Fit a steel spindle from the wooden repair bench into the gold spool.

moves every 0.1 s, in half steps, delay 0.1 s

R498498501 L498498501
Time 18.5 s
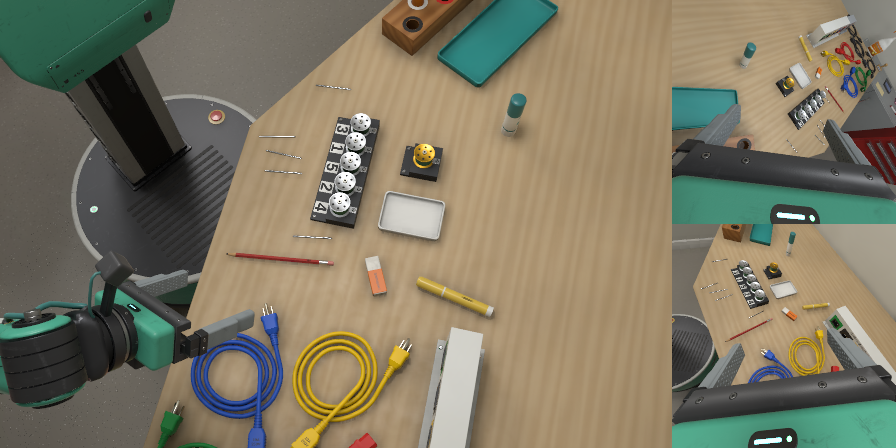C566 R456701316562563548577465446110e349720313 L529705449505565425419459459110e508741545

R498498506502502501500
R503498513502508501500
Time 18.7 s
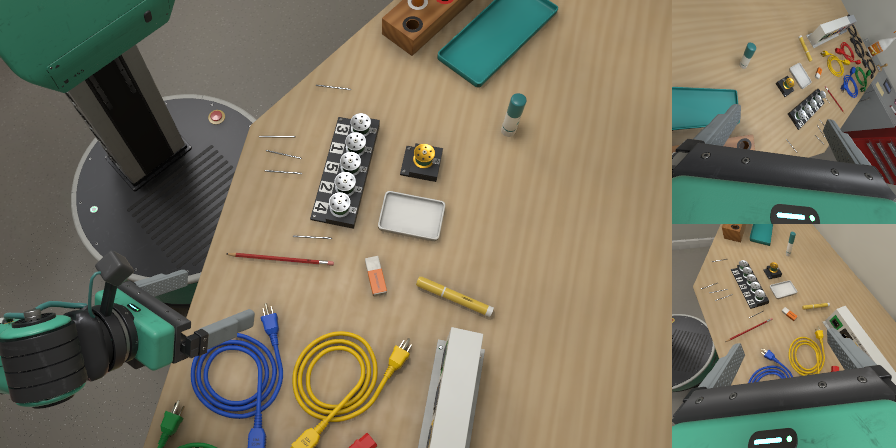C566 R456701316562563548577466446110e349720313 L529705449505565425419459459110e508741545

R508500525504516499500
R510500538508524500500
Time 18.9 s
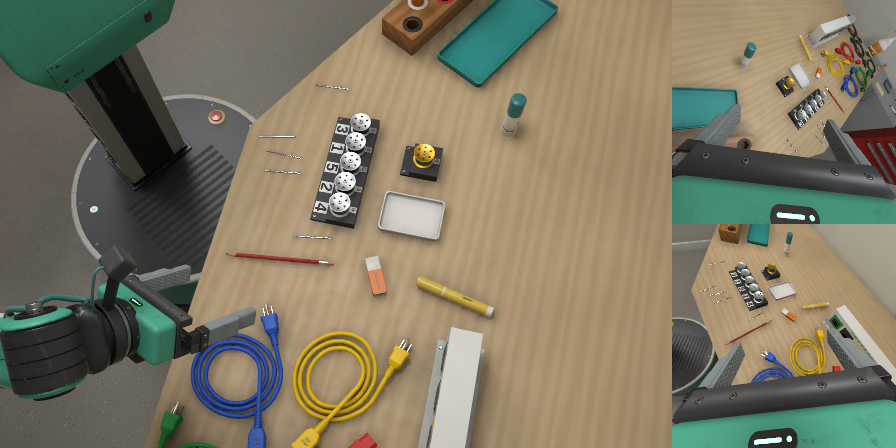C566 R457701319564562545573467441110e348721313 L529705449505565425419459459110e508741545

R514502547512530501500
R518506553514532502500
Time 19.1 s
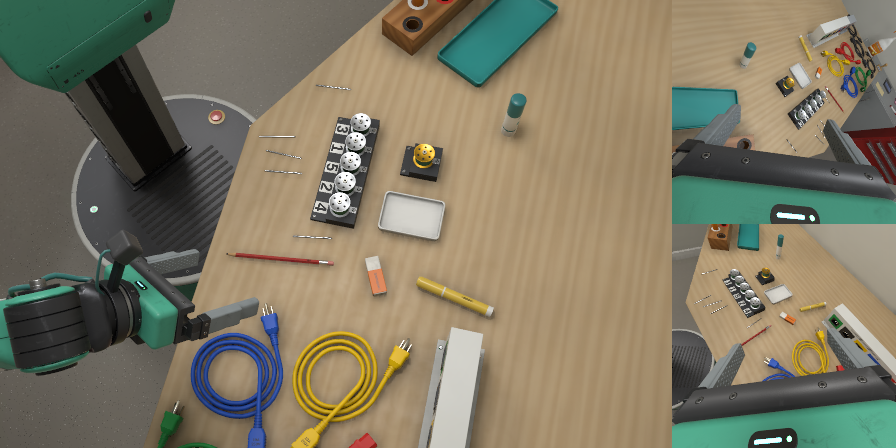C566 R459702323569561540566470431110e346723313 L529705449505565425419459459110e508741545

R521512558515534500500
R519518557513536499460
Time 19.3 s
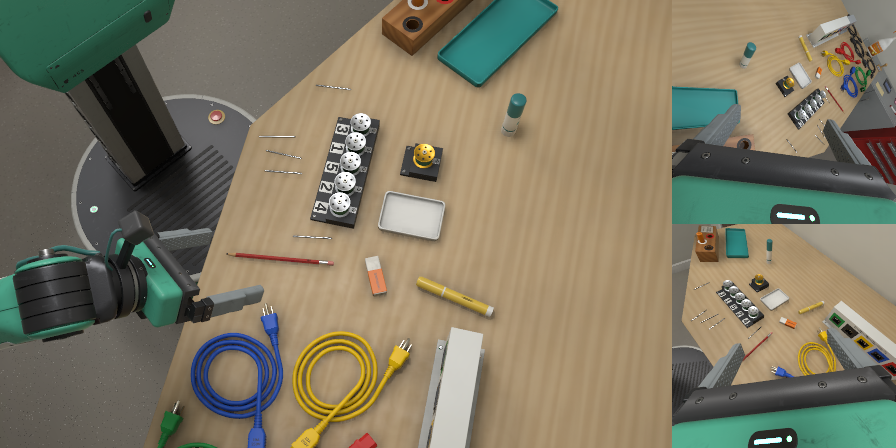C566 R462703330573559534557474422110e345725313 L529705449505565425419459459110e508741545

R518528555512536501460
R518540555514536502460
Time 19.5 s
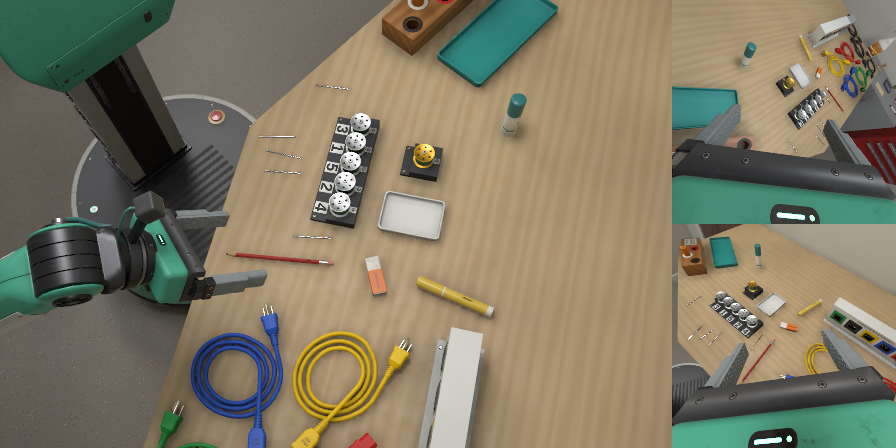C566 R463705334577558528548477415089e344725314 L529705449505565425419459459110e508741545

R518552555515536500467
R517564557515534500500
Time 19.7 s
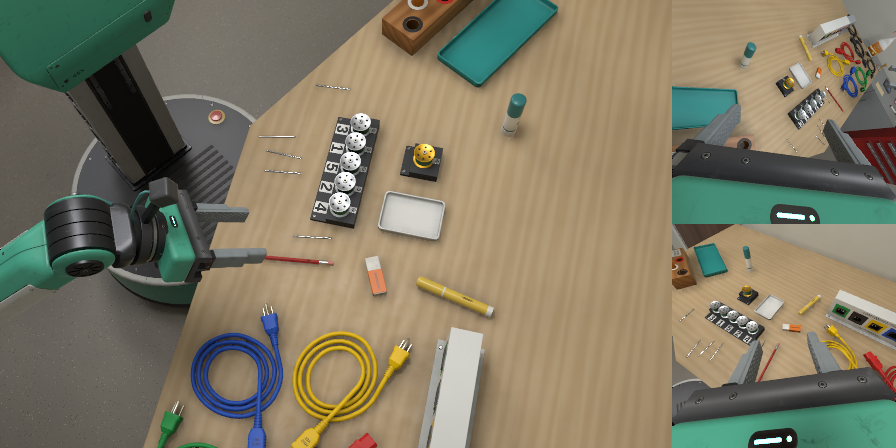C566 R466712342580557518533483407045e344729315 L529705449505565425419459459110e508741545

R514574554514532502500
R513584549512532501500
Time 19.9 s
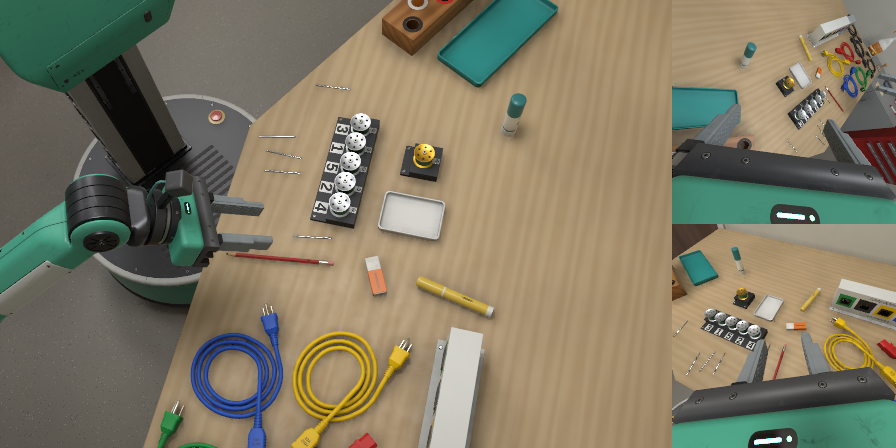C566 R468718346582556513524487404045e345731315 L529705449505565425419459459110e508741545

R514592547510530501500
R511596543510528501500
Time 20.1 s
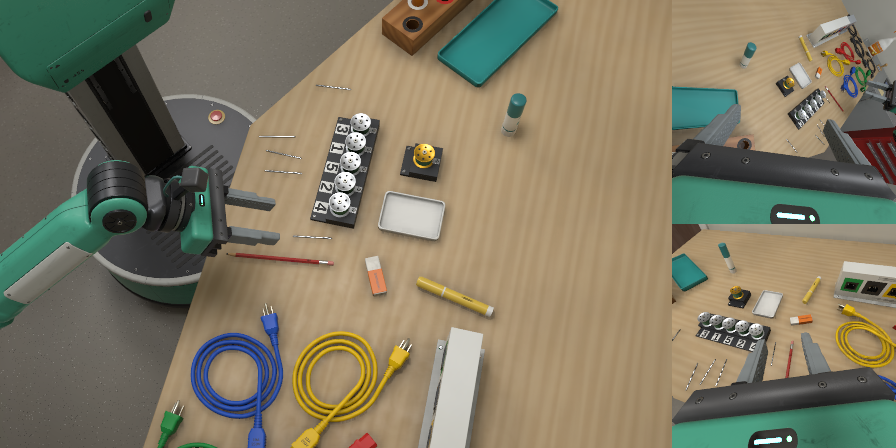C566 R470730353582556504510492401045e347741319 L529705449505565425419459459110e508741545

R508594538510524501500
R507590533508522500500
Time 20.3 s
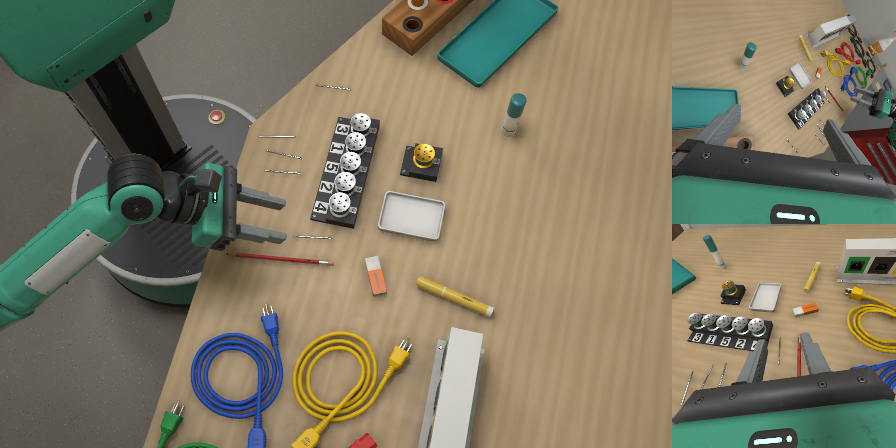C566 R471741357582557499501497400045e349749323 L529705449505565425419459459110e508741545

R506570524506516502500
R503548518504510501500
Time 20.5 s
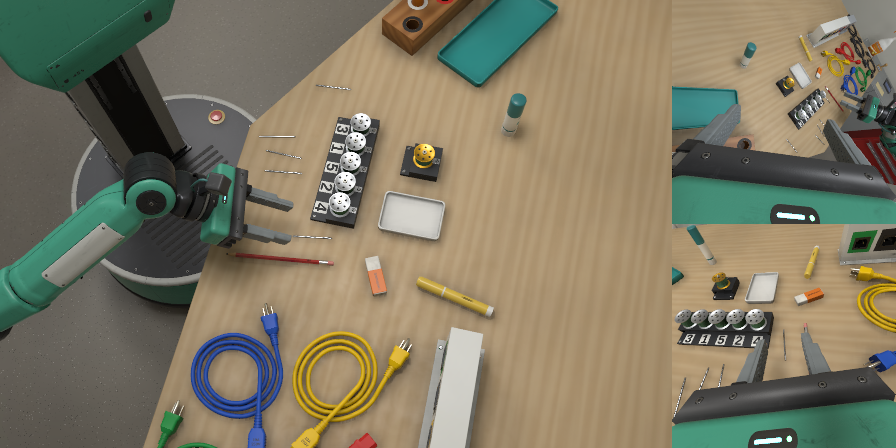C566 R472748359582557495495499400045e349752325 L529705449505565425419459459110e508741545

R500524508502506501500
hold
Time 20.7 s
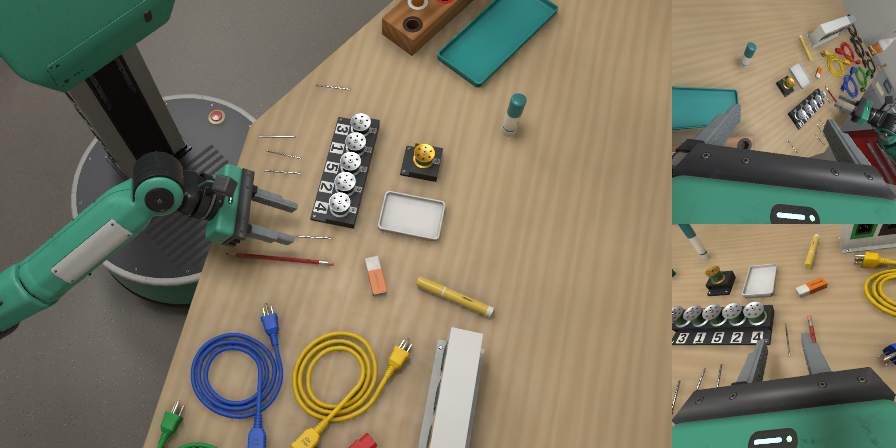C566 R473753361582557493492500400045e350757329 L529705449505565425419459459110e508741545

hold
hold
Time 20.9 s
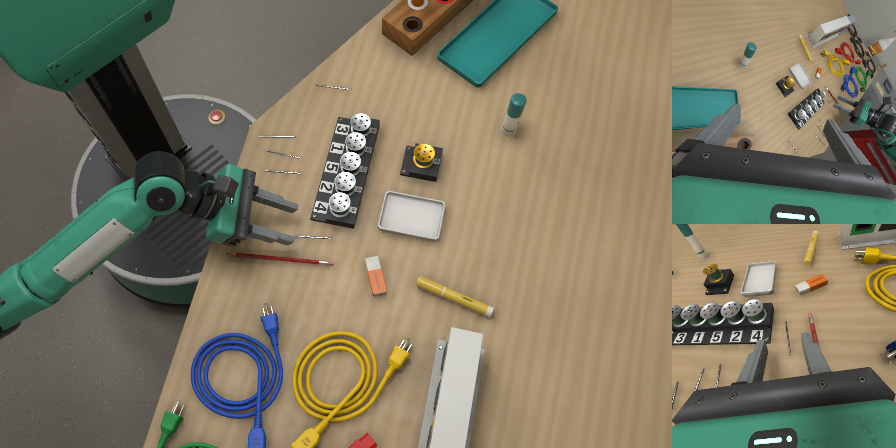C566 R473753361582557493491500400045e350757329 L529705449505565425419459459110e508741545

hold
hold
R496496501
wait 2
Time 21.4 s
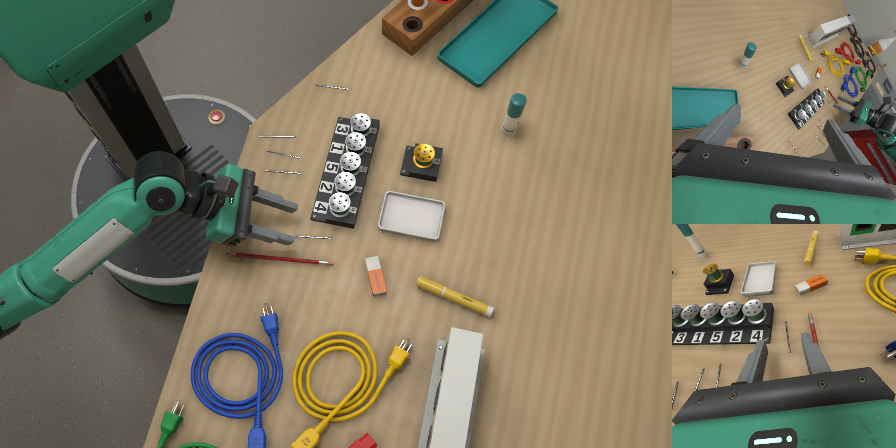C566 R473753361582557493491500400045e350757329 L529705449505565425419459459110e508741545

R498500499500500500474
R502506499
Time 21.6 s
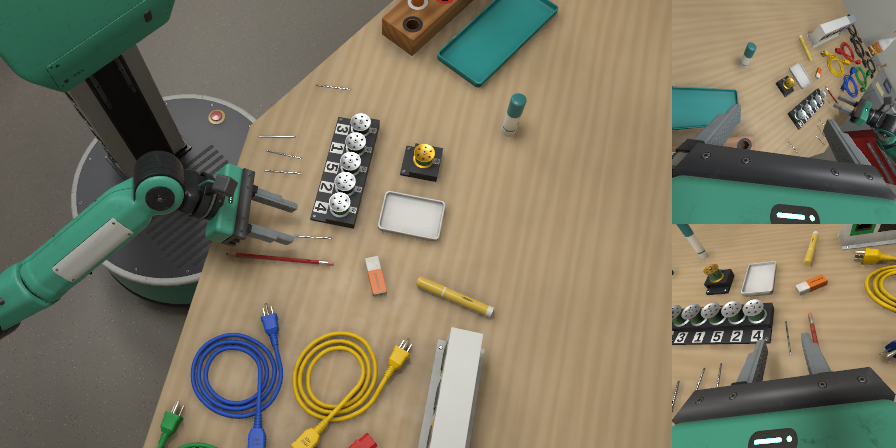C566 R473753361581558493491500400045e350757329 L529705449505565425419459459110e508741545

R507512498
R514520496
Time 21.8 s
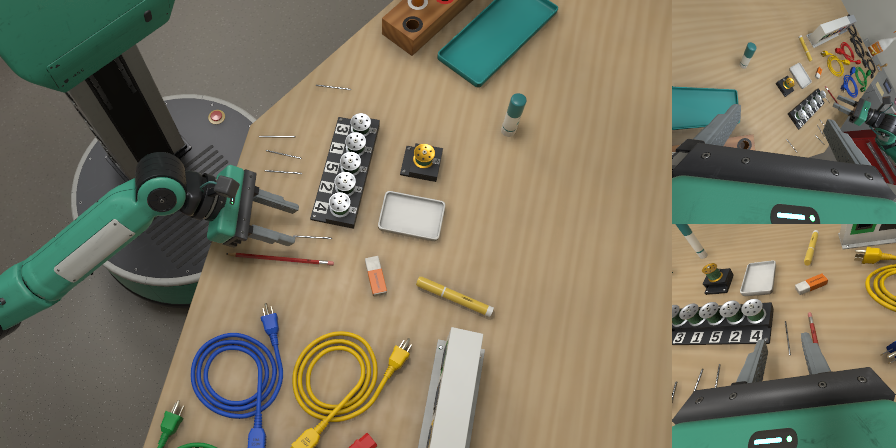C566 R474754361581558493491500400045e350758329 L529705449505565425419459459110e508741545

R519526493
R514524494
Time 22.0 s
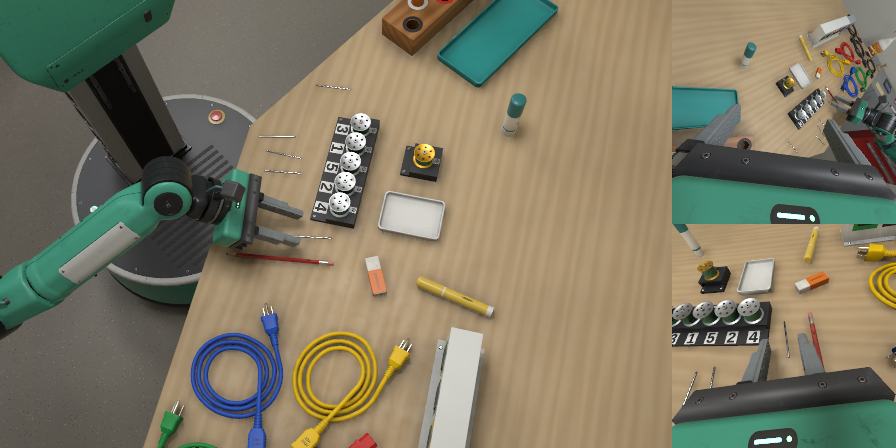C566 R476757360581558493491500400019e351759330 L529705449505565425419459459110e508741545

R505520497
R500514500
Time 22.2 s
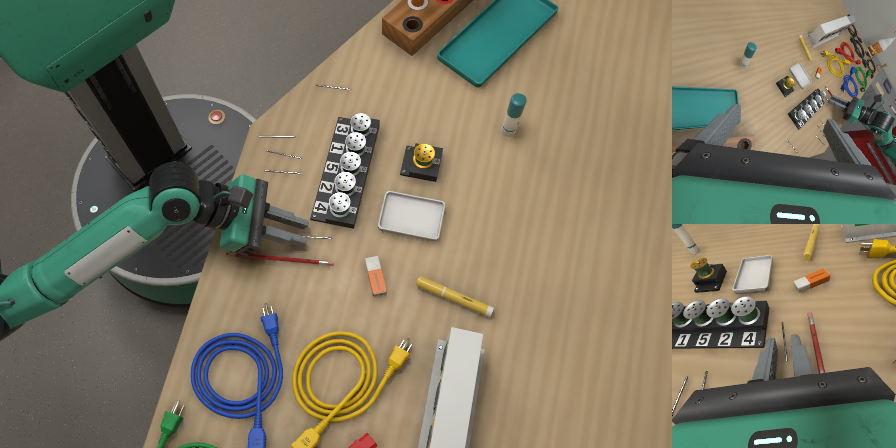C566 R477760359581558493491500400019e351760331 L529705449505565425419459459110e508741545

R498508499
hold
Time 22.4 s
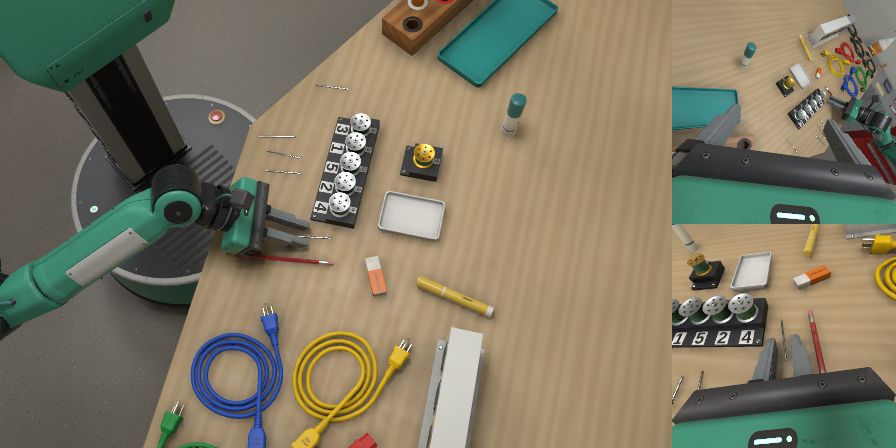C566 R477761359582557493491500400019e351761331 L529705449505565425419459459110e508741545

hold
R498500499500500500481
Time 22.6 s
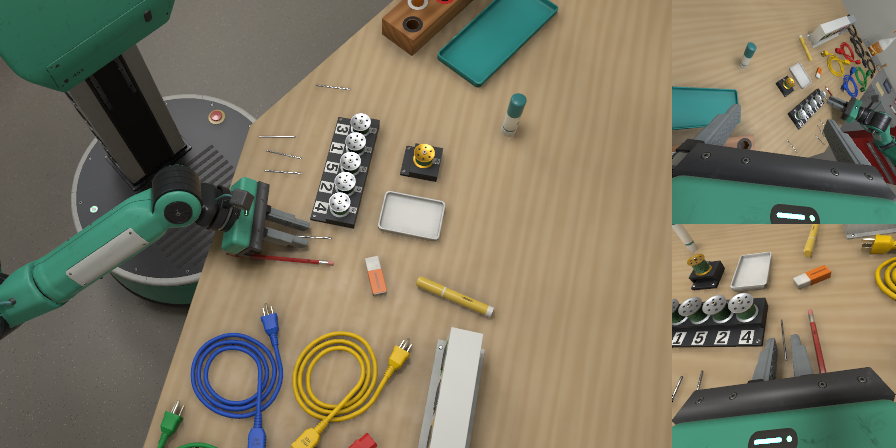C566 R477761359582557493492500400019e351761331 L529705449505565425419459459110e508741545

L496498499
hold
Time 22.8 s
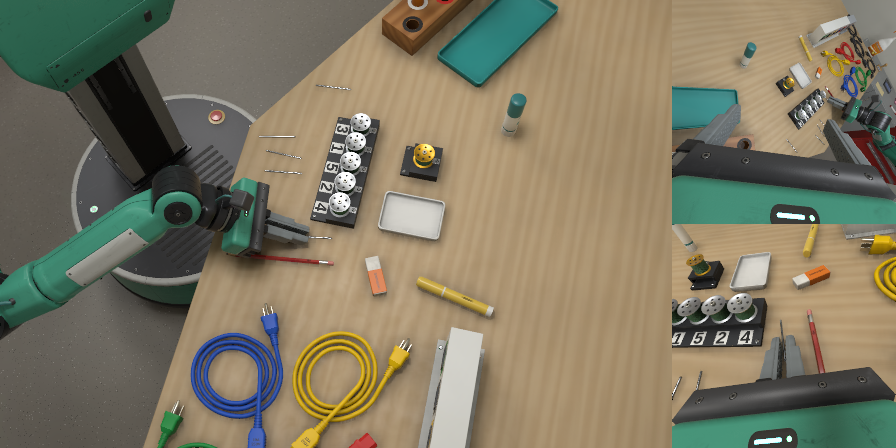C566 R477761359582557493491500400002e351761331 L529705449505565425419459459110e508741545

hold
R498498501
R498488501
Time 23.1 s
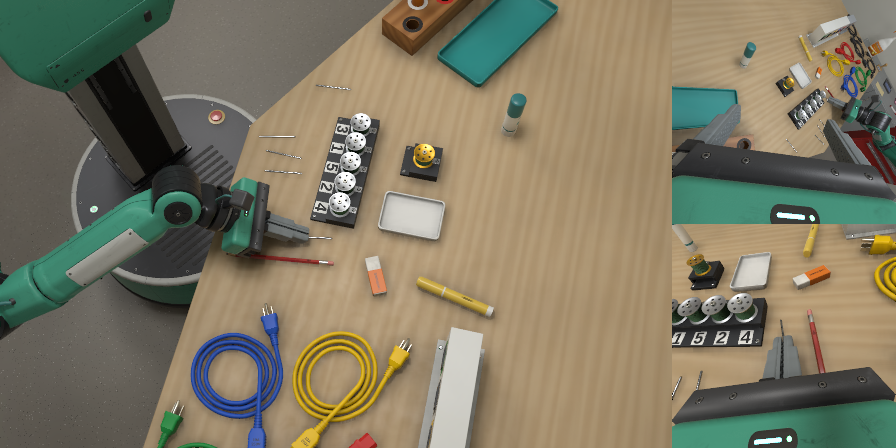C566 R477761359582557493491500400002e351761331 L529705449505565425419459459110e508741545

R498472501498500499500
R501452502491492502500
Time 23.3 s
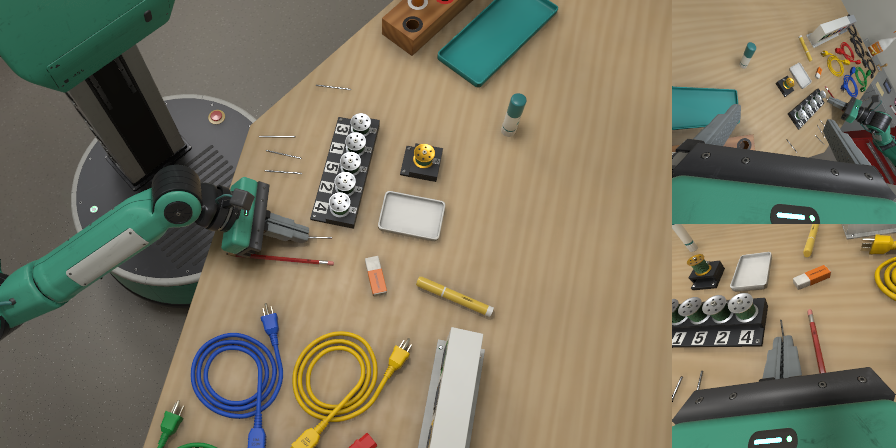C566 R477759359582557493491500400002e352760331 L529705449505565425419459459110e508741545

R505440505484484506500
R508444508482480505500
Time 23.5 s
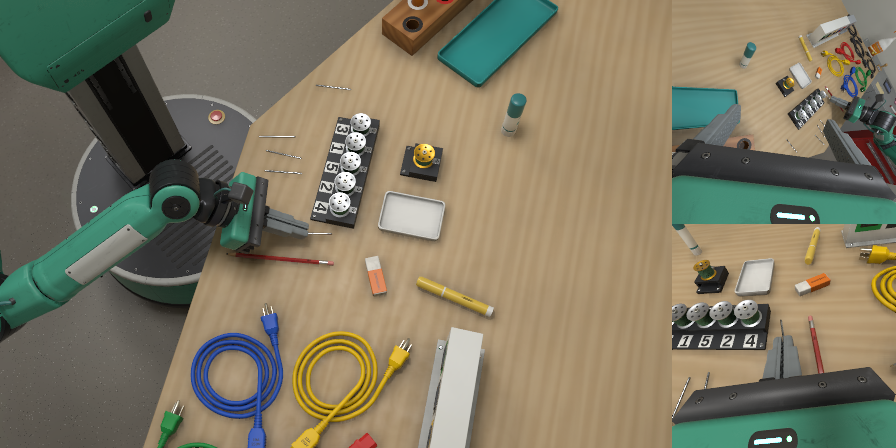C566 R478753360581558494496495400002e355755328 L529705449505565425419459459110e508741545

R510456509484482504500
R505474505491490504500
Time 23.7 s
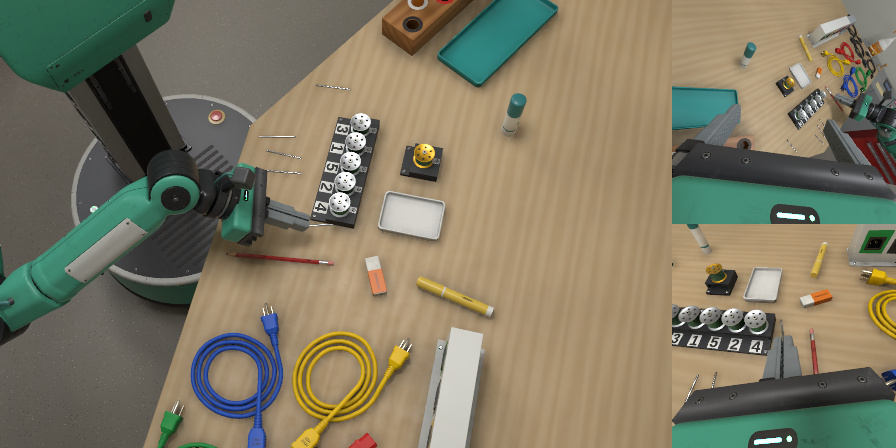C566 R479748361580559496503488401002e358750326 L529705449505565425419459459110e508741545

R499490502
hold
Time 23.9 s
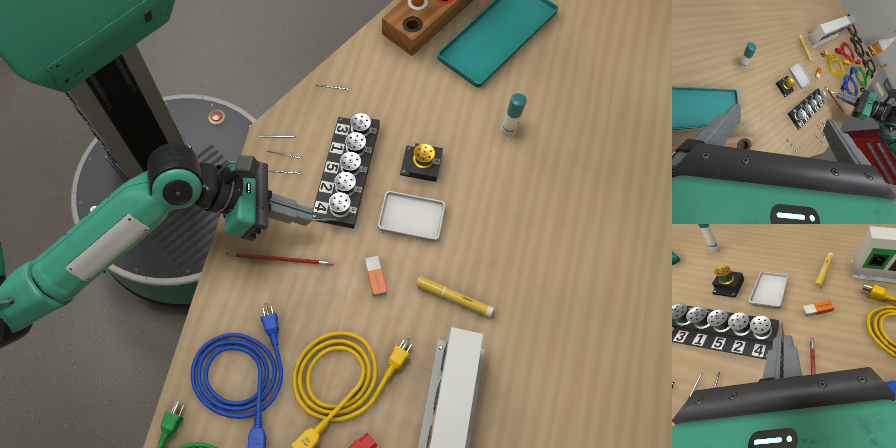C566 R480746361580561496506486401002e359749325 L529705449505565425419459459110e508741545

hold
R498494501496496501500
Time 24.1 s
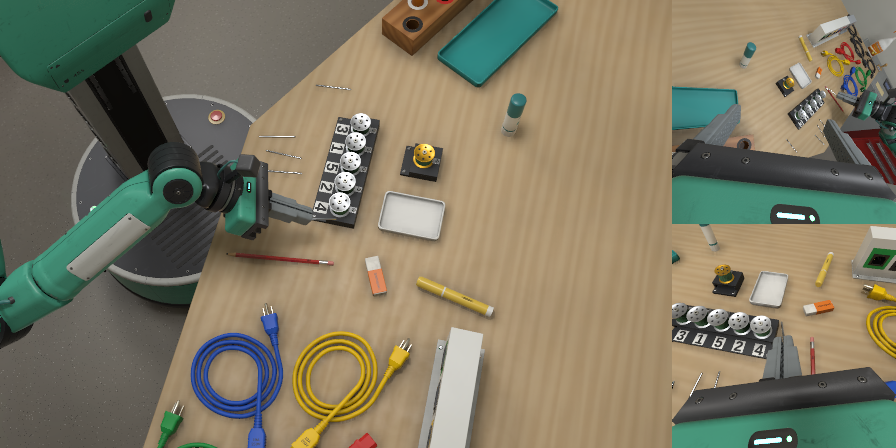C566 R480746361580561496506486401002e359749325 L529705449505565425419459459110e508741545

R499490502491490502500
R501482504486482504500e511464484
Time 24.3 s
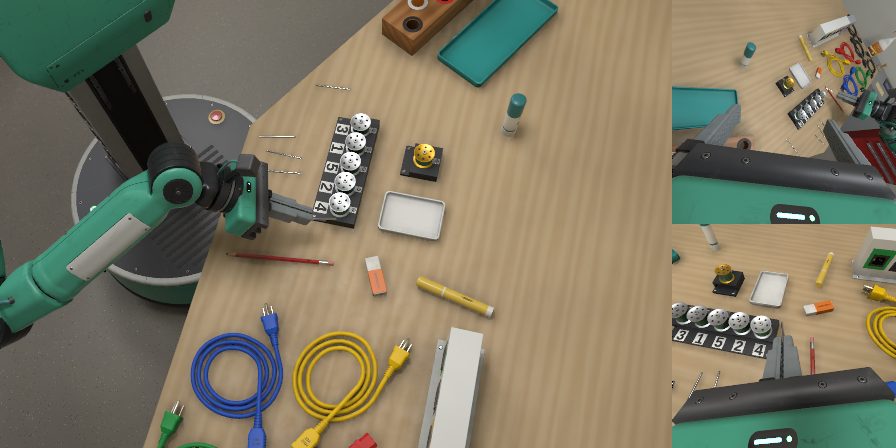C566 R480745361579561496508484402002e359747324 L529705449505565425419459459110e508741545

R502476507481478509500
R506472508476474510500
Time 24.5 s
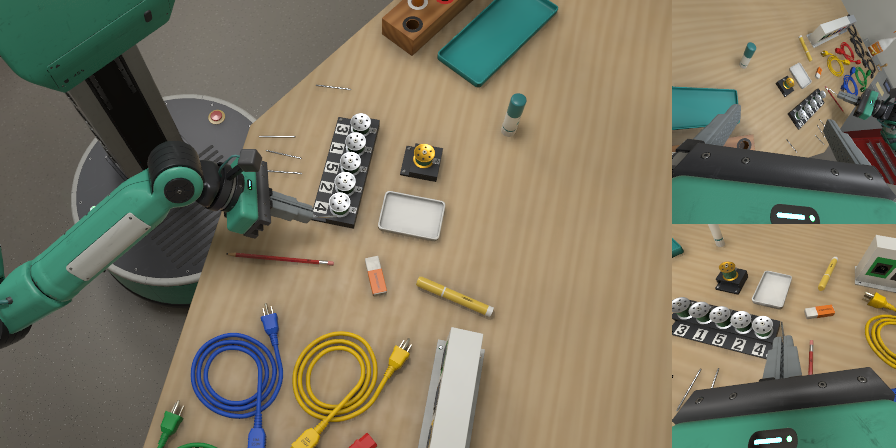C566 R480743362578563499516478404002e361742322 L529705449505565425419459459110e508741545

R509474511476472510500
R513474514476472510500
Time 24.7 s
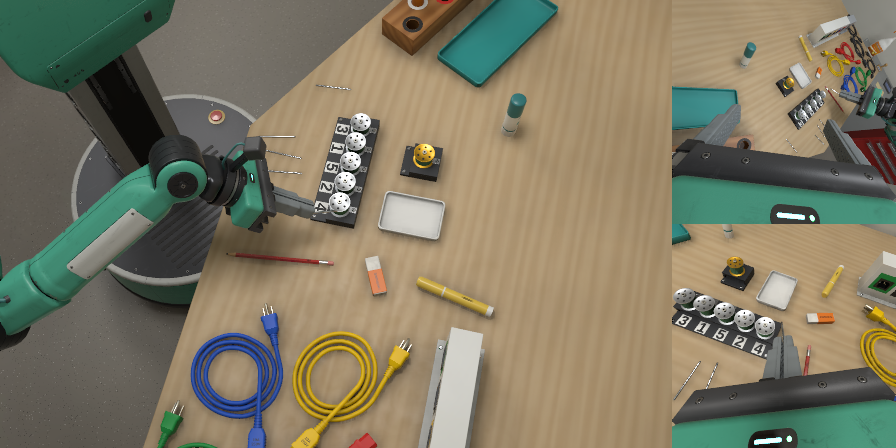C566 R481741363576566500526470408002e364737321 L529705449505565425419459459110e508741545

R515476514476472512500
R519478516476472512500
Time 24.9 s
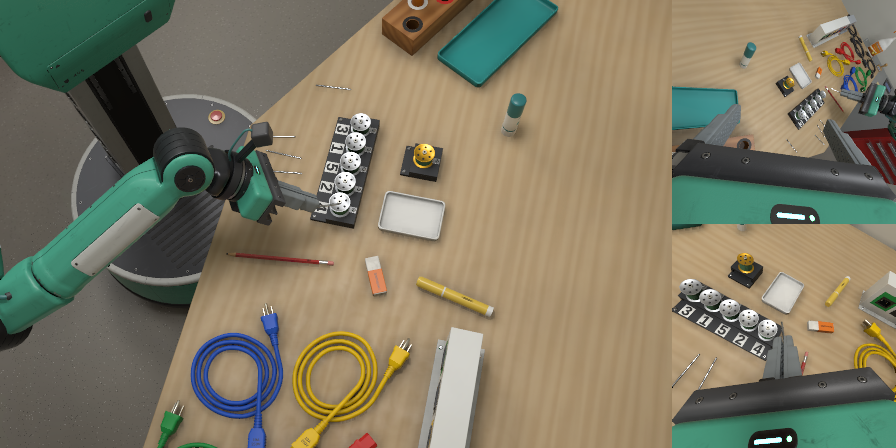C566 R483738364573569502537464415002e368732320 L529705449505565425419459459110e508741545

R521480520476472510500
R523480521476472510500
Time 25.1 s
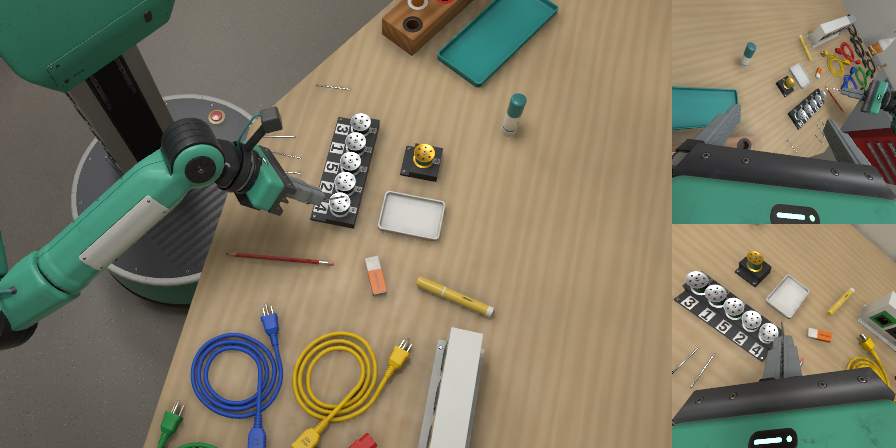C566 R486736366569572503548458423002e373727320 L529705449505565425419459459110e508741545

R525482522475472510500
R527484524475472510500
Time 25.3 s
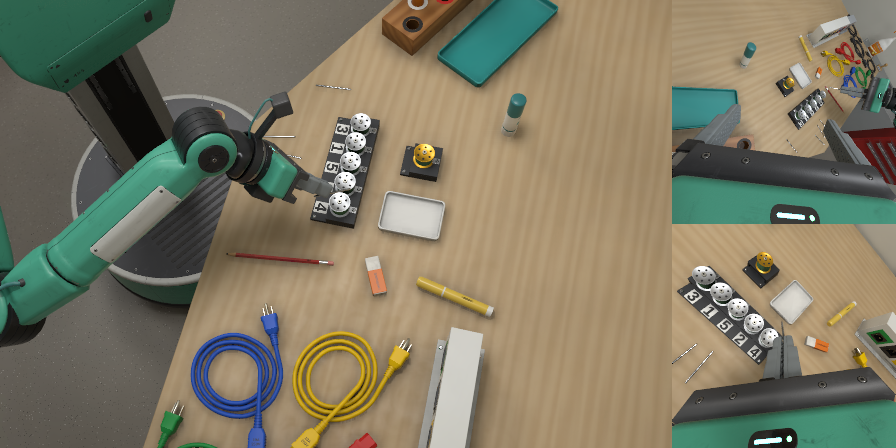C566 R488735368567574503555454430002e376725321 L529705449505565425419459459110e508741545

R528486525476472510500
R530486525476472512500
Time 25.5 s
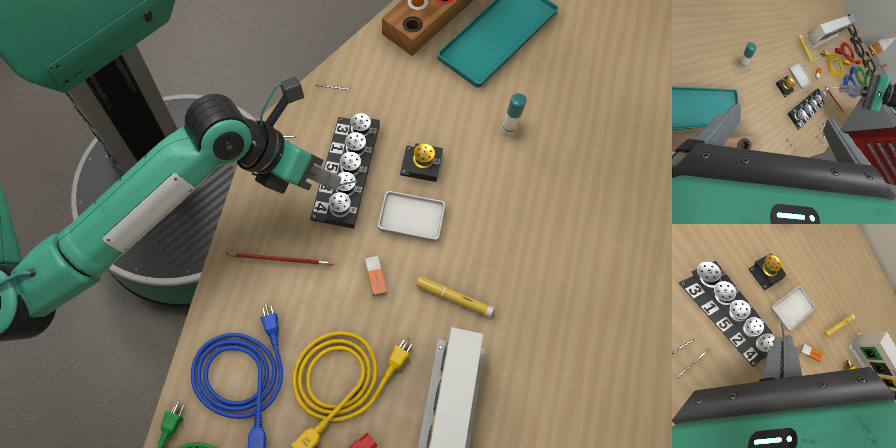C566 R492733371563578503566449444002e384718323 L529705449505565425419459459110e508741545

R532488526476474512500
R532488526476474510500
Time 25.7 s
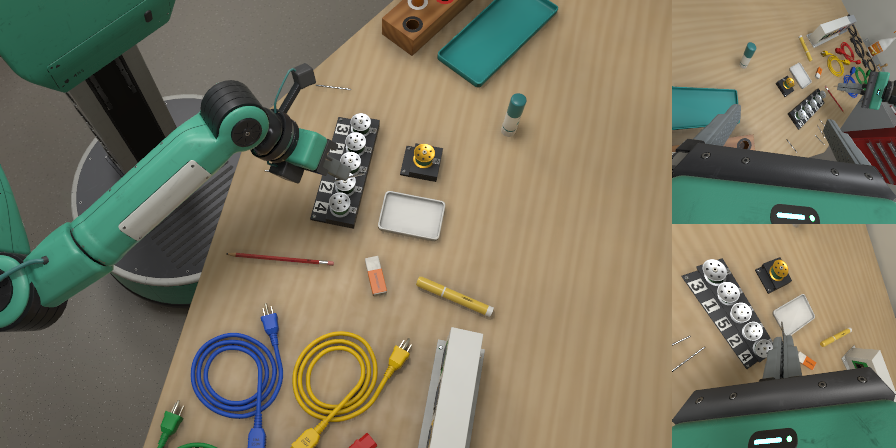C566 R496732374558581502573448456002e390713326 L529705449505565425419459459110e508741545

R532492526476472510500
R532492526475472510500
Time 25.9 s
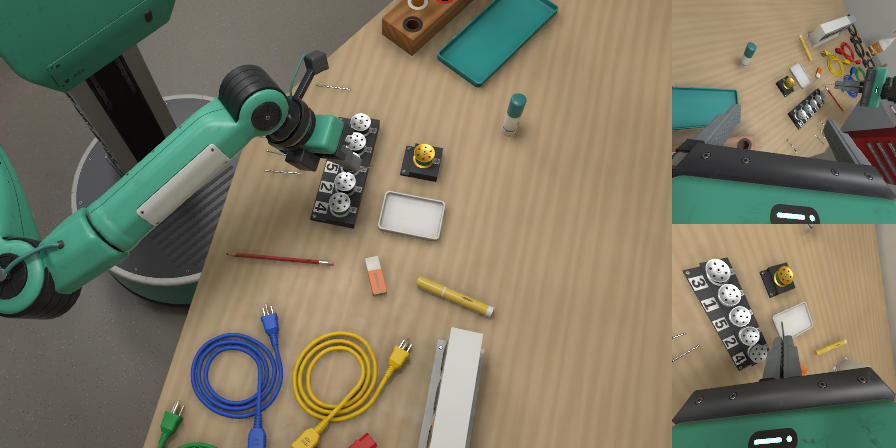C566 R500731377555584500579448469002e396709329 L529705449505565425419459459110e508741545

R532494526475472510500
R532494526476472510500
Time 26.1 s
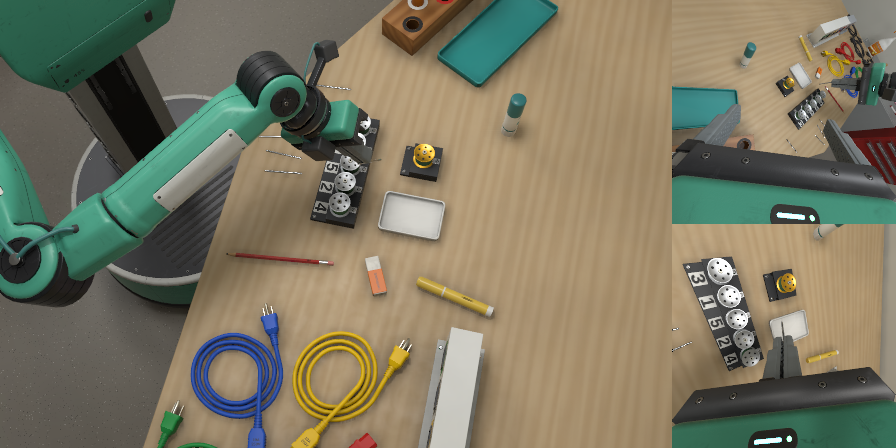C566 R504731380552586498584449483002e401705332 L529705449505565425419459459110e508741545

R533496524476472510500
R531496523475472510500
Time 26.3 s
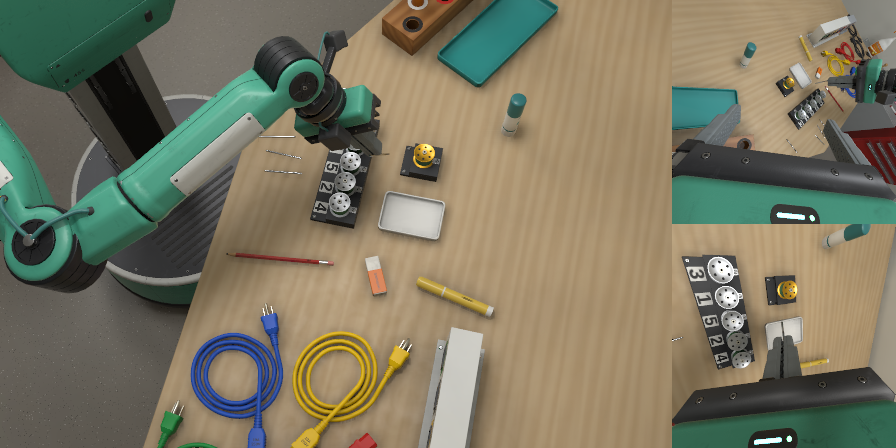C566 R508730383548587495587451496002e406701336 L529705449505565425419459459110e508741545

R529500523475472510500
R529500523476472510500
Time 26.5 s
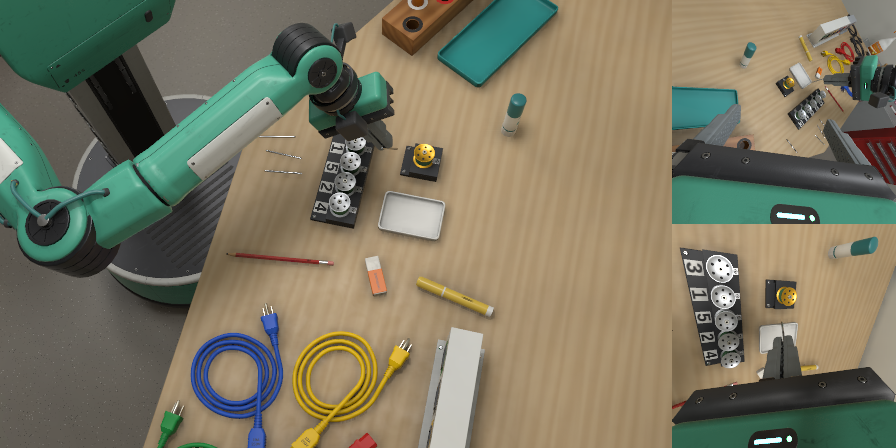C566 R511730385546589492589455510002e410698341 L529705449505565425419459459110e508741545

R528500520476474510500
R526500520476474510500
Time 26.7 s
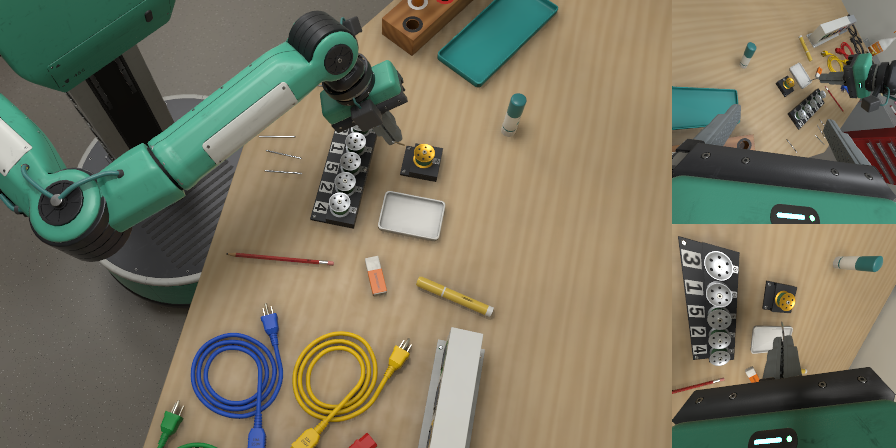C566 R515731387543590488589461524002e414696345 L529705449505565425419459459110e508741545

R522502519475472510500
R520502516475472510500
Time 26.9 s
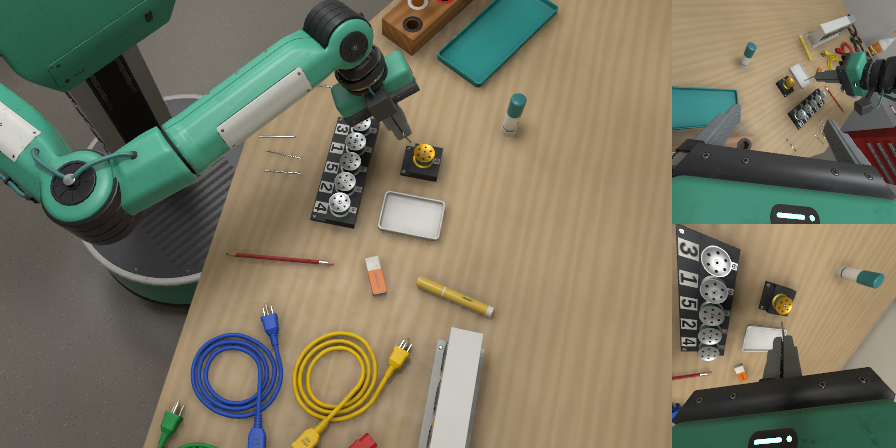C566 R518731390540590484587467536002e418693350 L529705449505565425419459459110e508741545

R517504513476472510500
R516504511476472510500
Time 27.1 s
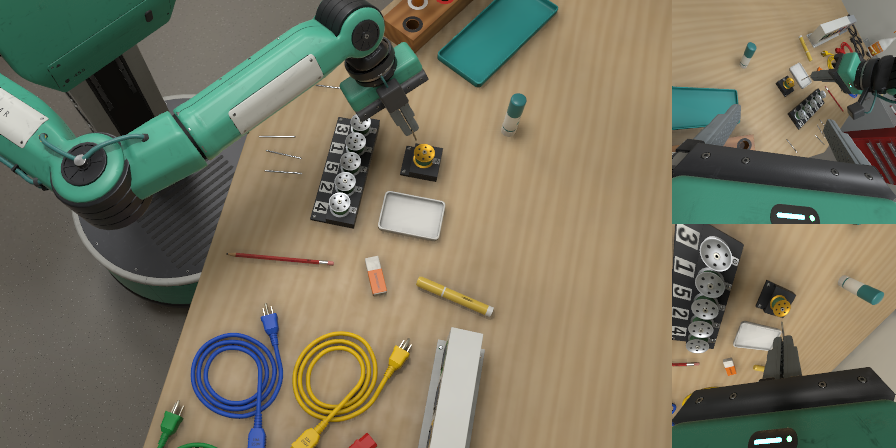C566 R520732391539590480584475548002e421691354 L529705449505565425419459459110e508741545

R512504508476472510500
R509504505476474510500
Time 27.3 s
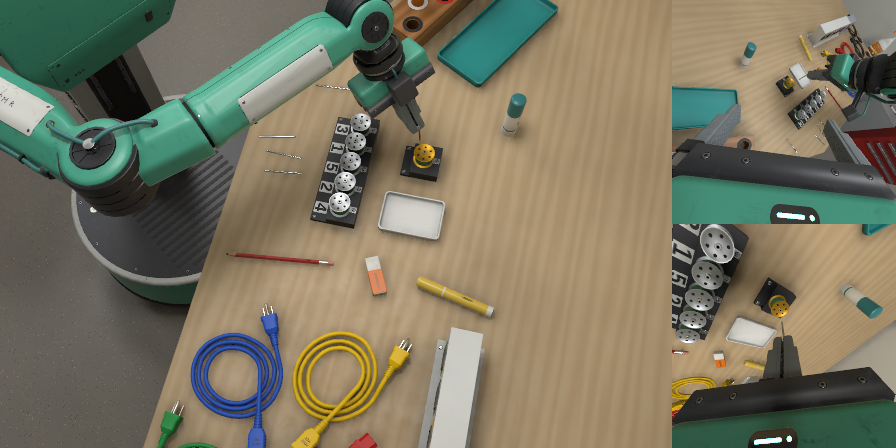C566 R522733392537590476579483559002e423690358 L529705449505565425419459459110e508741545

R505506504477476508500
R501512502481480507500
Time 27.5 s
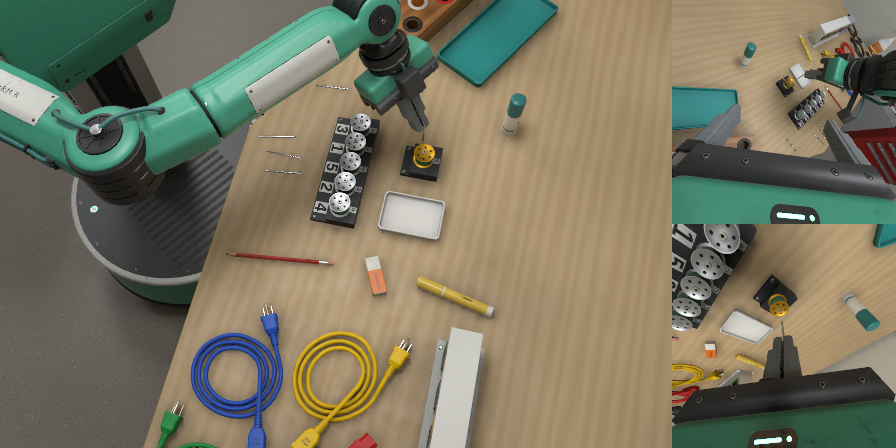C566 R524733393537589472573491567002e424688360 L529705449505565425419459459110e508741545

R499518502488484505500
R498516499493492502500
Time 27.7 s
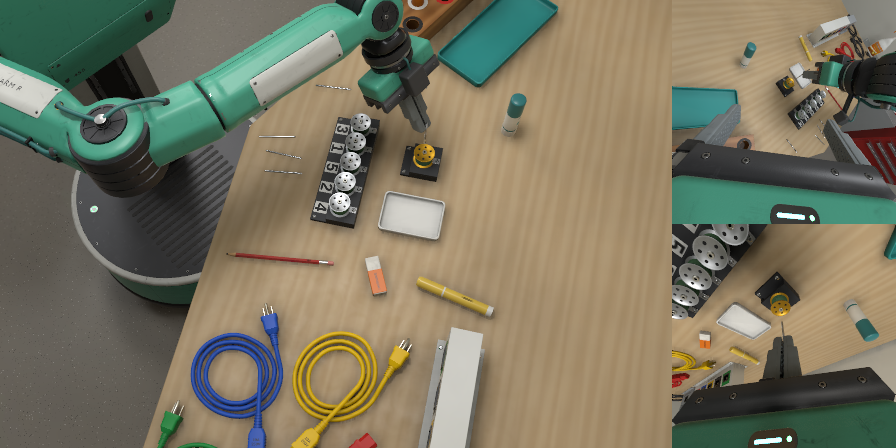C566 R524735393536588469568498573002e425689361 L529705449505565425419459459110e508741545

R498512499
hold
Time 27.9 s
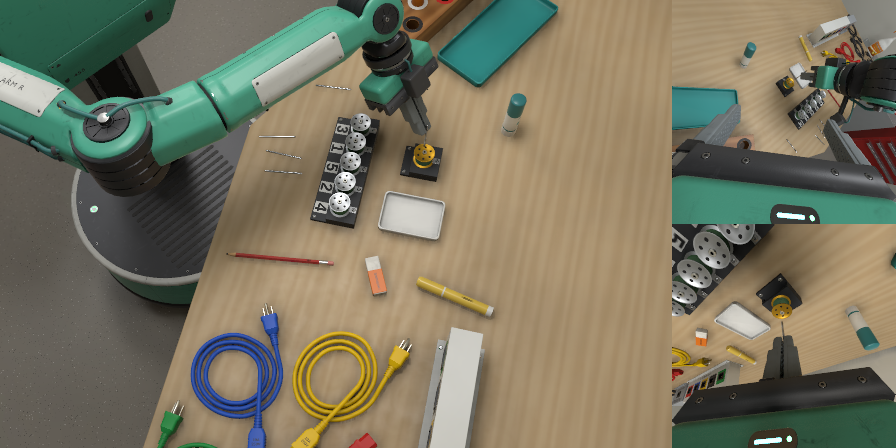C566 R524737393536587468567500575002e425689361 L529705449505565425419459459110e508741545

R498500501500500500500
hold
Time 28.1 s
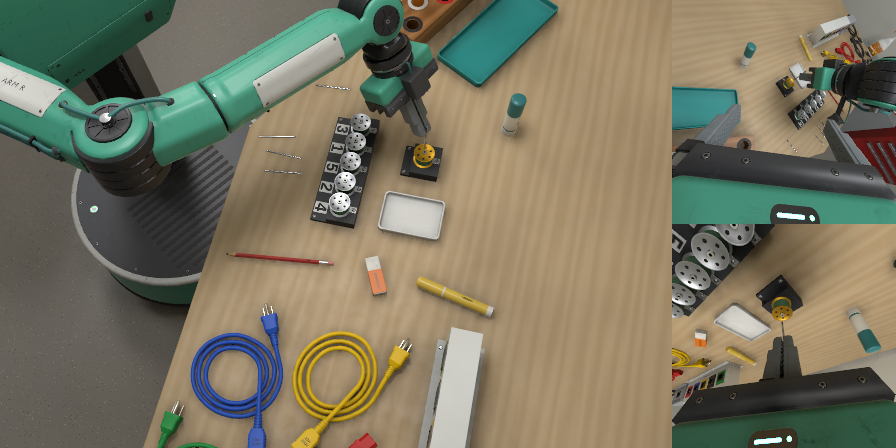C566 R524738393536587468567500575002e425689361 L529705449505565425419459459110e508741545

hold
R498504501
R499512502
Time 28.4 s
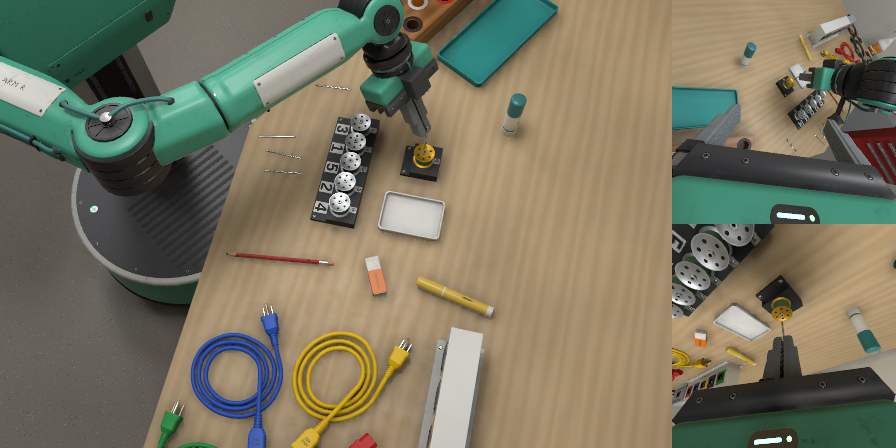C566 R524738393536587468567500575002e425689361 L529705449505565425419459459110e508741545

R498512499
R498508499
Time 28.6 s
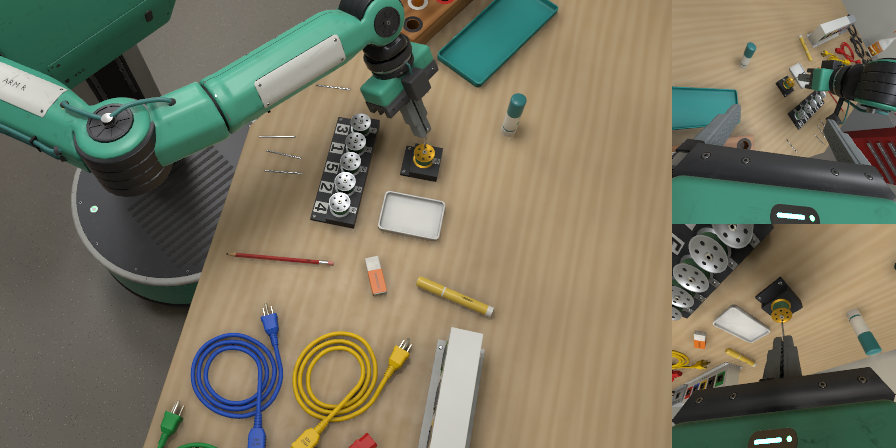C566 R525740393536587468567500575002e425690362 L529705449505565425419459459110e508741545

R496506499
R496506501
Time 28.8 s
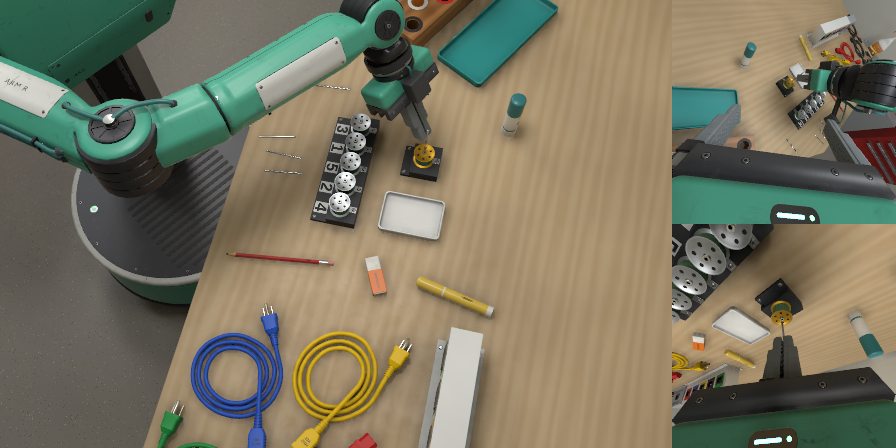C566 R525740393536587468567500574002e425691362 L529705449505565425419459459110e508741545

R496506501
R498506501
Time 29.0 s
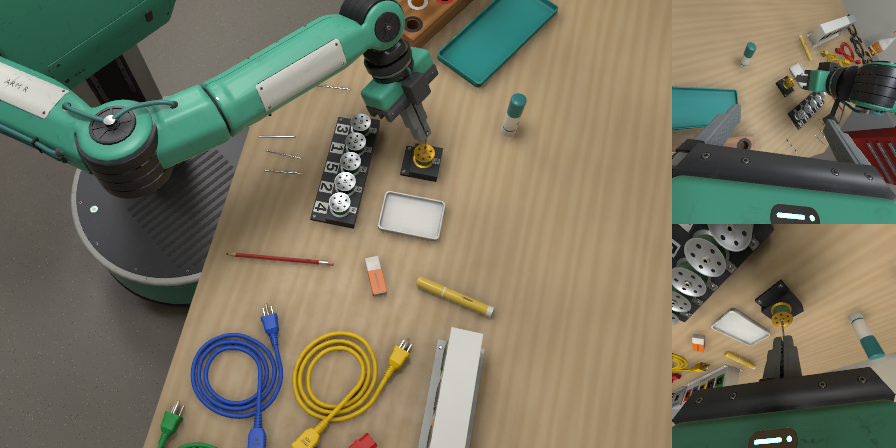C566 R525741393536587468567500575002e425691361 L529705449505565425419459459110e508741545

R498504501
hold
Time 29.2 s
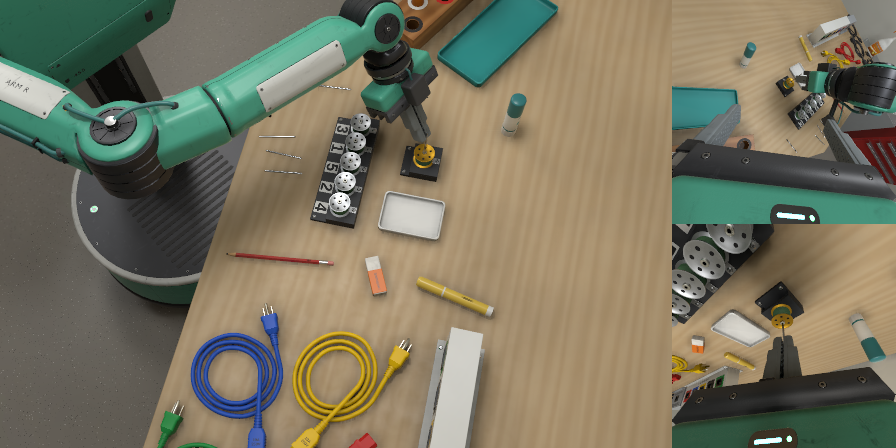C566 R525742393536587467567500574002e425692362 L529705449505565425419459459110e508741545

hold
hold
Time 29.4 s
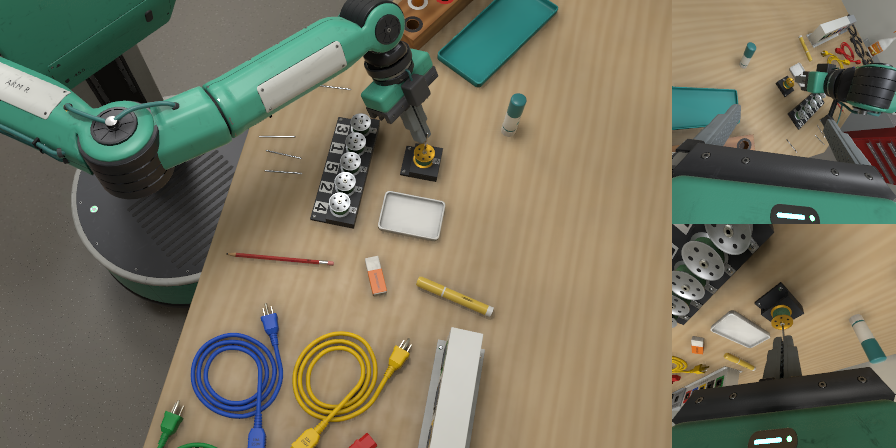C566 R525743393536587467567500574002e425692362 L529705449505565425419459459110e508741545

R496500499
R496504499
R498512499
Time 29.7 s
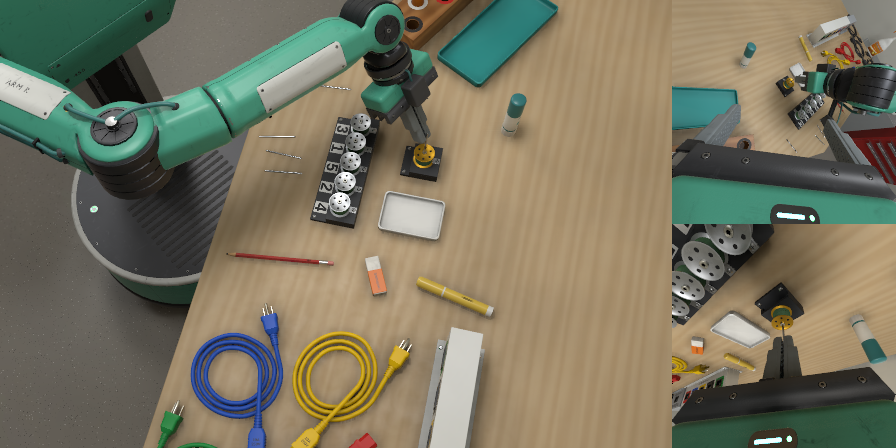C566 R525743393536587468567500575002e425692361 L529705449505565425419459459110e508741545

R498518501
R498520501
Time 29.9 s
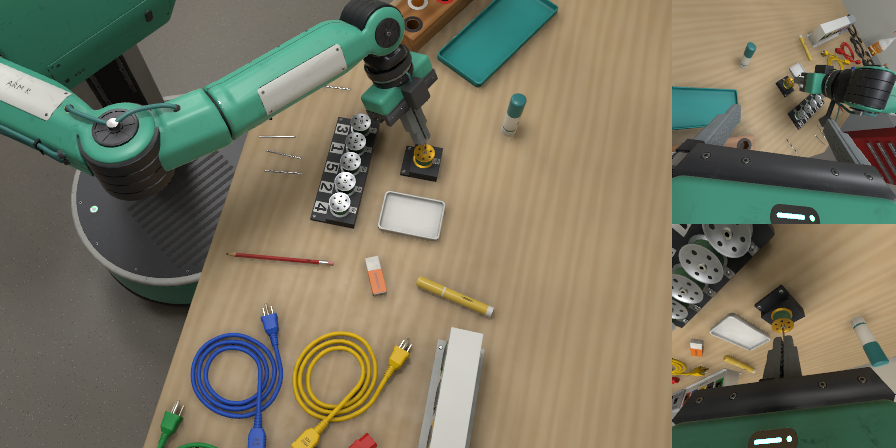C566 R525745393536587468567500574002e425693361 L529705449505565425419459459110e508741545

R496524499
R496520501
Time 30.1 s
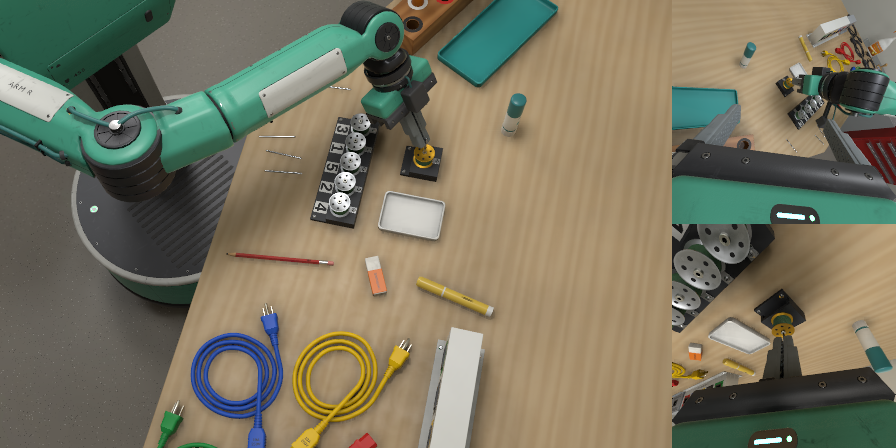C566 R525748393536587468567500574002e425694361 L529705449505565425419459459110e508741545

R498516501
R498510501
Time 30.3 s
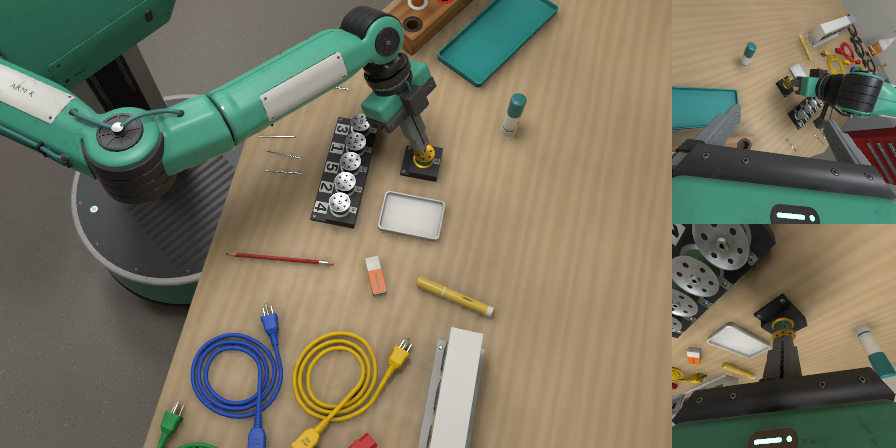C566 R525750393536587467567500574002e426696361 L529705449505565425419459459110e508741545

R498504501
hold
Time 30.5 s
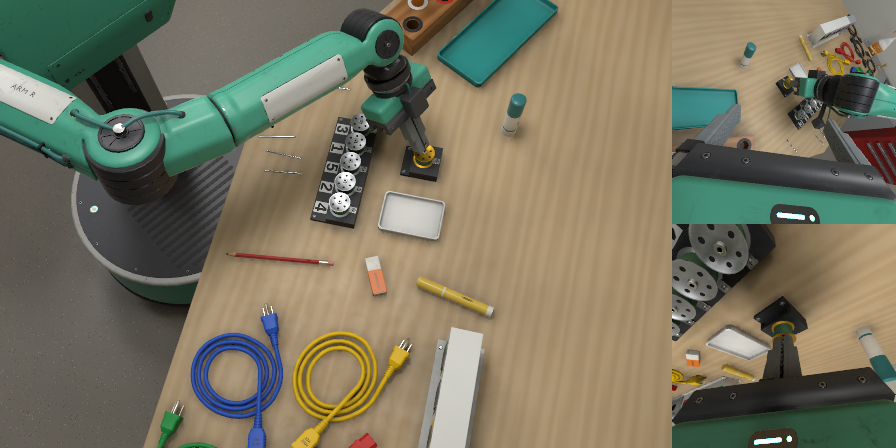C566 R525751393536587467567500574002e426696361 L529705449505565425419459459110e508741545

hold
R498500499500500500523
hold
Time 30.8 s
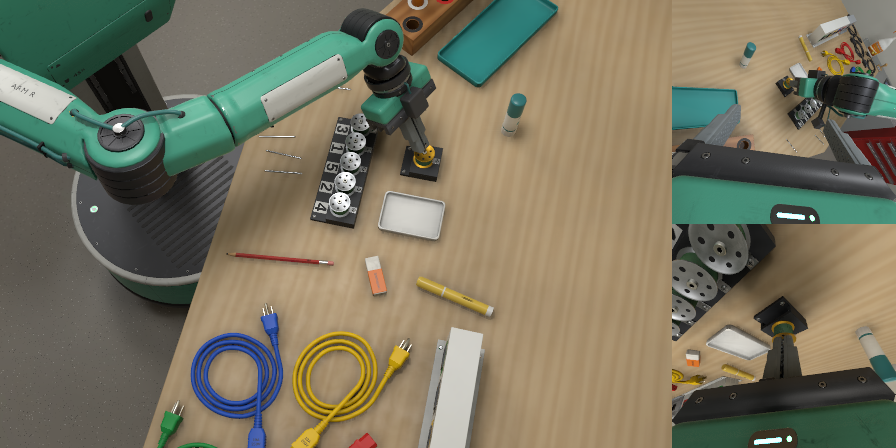C566 R525751393536587467567500574010e426696362 L529705449505565425419459459110e508741545

hold
R496498501
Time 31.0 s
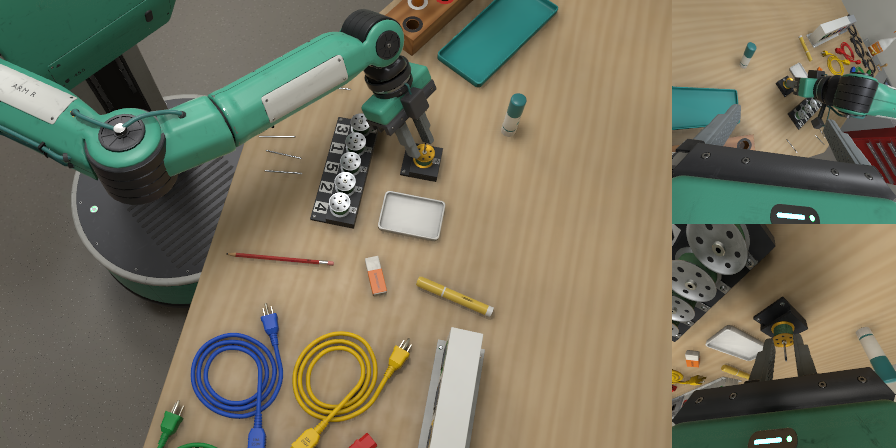C566 R525751393536587467567500574025e426696362 L529705449505565425419459459110e508741545

R493494502
R493488504
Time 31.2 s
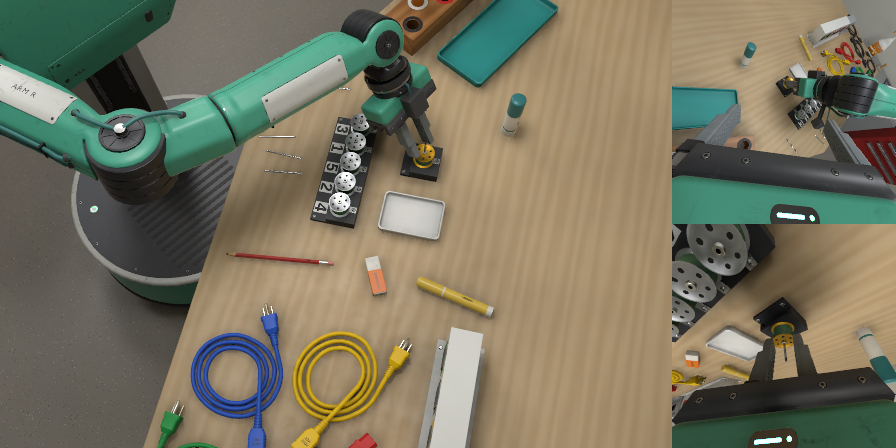C566 R524751393536587467567500574025e426696361 L529705449505565425419459459110e508741545

R490476507500500500526e498496499
R484460512e497492497
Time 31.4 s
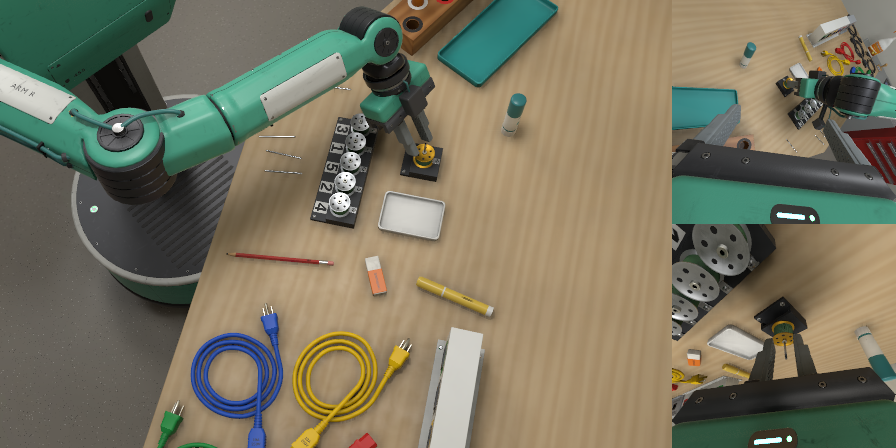C566 R524749394536587467567500574031e425695361 L529705449505565425419459459110e508741545

R479444515e495478496
R477432516e498464501
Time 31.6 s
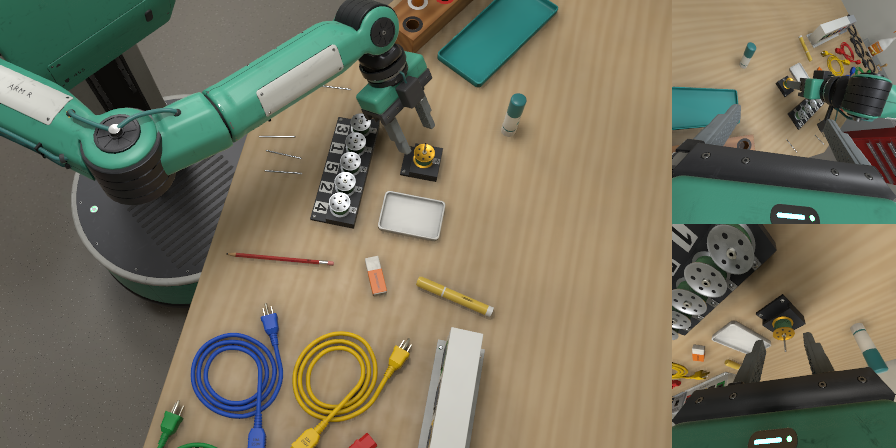C566 R522743396536587467567500575051e425693360 L529705449505565425419459459110e508741545

R476426518500500500500
R478422519
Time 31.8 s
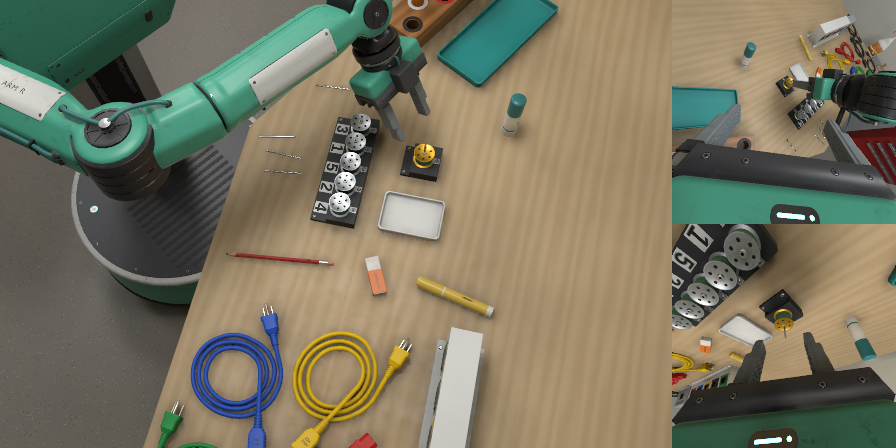C566 R519735398537587467567500575051e424688360 L529705449505565425419459459110e508741545

R479432515
R484450512
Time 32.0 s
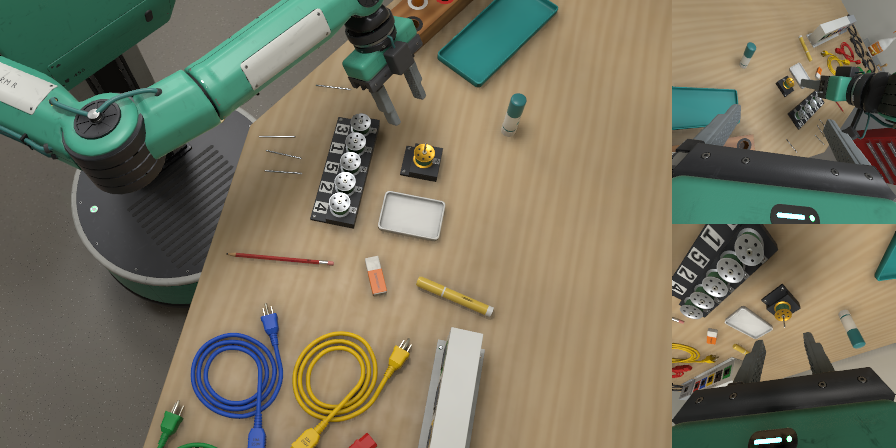C566 R518729399537587467567500575051e424685360 L529705449505565425419459459110e508741545

R490472507
R495488503
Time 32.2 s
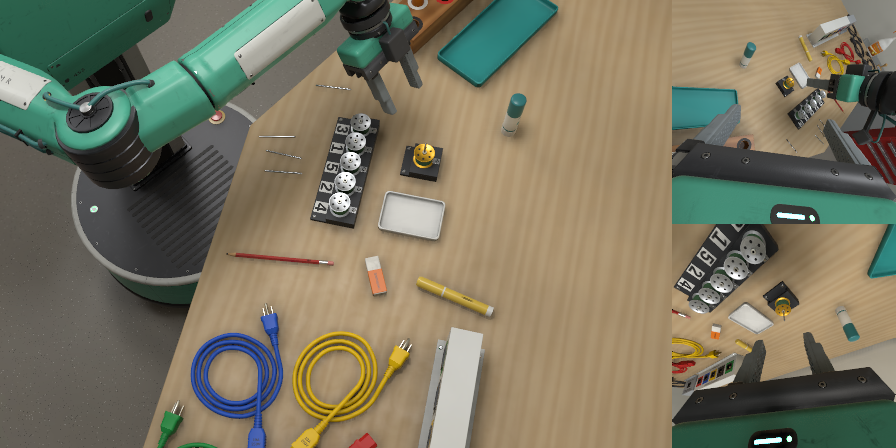C566 R516724400536587467567500575051e423682361 L529705449505565425419459459110e508741545

hold
hold
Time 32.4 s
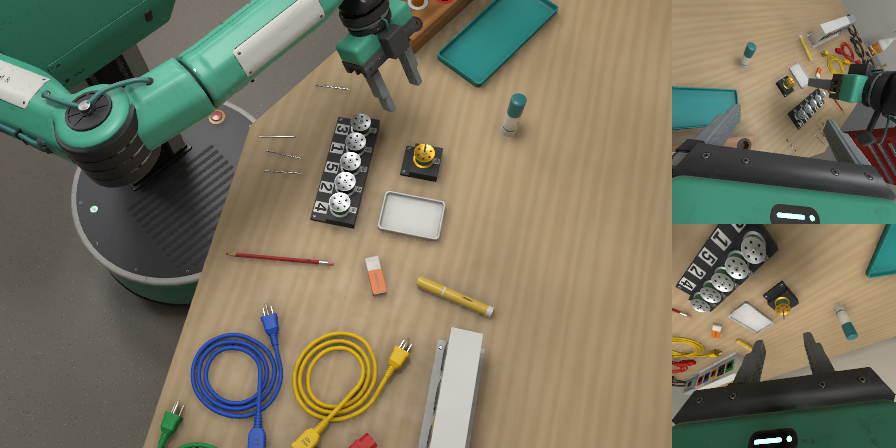C566 R516724400536587468567500575051e423681361 L529705449505565425419459459110e508741545

hold
hold
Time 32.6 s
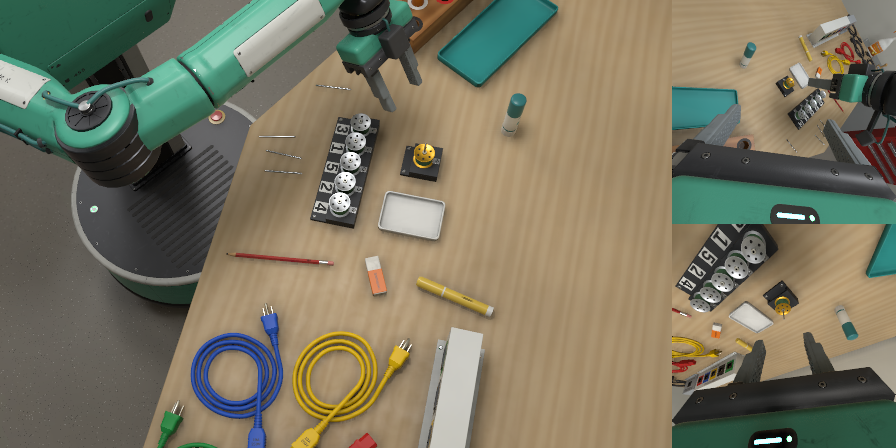C566 R516724400536587467567500575051e423681361 L529705449505565425419459459110e508741545

hold
hold
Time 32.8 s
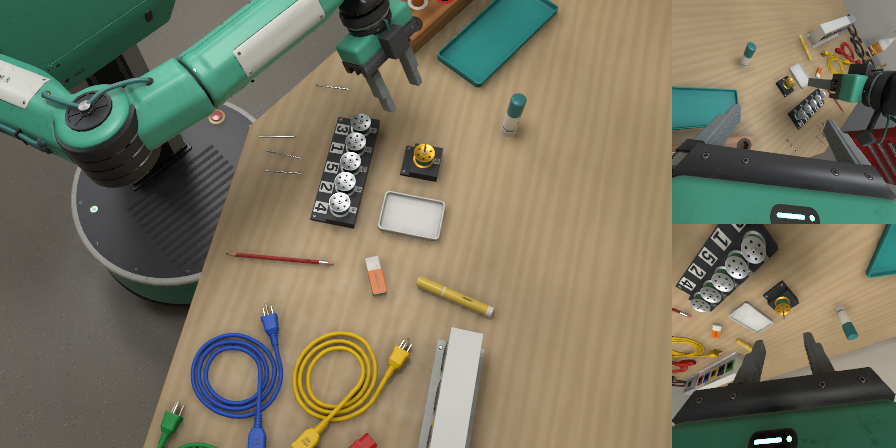C566 R516724400536587467567500575051e423681361 L529705449505565425419459459110e508741545

hold
hold
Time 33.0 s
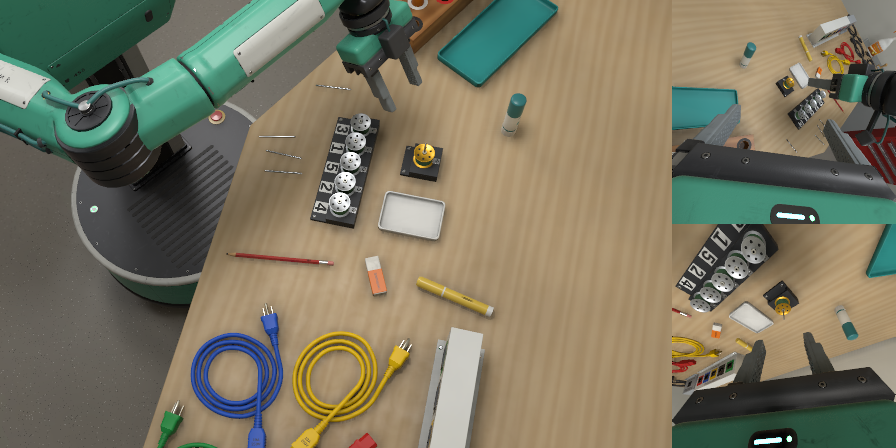C566 R516724400536587467567500575051e423681361 L529705449505565425419459459110e508741545

done
